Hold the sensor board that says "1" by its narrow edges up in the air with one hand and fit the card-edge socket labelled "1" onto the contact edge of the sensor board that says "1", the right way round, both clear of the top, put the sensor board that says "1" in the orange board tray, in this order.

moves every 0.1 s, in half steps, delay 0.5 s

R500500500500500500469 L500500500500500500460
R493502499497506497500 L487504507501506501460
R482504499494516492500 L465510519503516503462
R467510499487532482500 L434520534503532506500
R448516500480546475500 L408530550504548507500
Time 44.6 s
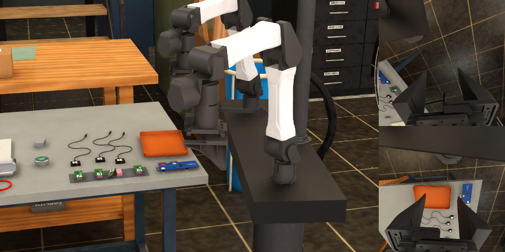C520 R513653734500600499506499400075 L525653600500600498507498400075

R432520501474558469500 L388536561504558510500
R424518501473562468500 L381538569506562511500
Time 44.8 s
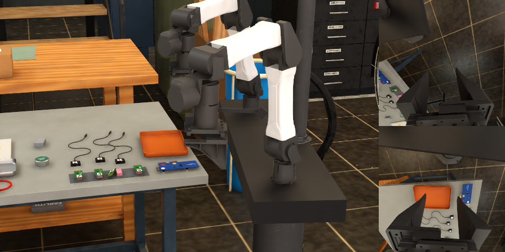C520 R513653734500600499506499400062 L525653600500600498506498400053

R419518503472564465500 L380538573506562511500
R417518506470564465500 L380538581506562511500
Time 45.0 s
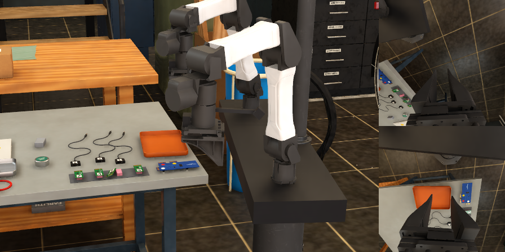C520 R511653734503600497501497400044 L522654602499600500501500400026

R414518512470564465500 L383538590504560510500
R411518517470564465500 L386538595506560508500
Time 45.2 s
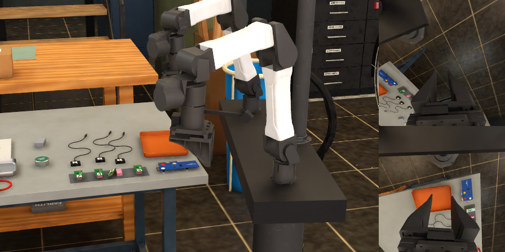C520 R507655734510599490486492401044 L514657606497600501486501401026

R410516521468562464500 L389538601507560510500
R410516527467562465500 L393538605507560510500
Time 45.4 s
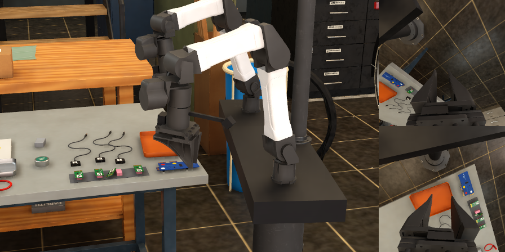C520 R501657735517597480467486407044 L504660612494600504468502405026

R407516533464562465500 L397538609507558510500
R405518539464560465500 L400536612507558510500
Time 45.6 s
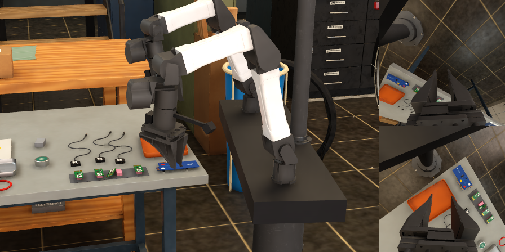C520 R494658735522592468449483416044 L494663619492599507452502412026

R406520546463560464500 L406534615507558510500
R408524550463558464500 L413532619507558510500
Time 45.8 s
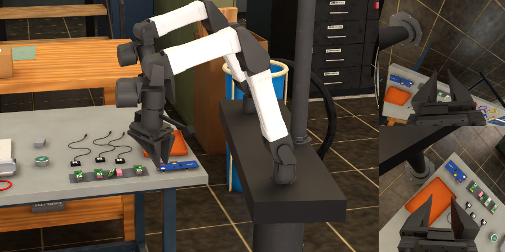C520 R487660737523587456433482428044 L484667627491599510437502422026

R416520550464552468500 L419534625509558508500
R433516544470542474500 L423536629507558507500
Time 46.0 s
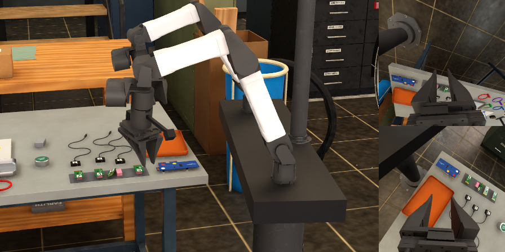C520 R479661739523579444419483444044 L475670635490599514425501434026

R455510532480528483500 L430538630507558507500
L440540628507556507500
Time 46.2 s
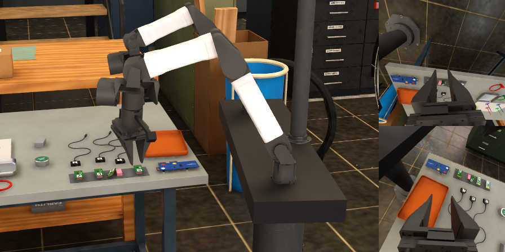C520 R471663742519570432409486460044 L467673645489598518415500448026

R490506507496506496500 L454546611507548501500
L469554584506534497500
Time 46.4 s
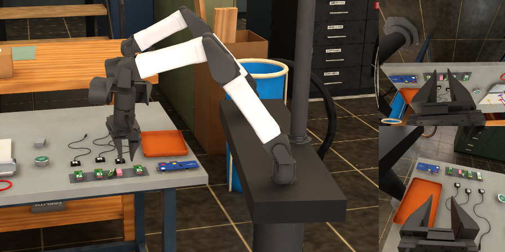C520 R463664747513561422403492478044 L460675655489597521407498463026

L484556551503520491500
L496550527501510490500
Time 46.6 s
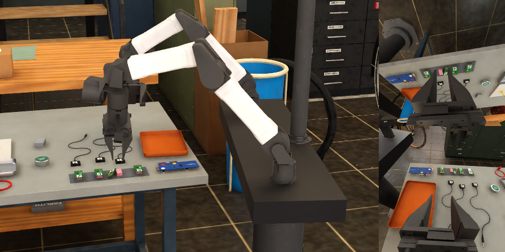C520 R458665750508553416401498490044 L453678665491596525402496479026

L500534511500504492500
hold
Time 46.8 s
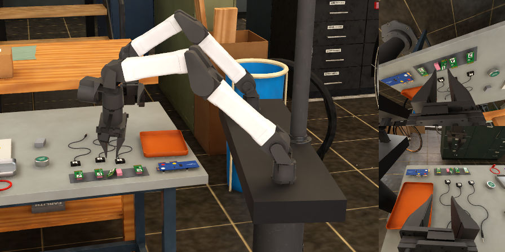C520 R456665751505551414400499493044 L448681676493596529400494494026

L503508503
hold
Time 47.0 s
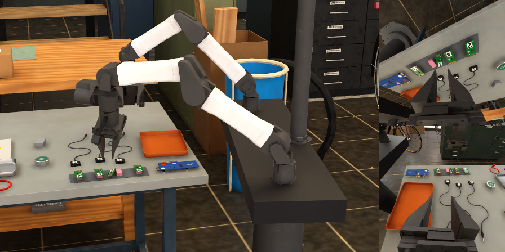C520 R456665751505551414400499494044 L445685683496595531400494504026

L504506501500502497500
hold
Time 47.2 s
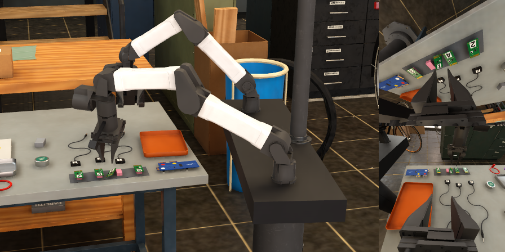C520 R456665751505551414400499494044 L444689684499595531400497506026

hold
L501502504
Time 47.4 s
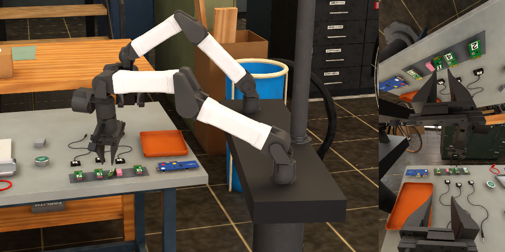C520 R456665751505551414400499494044 L444690684500595531400498506026

hold
hold
L504508504501498499500
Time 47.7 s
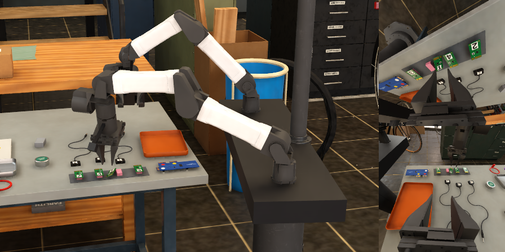C520 R456665751505551414400499494044 L444690684500595531400498506026

L510516507501490496500
L513520507501488493500
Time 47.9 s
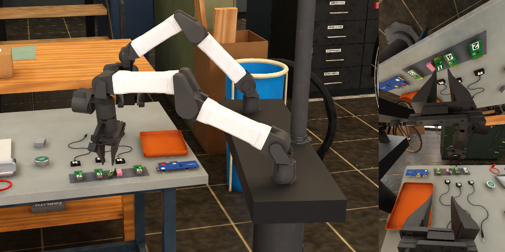C520 R456665751505551414400499494044 L444690684501595530400499506026

L511518505500490494500
L503510506501494499500
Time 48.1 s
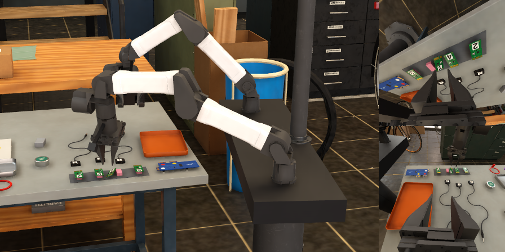C520 R456665751505551414400499494044 L444690684501595530400499506026

hold
hold
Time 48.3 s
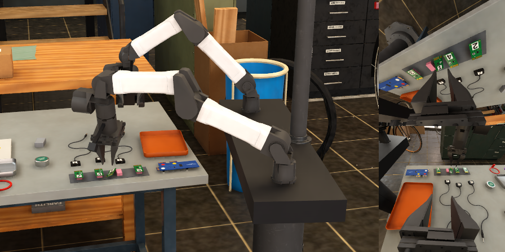C520 R456665751505551414400499494044 L444690685501595531400499506026

hold
hold
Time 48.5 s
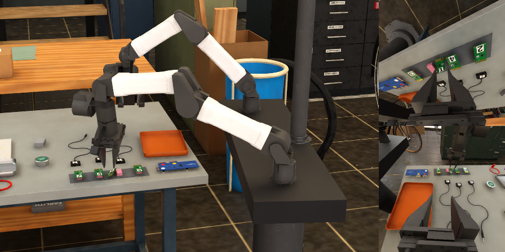C520 R456665751505551414400499494044 L446693685502595531400501502026

L499504504
L500514506
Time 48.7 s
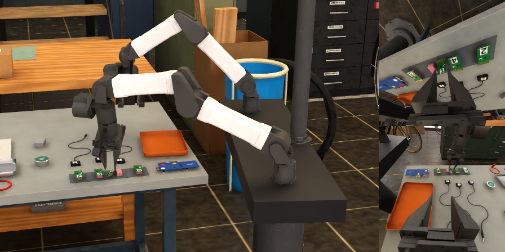C520 R456665751505551414400499494044 L446694685502595531400503500026

L500520506
L500520506
L500518506
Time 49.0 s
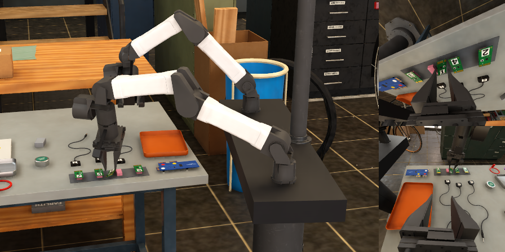C520 R456665751505551414400499494044 L446695685502595531400503500026

L503518503
L503510503500500500500
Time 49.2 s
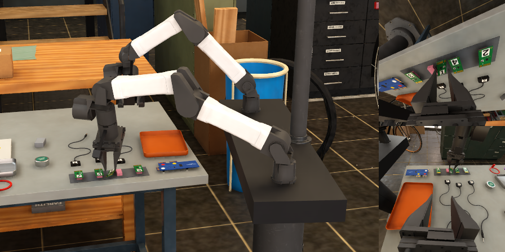C520 R456665751505551414400499494044 L446696685502595531400503500026

L503512506500500500500
L503512503
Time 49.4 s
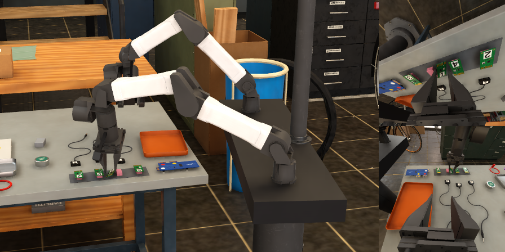C520 R456665751505551414400499494044 L446697685502595531400502500026

hold
hold
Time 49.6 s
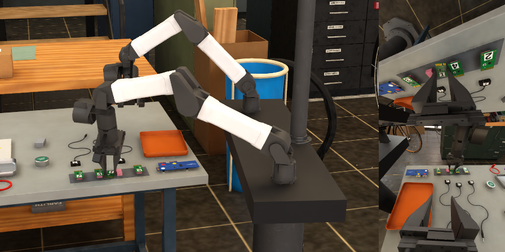C520 R456665751505551414400499494044 L446699685502595531400502500026

L503516503
L504518501
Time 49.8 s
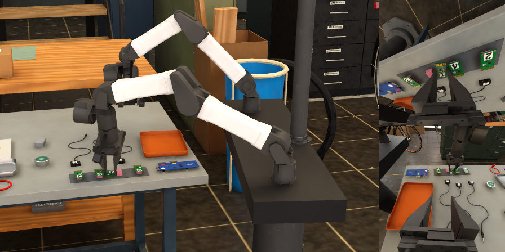C520 R456665751505551414400499494044 L446698685501595531400501500026

hold
hold
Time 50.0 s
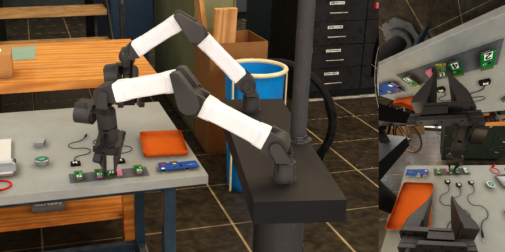C520 R456665751505551414400499494044 L446698685501595531400501499026

hold
L506518503500500497489
hold
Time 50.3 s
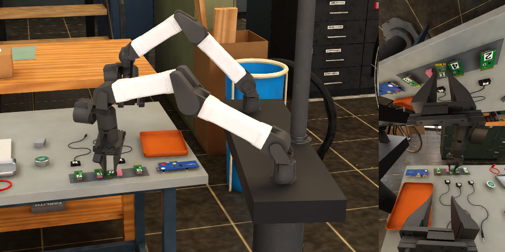C520 R456665751505551414400499494044 L446699685501595531400501499026

L504518501
hold
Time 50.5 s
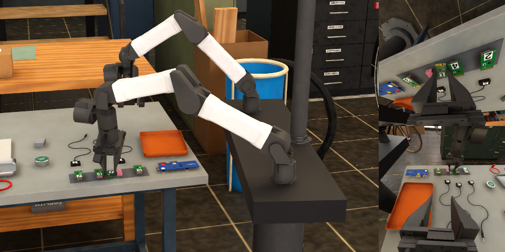C520 R456665751505551414400499494044 L446699685500595531400500499026

hold
L504518504500500497490
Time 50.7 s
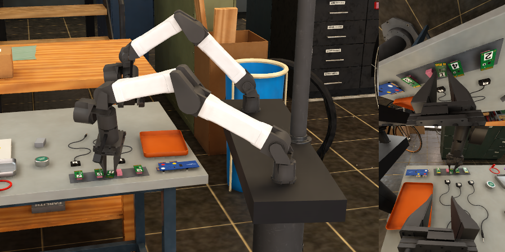C520 R456665751505551414400499494044 L446699685500595531400501499025

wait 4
R500512489 L503508503
R501520476 L503494503
R502526469 L502472507501500499500
R505526466 L502456516504500499500
R505518472 L508450538510498498500
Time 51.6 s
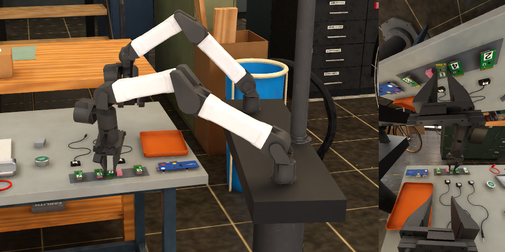C520 R456665751505551414400499494044 L446699685500595531400500499022

L514446566518496498500
L520450597527492501500
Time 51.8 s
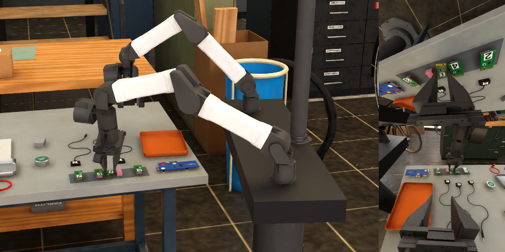C520 R456666751505551414400499494044 L446699685500595531400501499022

L526450620535490504500
L527444637541488506500
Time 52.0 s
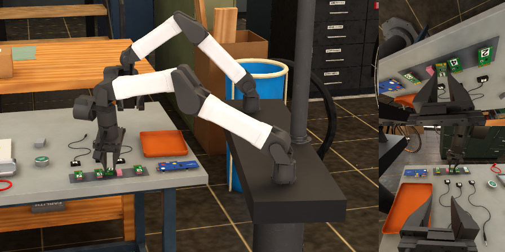C520 R456668748505551414400499494044 L446695686500595532400500499022

L527442642544490506500
L532446642544494503500
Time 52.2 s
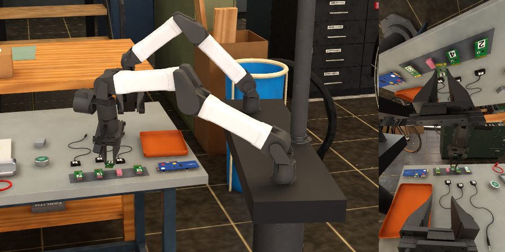C520 R456670746505551414400500494044 L446690689500594535400500499022

L538452636542496499500
L539460615537500496500
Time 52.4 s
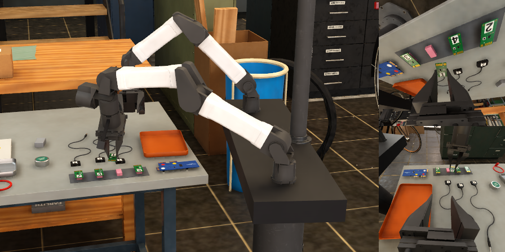C520 R456670745505551414400500494044 L448688697500591542400501496022

L533468590528502497500
L521478556517502497500
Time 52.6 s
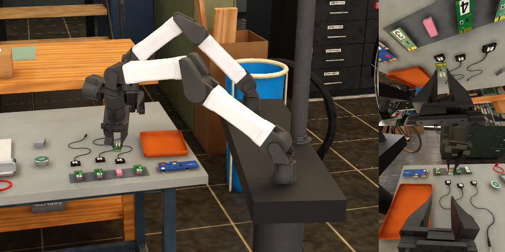C520 R456670745505551414400500494044 L450683709496585553400500493022

L510486530
hold
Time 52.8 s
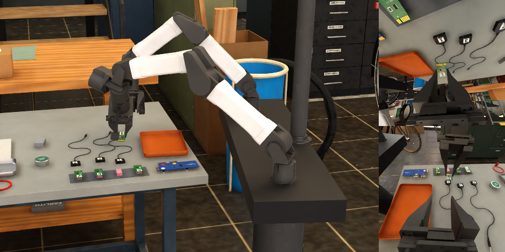C520 R456670745505551414400500494044 L453679721494577563400500491022

hold
R501504487497500500500
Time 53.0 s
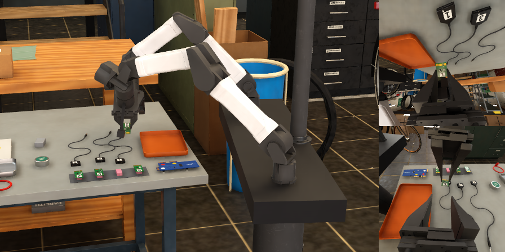C520 R456670745505551414400500494044 L456676730495571571400503491022

R502510474494502500500
R502516460493502502500
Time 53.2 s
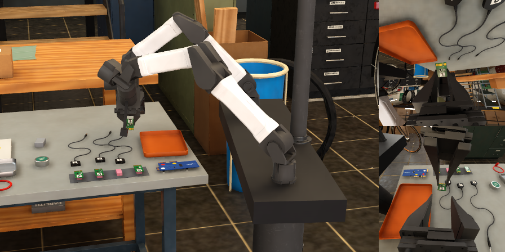C520 R456670745505551414400500494044 L457675734496568573400504491022

R502520452493502502500
R502518452492500503500
R502514460
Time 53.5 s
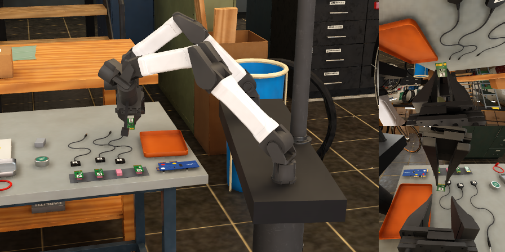C520 R456670745505551414400500494044 L458675735497568573401505491022

R502510474494500500500
R503508486
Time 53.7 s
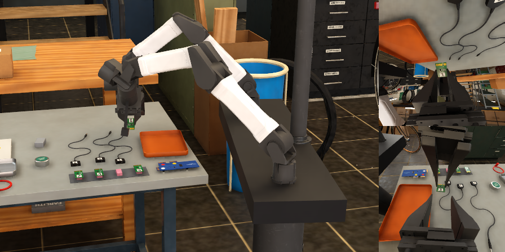C520 R456671744505550413400500494044 L458675735497568573401505491022

R504508493499500499500
hold
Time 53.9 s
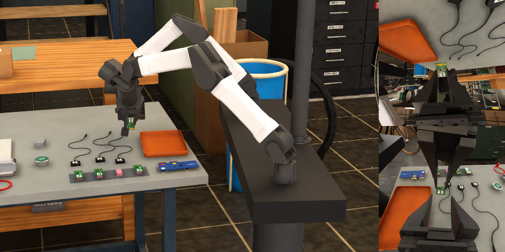C520 R456673740504548413400500495044 L458675735497568573401505491022

R503506497
hold
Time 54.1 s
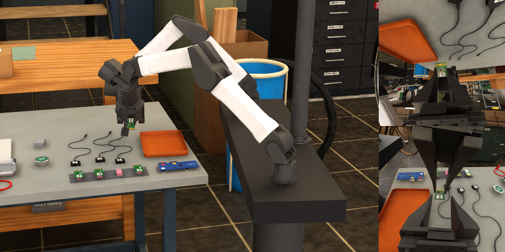C520 R456674736504547412400498495044 L458675735497568573401505491022

hold
R504506501
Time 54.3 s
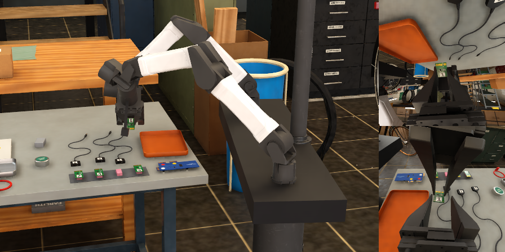C520 R456674735503546411400498495044 L458675735497568573401505491022

R507508504499500499471
R510510504
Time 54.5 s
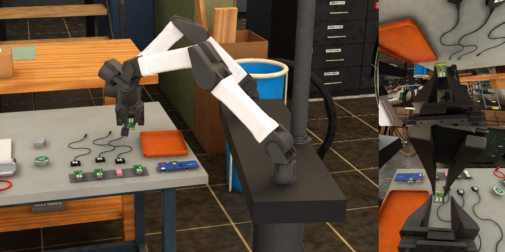C520 R456674735503546411400497495044 L458675735497568573401505491022

R511510505
R506508506501500499500
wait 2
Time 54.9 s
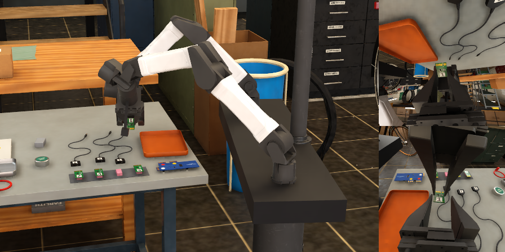C520 R456675735503546411400497496044 L458675735497568573401505491022

hold
hold
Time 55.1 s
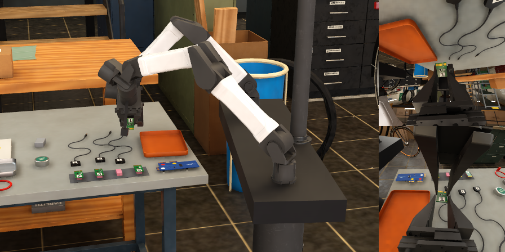C520 R457675735503545411400498495029 L458675735496568573401504491022

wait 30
R504506504501500499510
R504506504501500499507
hold
hold
R503506506
R502506507
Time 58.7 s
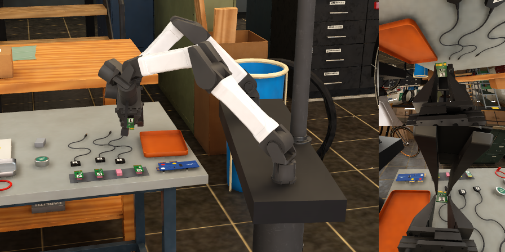C520 R457675736503545411400498495028 L458675735496568573401505491022

R499504510
R497502509
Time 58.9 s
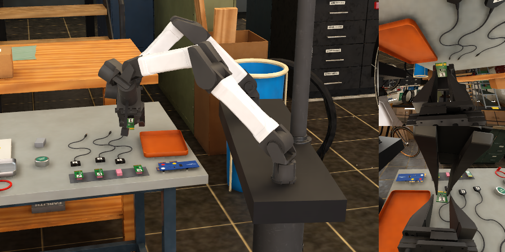C520 R457675735504545411400498495035 L458675735496568573401505491022

R495500509500500500500
hold
hold
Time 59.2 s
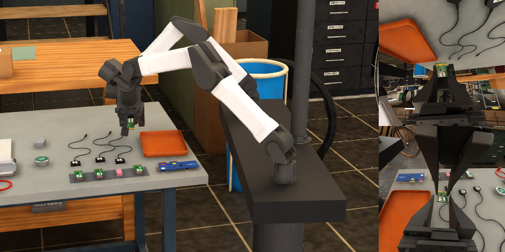C520 R457675736503545411400498495035 L458675735496568573401505491022

hold
hold
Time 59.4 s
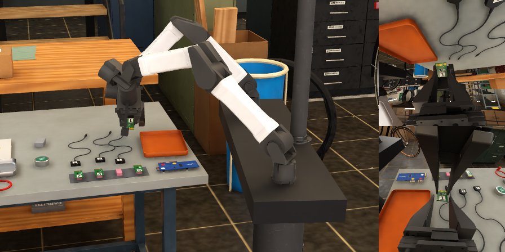C520 R457675736504545411400498495035 L458675735496568573401505491022

hold
R499502501500500500479
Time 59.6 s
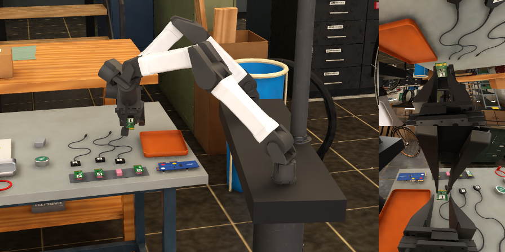C520 R457675737504545411400499495035 L458675735496568573401505491022

hold
hold
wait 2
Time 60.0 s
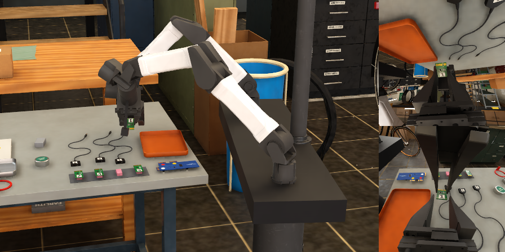C520 R457675737503545411400498495035 L458675735496568573401505491022

hold
hold
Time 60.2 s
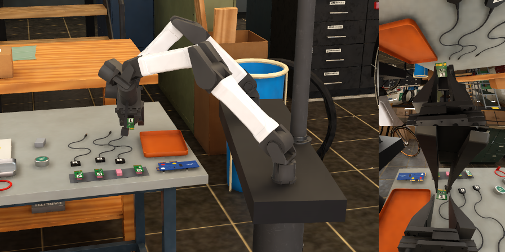C520 R457675737504545411400498495023 L458675735496568573401504491022

hold
hold
hold
L503490506504502501525
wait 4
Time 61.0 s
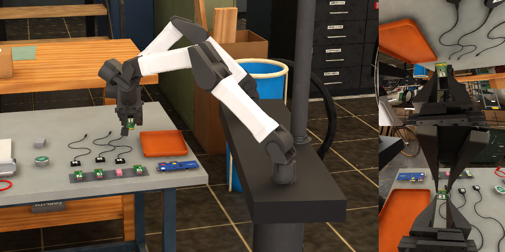C520 R457675737504545411400498495023 L458675735496568573401504491022

L501490501
L501486496
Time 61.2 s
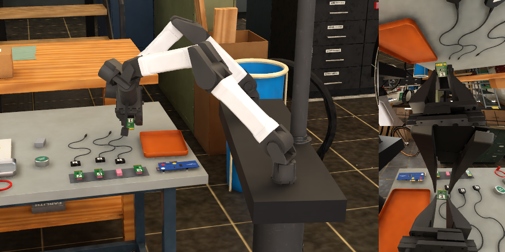C520 R457675737504545411400498495023 L458675735496567574401504491042

L504478484500500500500
R500502500500500503500 L501476465494496500500
R508500494502498518500 L489494439480488498500
R517498488504498540500 L476522418465480494500
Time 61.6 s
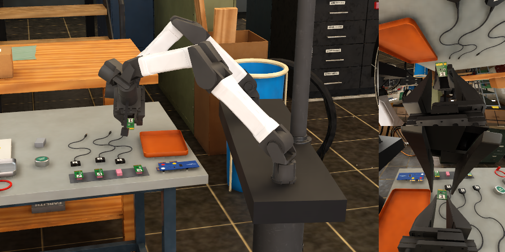C520 R457675737504545411400498495023 L458675735496567574401504491047

R529490481505498561500 L466548406449472492500
R539482471504498576500 L459568407443470493500
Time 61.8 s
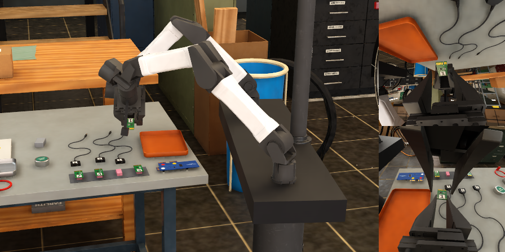C520 R457675737504545411400498495023 L458674735496567574400504491047

R545478468502498585500 L465578424446474493500
R549478469499500588500 L475578445456482491500
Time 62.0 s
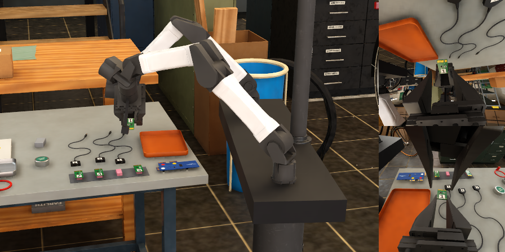C520 R457675737503545411400497495023 L458673732496568573401504490047

R555478472496504588500 L485562466470488493500
R559476476493506585500 L494544480481494493500
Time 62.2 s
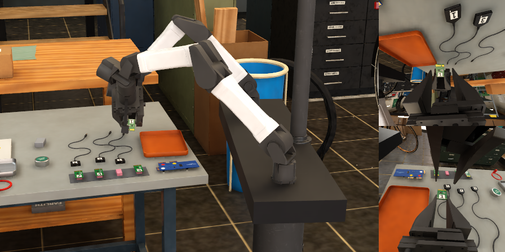C520 R458676736498546411401486494023 L456675725493576564402505483047

R556476482490506574500 L501524490
R545478488490504557500
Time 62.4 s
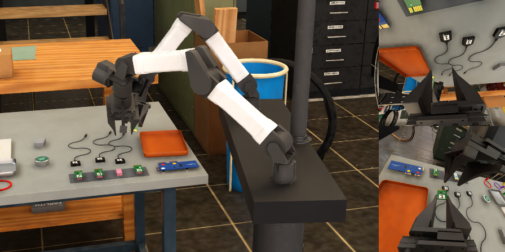C520 R462674733488546412407464493023 L452680717489586550403503474047

R528480494494502535500
L501504501
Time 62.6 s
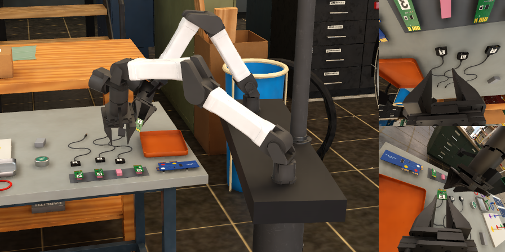C520 R466673731477542412419441493023 L450686714488591539405501469047

R507494498
R504498499499500501500
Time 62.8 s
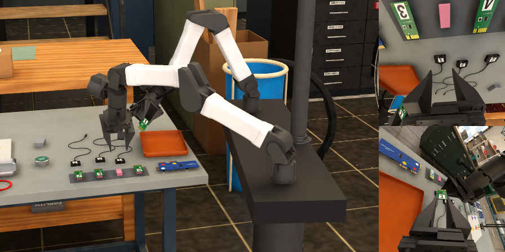C520 R471672729466533412436423496023 L449690712489593534405501468047

hold
hold
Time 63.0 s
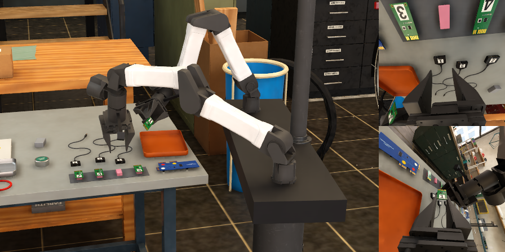C520 R474670728461525412449414499023 L449690712489594533405501468047

L504514499
L506526500496498499500
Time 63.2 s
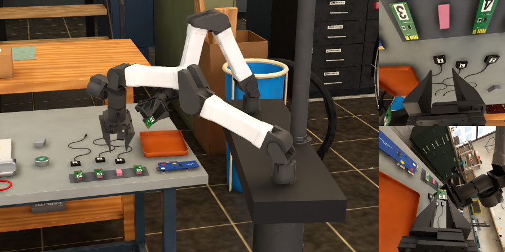C520 R475669728459523411452412499023 L449690712489594534405501468047

L509544503
L506548500496498499500
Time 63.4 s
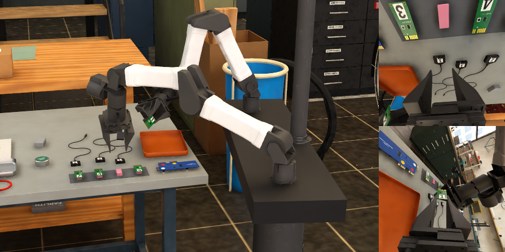C520 R475670728459523411452412499023 L449690712489594534405501468047

L501542501496498501500
L499526504
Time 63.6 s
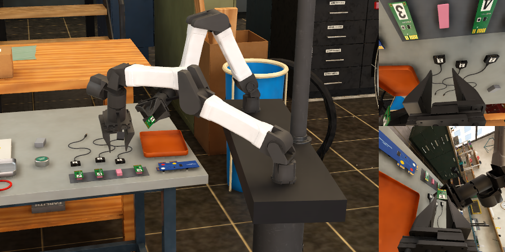C520 R475669728459522411453412500023 L449690712489594534405501468047

L499520504
L497520503
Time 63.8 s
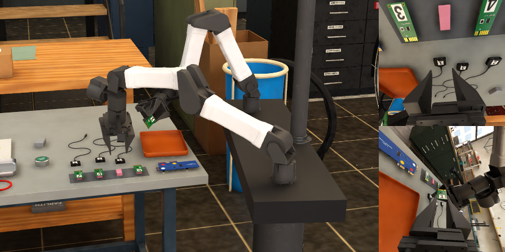C520 R475669728459522411453412500023 L450693712490594532405501467047

hold
L499518507500502500473
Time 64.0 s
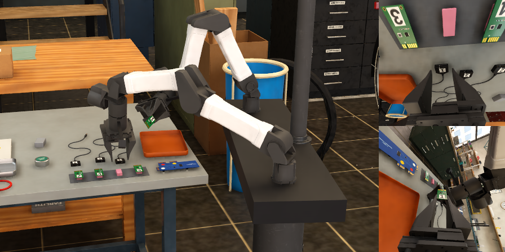C520 R475669728459522411453412500023 L450699712491595531406502467047

hold
L496518504500500500500
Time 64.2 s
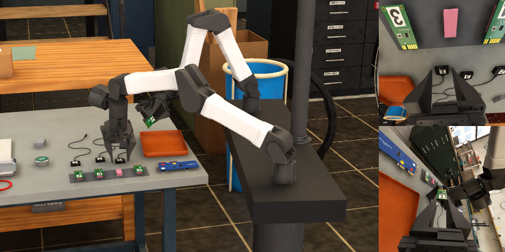C520 R475669728459522411453412500023 L450699712490595530406500466047

hold
hold
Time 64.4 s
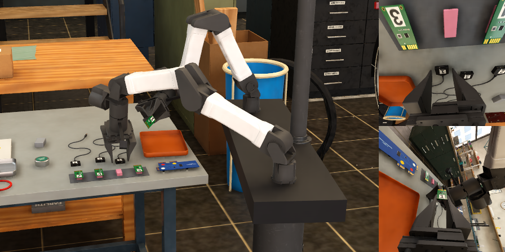C520 R475669728459522411453412500023 L450699711489595530406500466048

hold
hold
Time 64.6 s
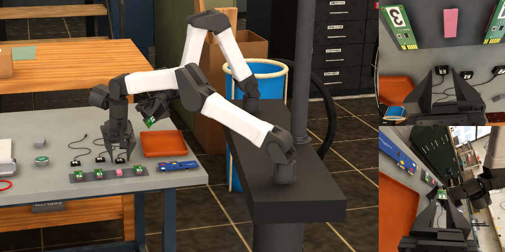C520 R475669728459522411453412500023 L451699712490595530406500466037

hold
hold
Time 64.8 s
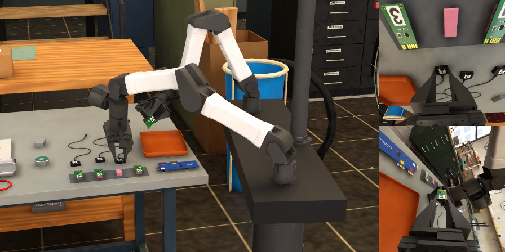C520 R475669728459522411453412500023 L450699712490595530406500466029

hold
hold
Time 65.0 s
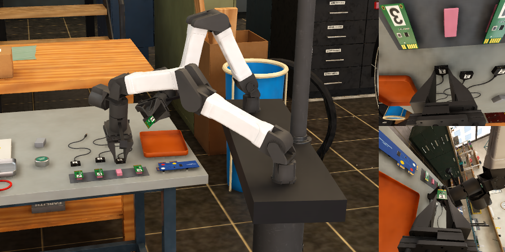C520 R475669728459522411453412500023 L450699712490595530406500466029

hold
hold
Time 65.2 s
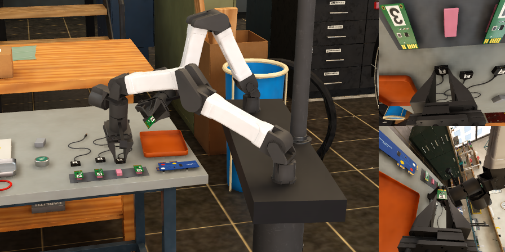C520 R475669728459522411453412500023 L450699712490595530406500466029

hold
hold
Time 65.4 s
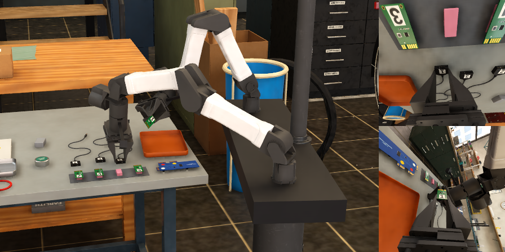C520 R475669728459522411453412500023 L450699712490595530406500466029

L499504501506494500500
L499488499511484497500
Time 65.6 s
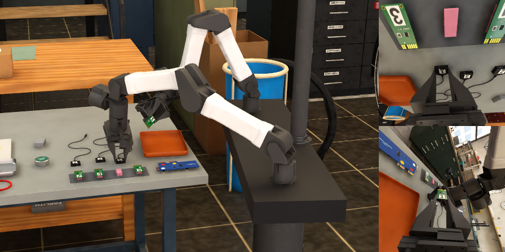C520 R475669728459522411453412500023 L450699712490595530406500466029

L503464500520470494500
L501442493525456494500
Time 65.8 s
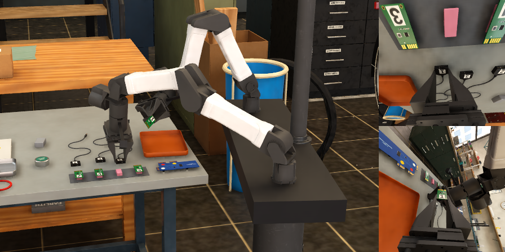C520 R475669728459522411453412500023 L450699712490595530406500466029

L494434489527442498500
L487442485525430500500
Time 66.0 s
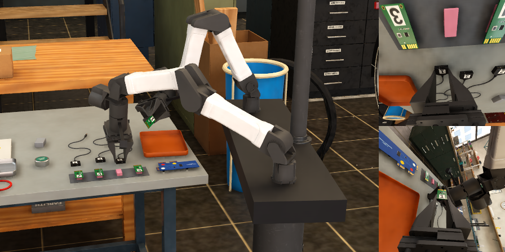C520 R475669728459522411453412500023 L450699711489595530406500465029

L486458486525422500500
L488472486525420500500
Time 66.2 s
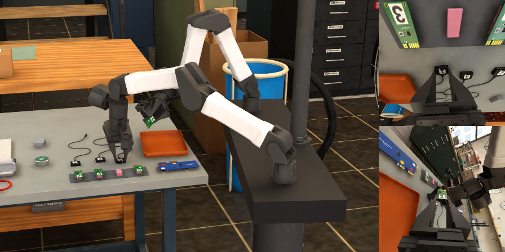C520 R475669728459522411453412500023 L451698711489594532408503461029

L493480485527420498500
L495482482530420498500
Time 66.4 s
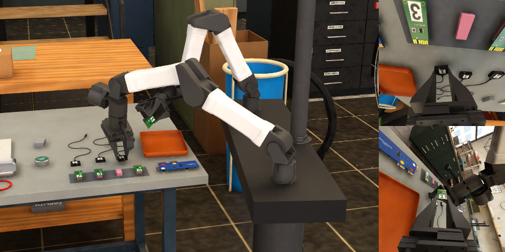C520 R475669728459522411453412500023 L451694711488592537414509449029

L494480480532420498500
L494478477535420498500
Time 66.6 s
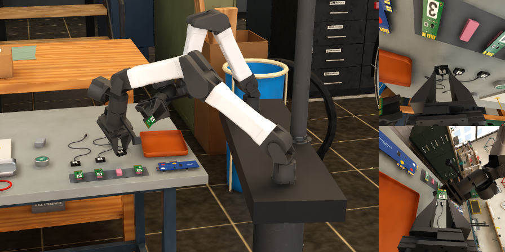C520 R475669728459522411453412500023 L450690709479589540427513433029

L494478477538422501500
R501500496 L495478476541424501500
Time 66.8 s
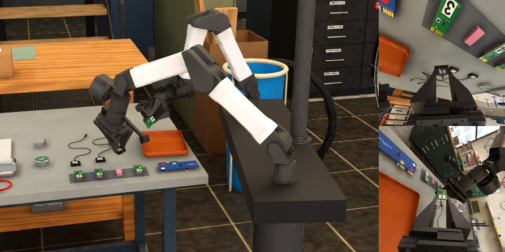C520 R475669728459522411453412500023 L449688708470587540445519419029

R494502483 L497478475545426502500
R487504468 L497478475548428502500
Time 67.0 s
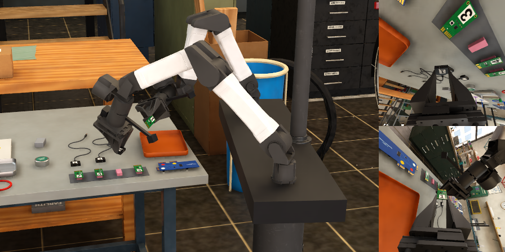C520 R475669728459522411453412500023 L449687707462584539465527410029

R475508445 L501478473551430502500
R466510431 L502478472552432503500
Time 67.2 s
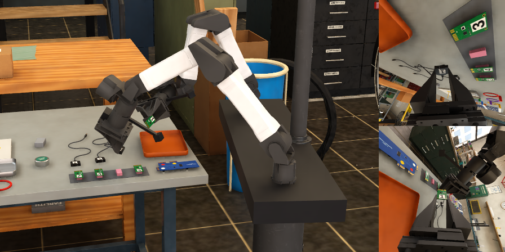C520 R475669728459522411453412500023 L449686705454580538487536408029

R462512424 L505478469555434506500
R463514423 L508478466558436506500
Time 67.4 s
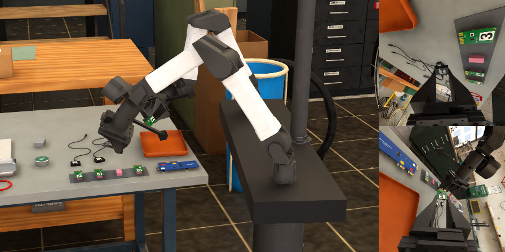C520 R475669727459522411453412500023 L448684703446576536507547412029

R469512437 L509478462561440506500
R478510454 L509476462562442507500
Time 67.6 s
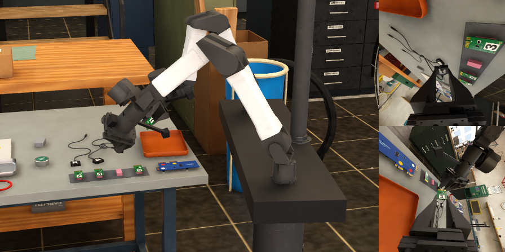C520 R474670724459522411452412500023 L448683701438571534525559423029

R487508473 L512476467558448509500
L517476477553456509500
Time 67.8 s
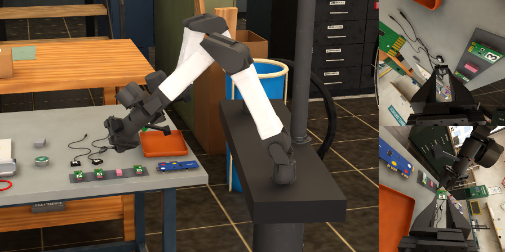C520 R471670719459522411453412500023 L449682699431566532538569439029

L518476493537468508500
L519478512523482505500
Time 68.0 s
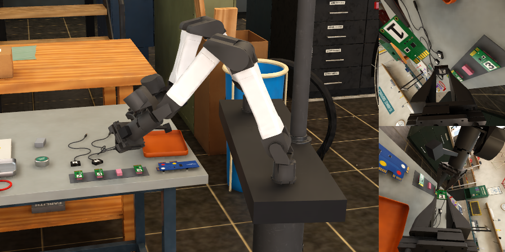C520 R468671712459522411453412500023 L450681696425560529547579460029

R499504496 L516482524
L510486518
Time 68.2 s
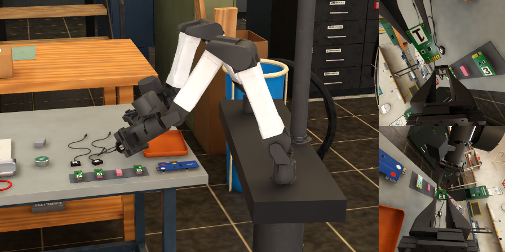C520 R466672709459522411453412500023 L451679693420553526551585483029

L504490510
hold
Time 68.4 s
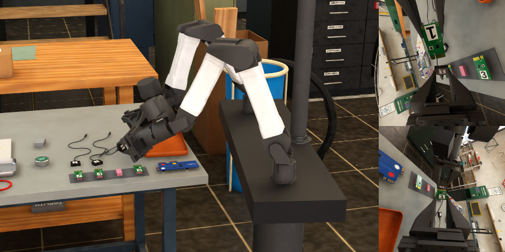C520 R466672708459522411453412500023 L452678691416548523550587502029

hold
hold
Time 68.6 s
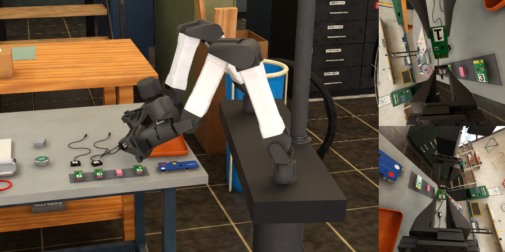C520 R466672708459522411453412500023 L454677693414546522549587509029

hold
hold
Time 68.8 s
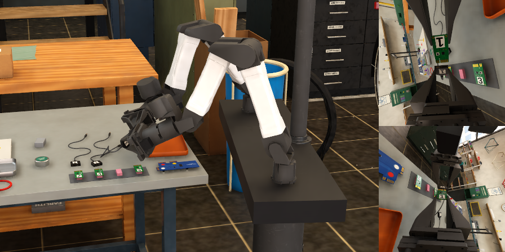C520 R465672708459522411453412500023 L454676694414546522549587510029

hold
R496504499500502497500 L503494506
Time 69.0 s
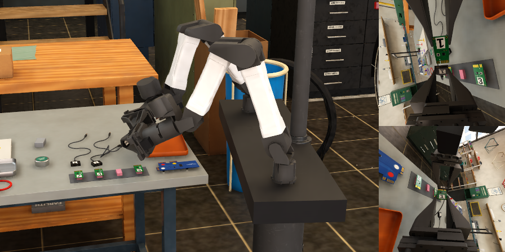C520 R465672708459521411453411500023 L454676694414546522549587510029

R492504500500506497500 L503494511503500500500
R492504500501506496500 L505494515504502501500
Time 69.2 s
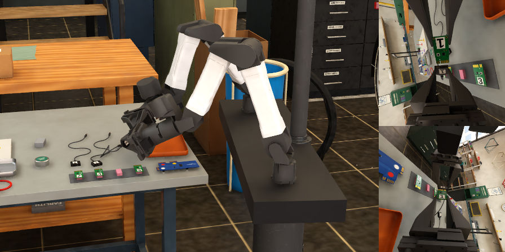C520 R465672708459521411453411500023 L454676694414546522549587510029

R489504503500508497500 L503494514504502501500
hold
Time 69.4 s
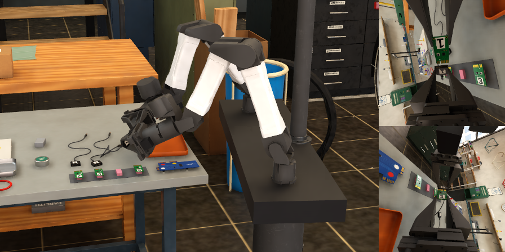C520 R465672708459521411453411500023 L454676694414546522549587510029

L500496506
hold
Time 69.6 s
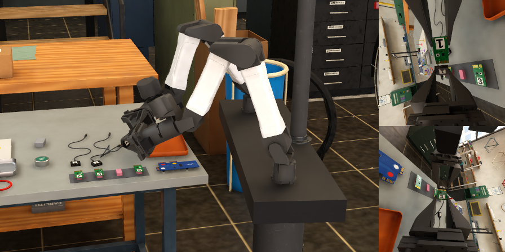C520 R465672708459522412453412500023 L455676695414546522549587510029

hold
hold
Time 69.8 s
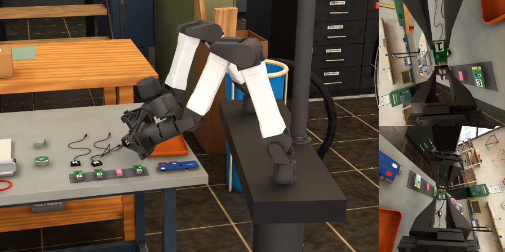C520 R464672708457522413452412501023 L455676696414546523549586511029

hold
hold
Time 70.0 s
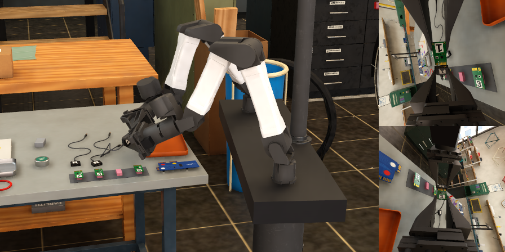C520 R464672708456522413452412502023 L455676697414546523549586511029

R499502501501502501500 L503496511503502500500
R499504501503502503500 L503494517506502500500
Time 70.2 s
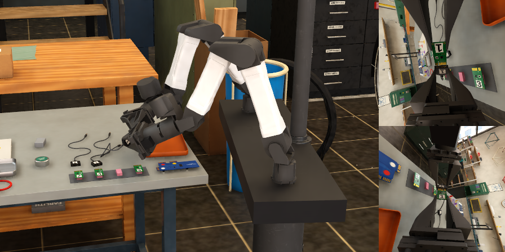C520 R463672708456522413452412502023 L455676697414546523549586511029

R501504499503500503500 L503496514
R500502500
hold
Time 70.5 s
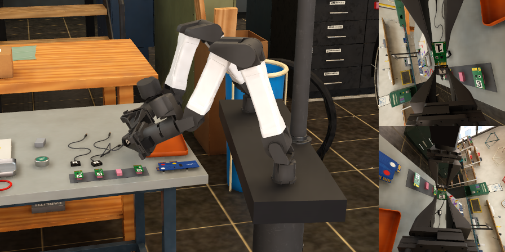C520 R464672708456522413452412502023 L455676697414546523549586511029

hold
hold
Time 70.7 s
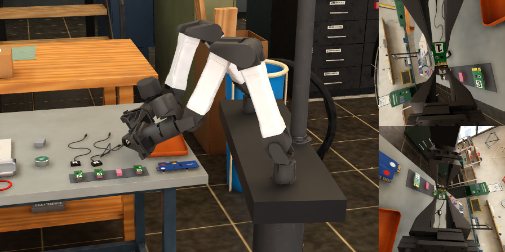C520 R463672709455522413452412502023 L455676697414546524549586511029

hold
hold
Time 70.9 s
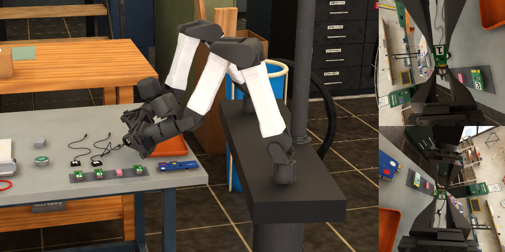C520 R463672708455522413453412502023 L456676698415546524550586512029

R499502499 L503494514503504500500
L507492521504506501500
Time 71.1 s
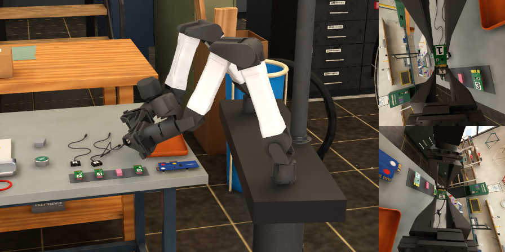C520 R463672708455522413453412501023 L456676698415546525550586512029

R497502497501502501500 L510492527506510500500
L515490531507512501500
R499502496503502500500 L519488538507514501500
R497502494 L522486543507518501500
R497502494 L524484550509520503500
L528480557509524503500
R496502493501504501500 L529478565511526503500
R496502490 L532476570511528503500
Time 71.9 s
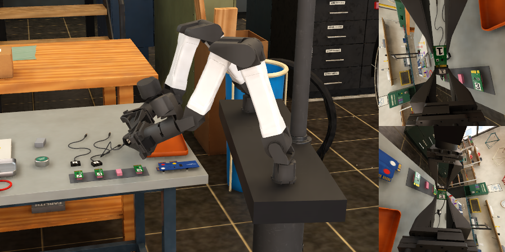C520 R463672708455522413453411501023 L456675698415546525550586512029

R496500490504504501500 L537472577513532504500
R494500489 L540470583514534503500
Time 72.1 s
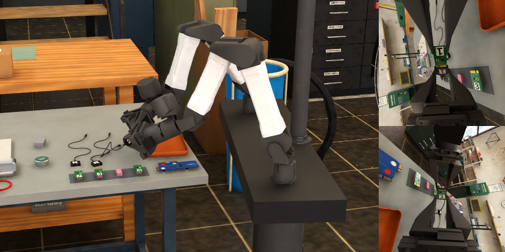C520 R464672708455523413453412501023 L456676699415546525550586512029

R494502489 L544470590516538504500
L546468594516540504500
R493500487 L546466594
L546466594
R493500487
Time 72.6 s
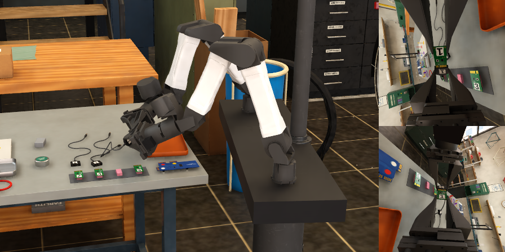C520 R464672708455523414453412501023 L457676699415546526550586512029

hold
hold
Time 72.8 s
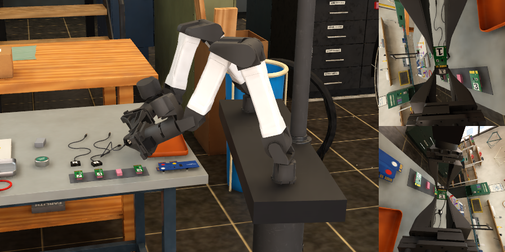C520 R464673708455524414452412501023 L457676699415546526551585513029

hold
hold
L551462599518544504500
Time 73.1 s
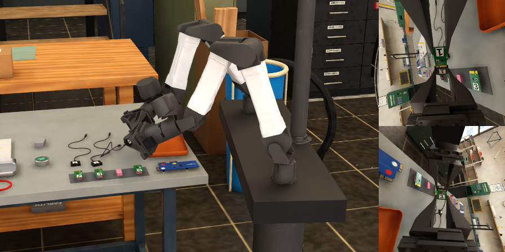C520 R464673708455524414452412500023 L457676700415546525551585512029

R494500486503506503500 L554460605520548505500
R493500485 L559458612521550504500
L562454618523552505500
R491500483504506504500 L566452625523556505500
L569450630523558505500
R493502482 L575446636526562505500
R491502480504508504500 L578444641526564505500
R491502480 L582442648528568505500
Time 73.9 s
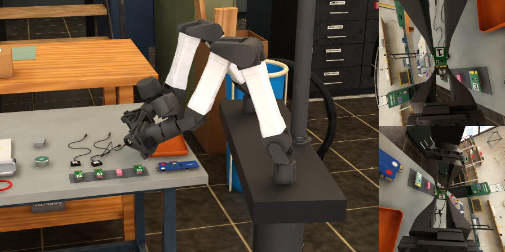C520 R464673708455524414452412500023 L457676700415546526551585513029

L585440654530570507500
R491502480 L583438653
hold
L582440648
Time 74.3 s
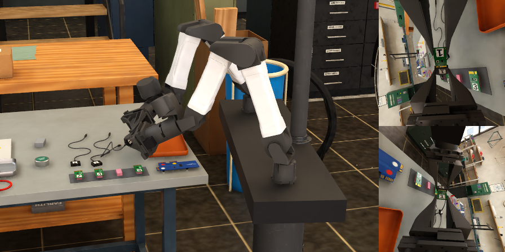C520 R464673708456524414452412500023 L457676700415547526551585513029

hold
hold
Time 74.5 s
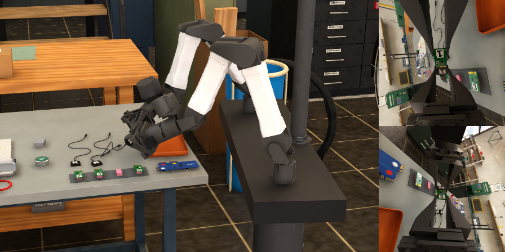C520 R464673708455525414451413500023 L458676701416547527551585513029

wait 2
R491502483 L572446630524560507500
R491500486504506504500 L559452609519548507500
R493498490503506503500 L540464574510532507500
R494498497501504501500 L518476536503514506500
R493498502 L500488503497498506500
R494496506501502501500 L488496475492486506500
R493496507 L482500464492482506500
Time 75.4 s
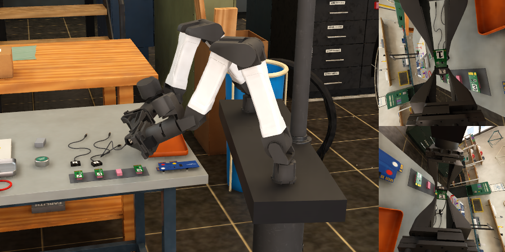C520 R464673708455525414452412500023 L458676701416547527551585513029

R496496504 L479500461492482506500
R496496501
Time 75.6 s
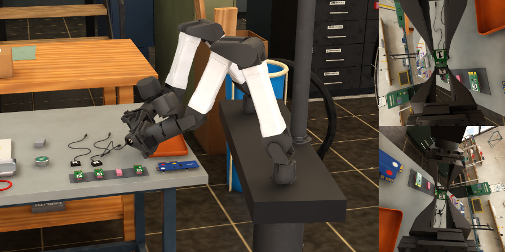C520 R464672708456524414452412500023 L458675700415547526551585512029

R497496500 L485500469493486504500
R497496500500502500500 L488500478496490504500
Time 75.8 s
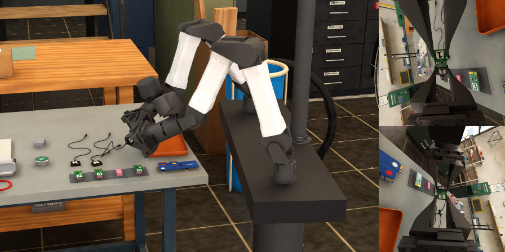C520 R464672708456524414452412500023 L458676700415547523550586512029

L491498483497492503500
L491496489497494503500
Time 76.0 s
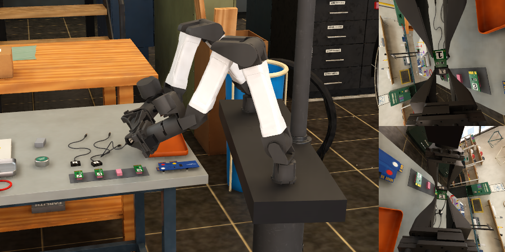C520 R464673709455525414452412500023 L457676698414547520550586512029

L494496494500496503500
L496496499500498503500
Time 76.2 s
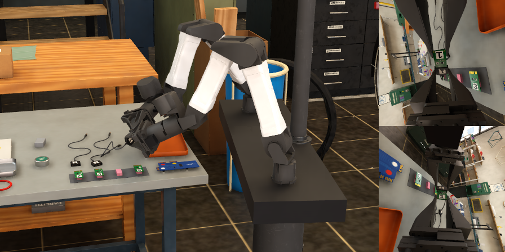C520 R464673708455525414452412500023 L457676698414547520549586512029

L497494503501500504500
L497492506503502503500
R497498500 L499490507503502503500
L499492510503504503500
hold
L499490510
hold
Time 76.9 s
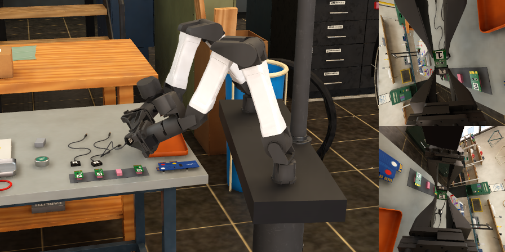C520 R463672708455525414452412500023 L457676699414546521549586512029

hold
R497498500500502500521
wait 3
R499496501
hold
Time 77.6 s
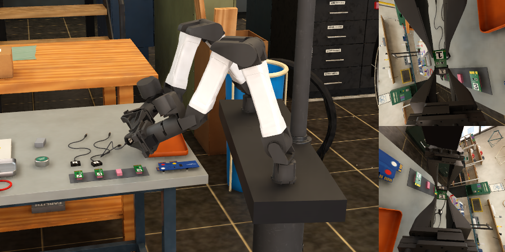C520 R464672708455525414452412500023 L457676699414546521549586512029

R507490510
R515480528
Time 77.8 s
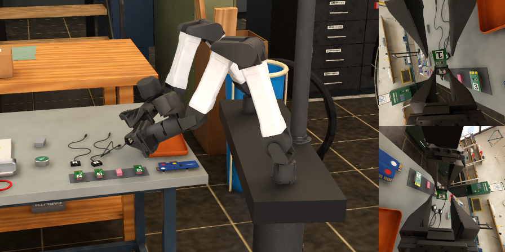C520 R463673708454525414452412500044 L457676699414546521549586512029

R522466552 L499492510501504501500
R520454575501500501500 L502492516497506500500
R502450593503500500500 L513498529486512492500
R474454602 L528504546468520478500
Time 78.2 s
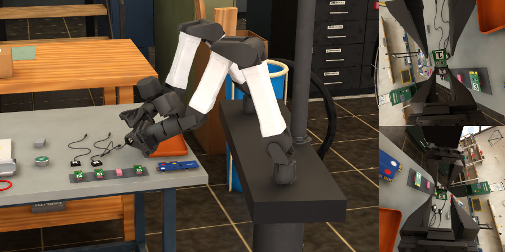C520 R463672709454525415452412500044 L457676699414546522549586512029

R451462611504500499500 L542506560454528470500
R441466616 L556506565444536466500
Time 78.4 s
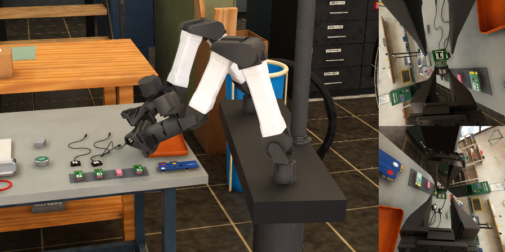C520 R465671711454525415452412500044 L457676700414546522549586512029

R439462621 L563508564440540464500
R439456627497500503500 L563510564438544463500
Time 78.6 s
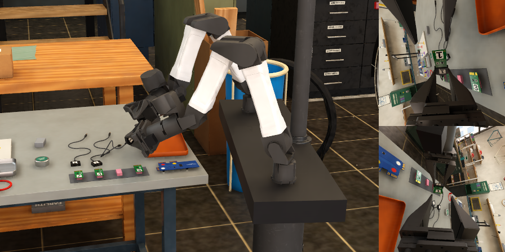C520 R466667718454525415452412500044 L457676701415547523550586510029

R446456620494500503500 L551510568440546464500
R458462598 L534516577441548466500
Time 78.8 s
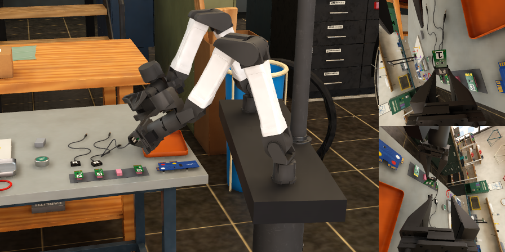C520 R463663727454526415452412499044 L460677705420556523557582497029

R472476570 L526522580440550464500
R485490541497500500500 L527524579440552464500
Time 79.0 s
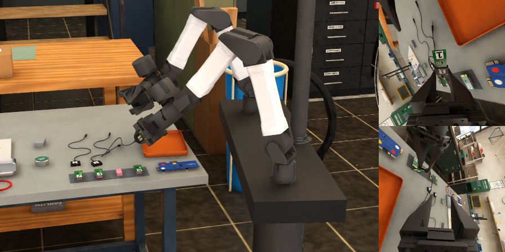C520 R458661736454528415451413498044 L465678710429567520564574478029

L532526567444550466500
L535530553453544471500
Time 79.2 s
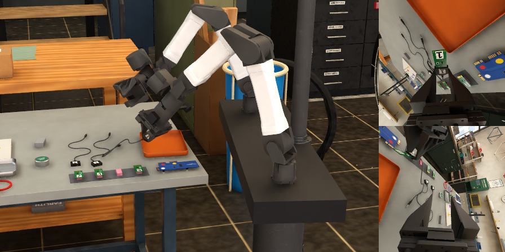C520 R453658747454527415452412499044 L471679716439578516567561457029

L532538533464532479500
L520548517477518486500
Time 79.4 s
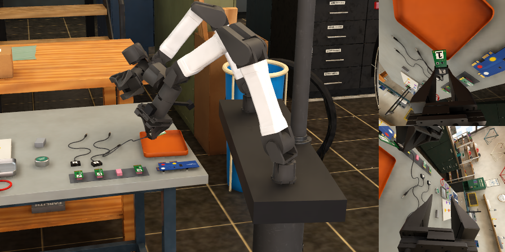C520 R450654755454525415453412500044 L473680722449586510565545439029

L511556505
L503558503
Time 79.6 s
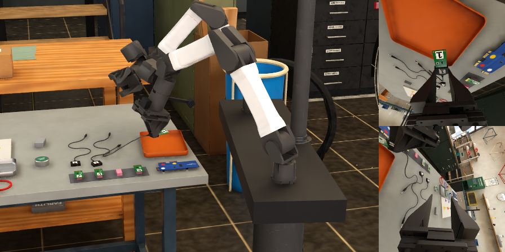C520 R449654758454525415452412500044 L475682729459591501558527423029

L499552501
L500546503
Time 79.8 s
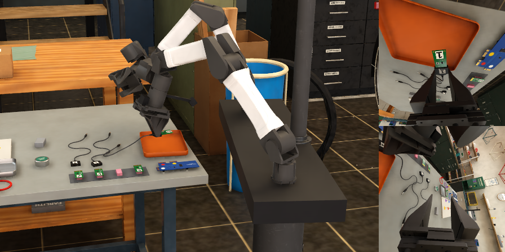C520 R449654758454525415452412500044 L477684733466594494549512414029

L504536501
hold
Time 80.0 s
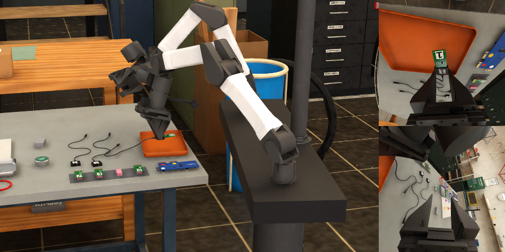C520 R449654758454525415452412501044 L479688735469594490545505411029

L503516497
hold
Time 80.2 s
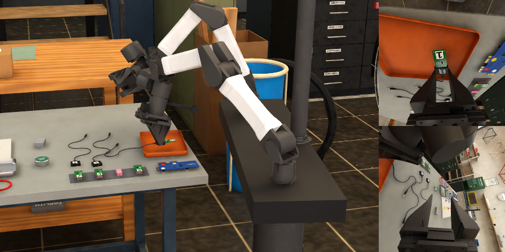C520 R449654758454525415452412500044 L479693735470595489546504411029

hold
hold
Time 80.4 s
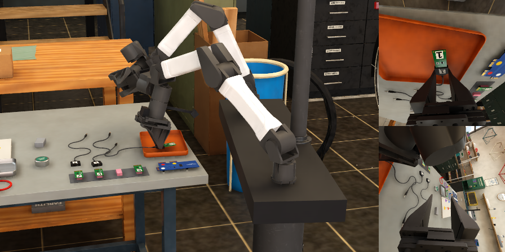C520 R449654758454525415452412500044 L479696735469595490545505411029

hold
hold
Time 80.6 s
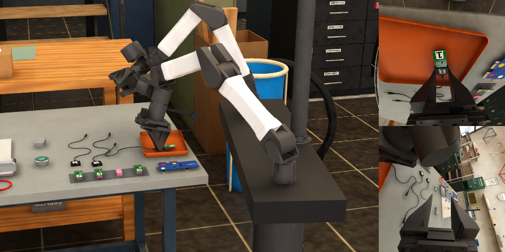C520 R449654758454525415452412501044 L479697735469595490545505411029

hold
hold
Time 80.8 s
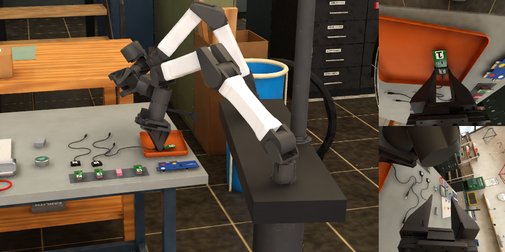C520 R449654758454525415452412501044 L479697735469594490545505411029

hold
hold
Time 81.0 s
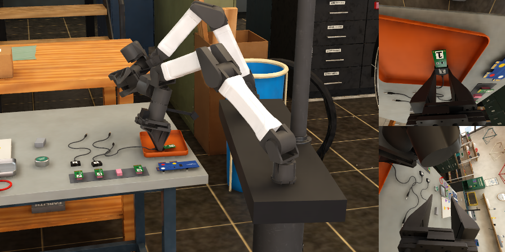C520 R449654758454525415452412501044 L479697735469594490545505411029

hold
hold
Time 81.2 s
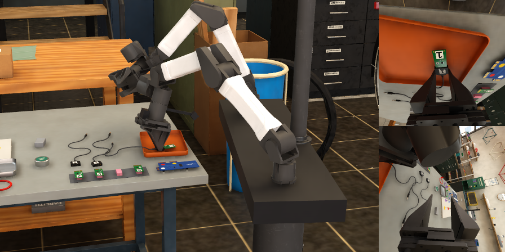C520 R449654758454525415452412501044 L479697735469594490545505411029

L503508497499502499512
L503506497
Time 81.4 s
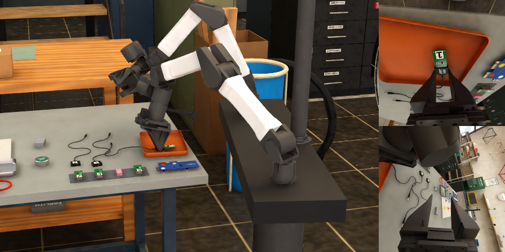C520 R449654758454525415452412501044 L479697735469594490545505411029

hold
L506504500
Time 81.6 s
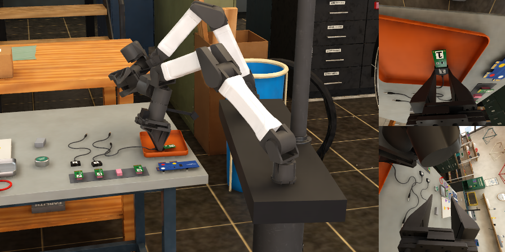C520 R449654758454525415452412501044 L479697735469594490545505411029

L506496497
L506484497
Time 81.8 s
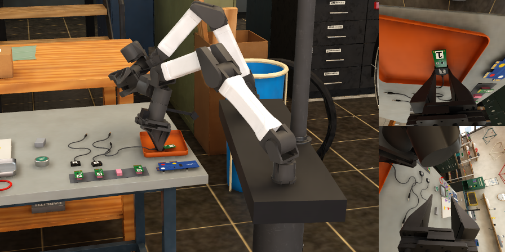C520 R449654758454525415452412501044 L479697735469594490545505411029

L506460500
L506434503
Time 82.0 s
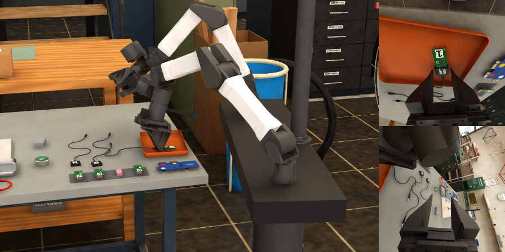C520 R449654758454525415452412501044 L479697735469595490545505411041

L507414504
L513404498
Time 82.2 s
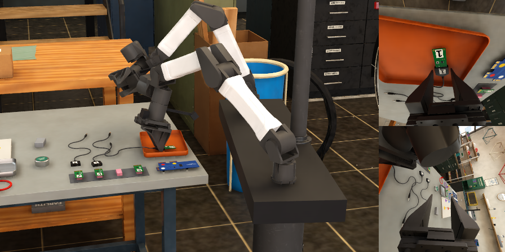C520 R449654758454525415452412501044 L479697735469595490545505411041

L526402478
L539400457
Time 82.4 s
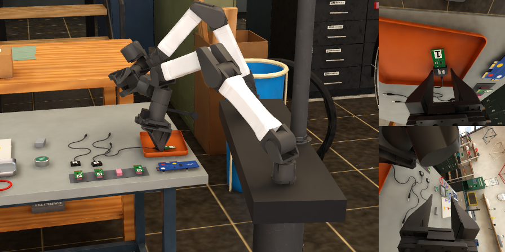C520 R449654758454525415452412501044 L480696735470595489545504411041

L550396442
L555398437
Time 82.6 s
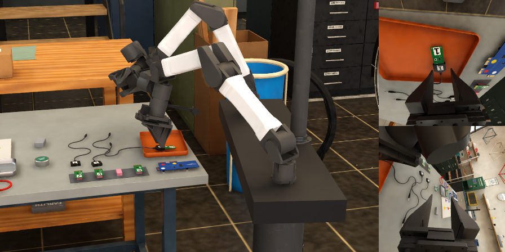C520 R449654758454525415452412501044 L480691735470595489545503411041

L548412441
L537434450
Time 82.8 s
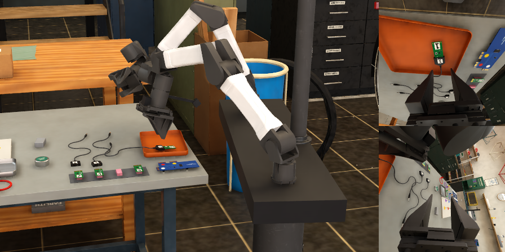C520 R449654758454525415452412501044 L481684734470595489545504411041

L521460467
hold
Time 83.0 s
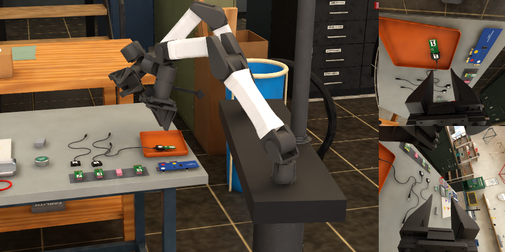C520 R449654759454525415452412501044 L484675730470595489545505411041

R497500500500500500500
hold
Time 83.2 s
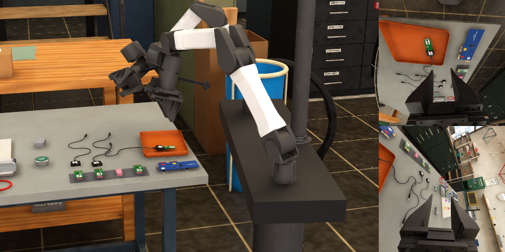C520 R449654758454525415452412500044 L489667725469595490545505411041

hold
hold
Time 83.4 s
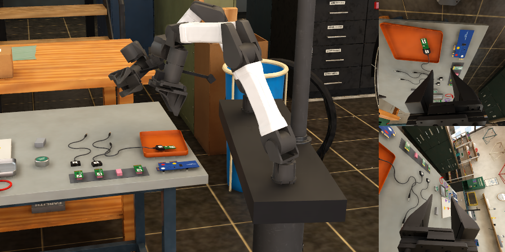C520 R449654758454525415452412500044 L491661721469595490544505411041

hold
hold
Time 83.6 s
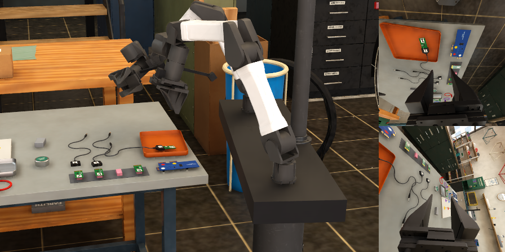C520 R449654758454525415452412500044 L492660720469595490545505411041

hold
hold
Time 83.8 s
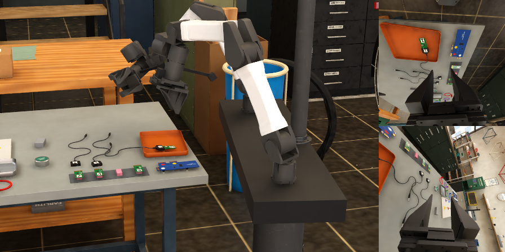C520 R449654758454525415452412500044 L492660720469595490545505411041

hold
hold
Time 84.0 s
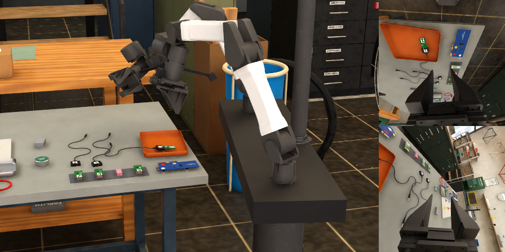C520 R449654758454525415452412500044 L492660720469595490545505411041

hold
hold
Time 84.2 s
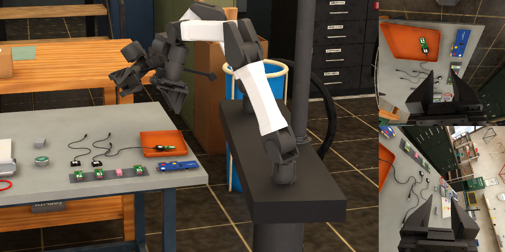C520 R449654758454525415452412500044 L492660720469595490545505411041

done
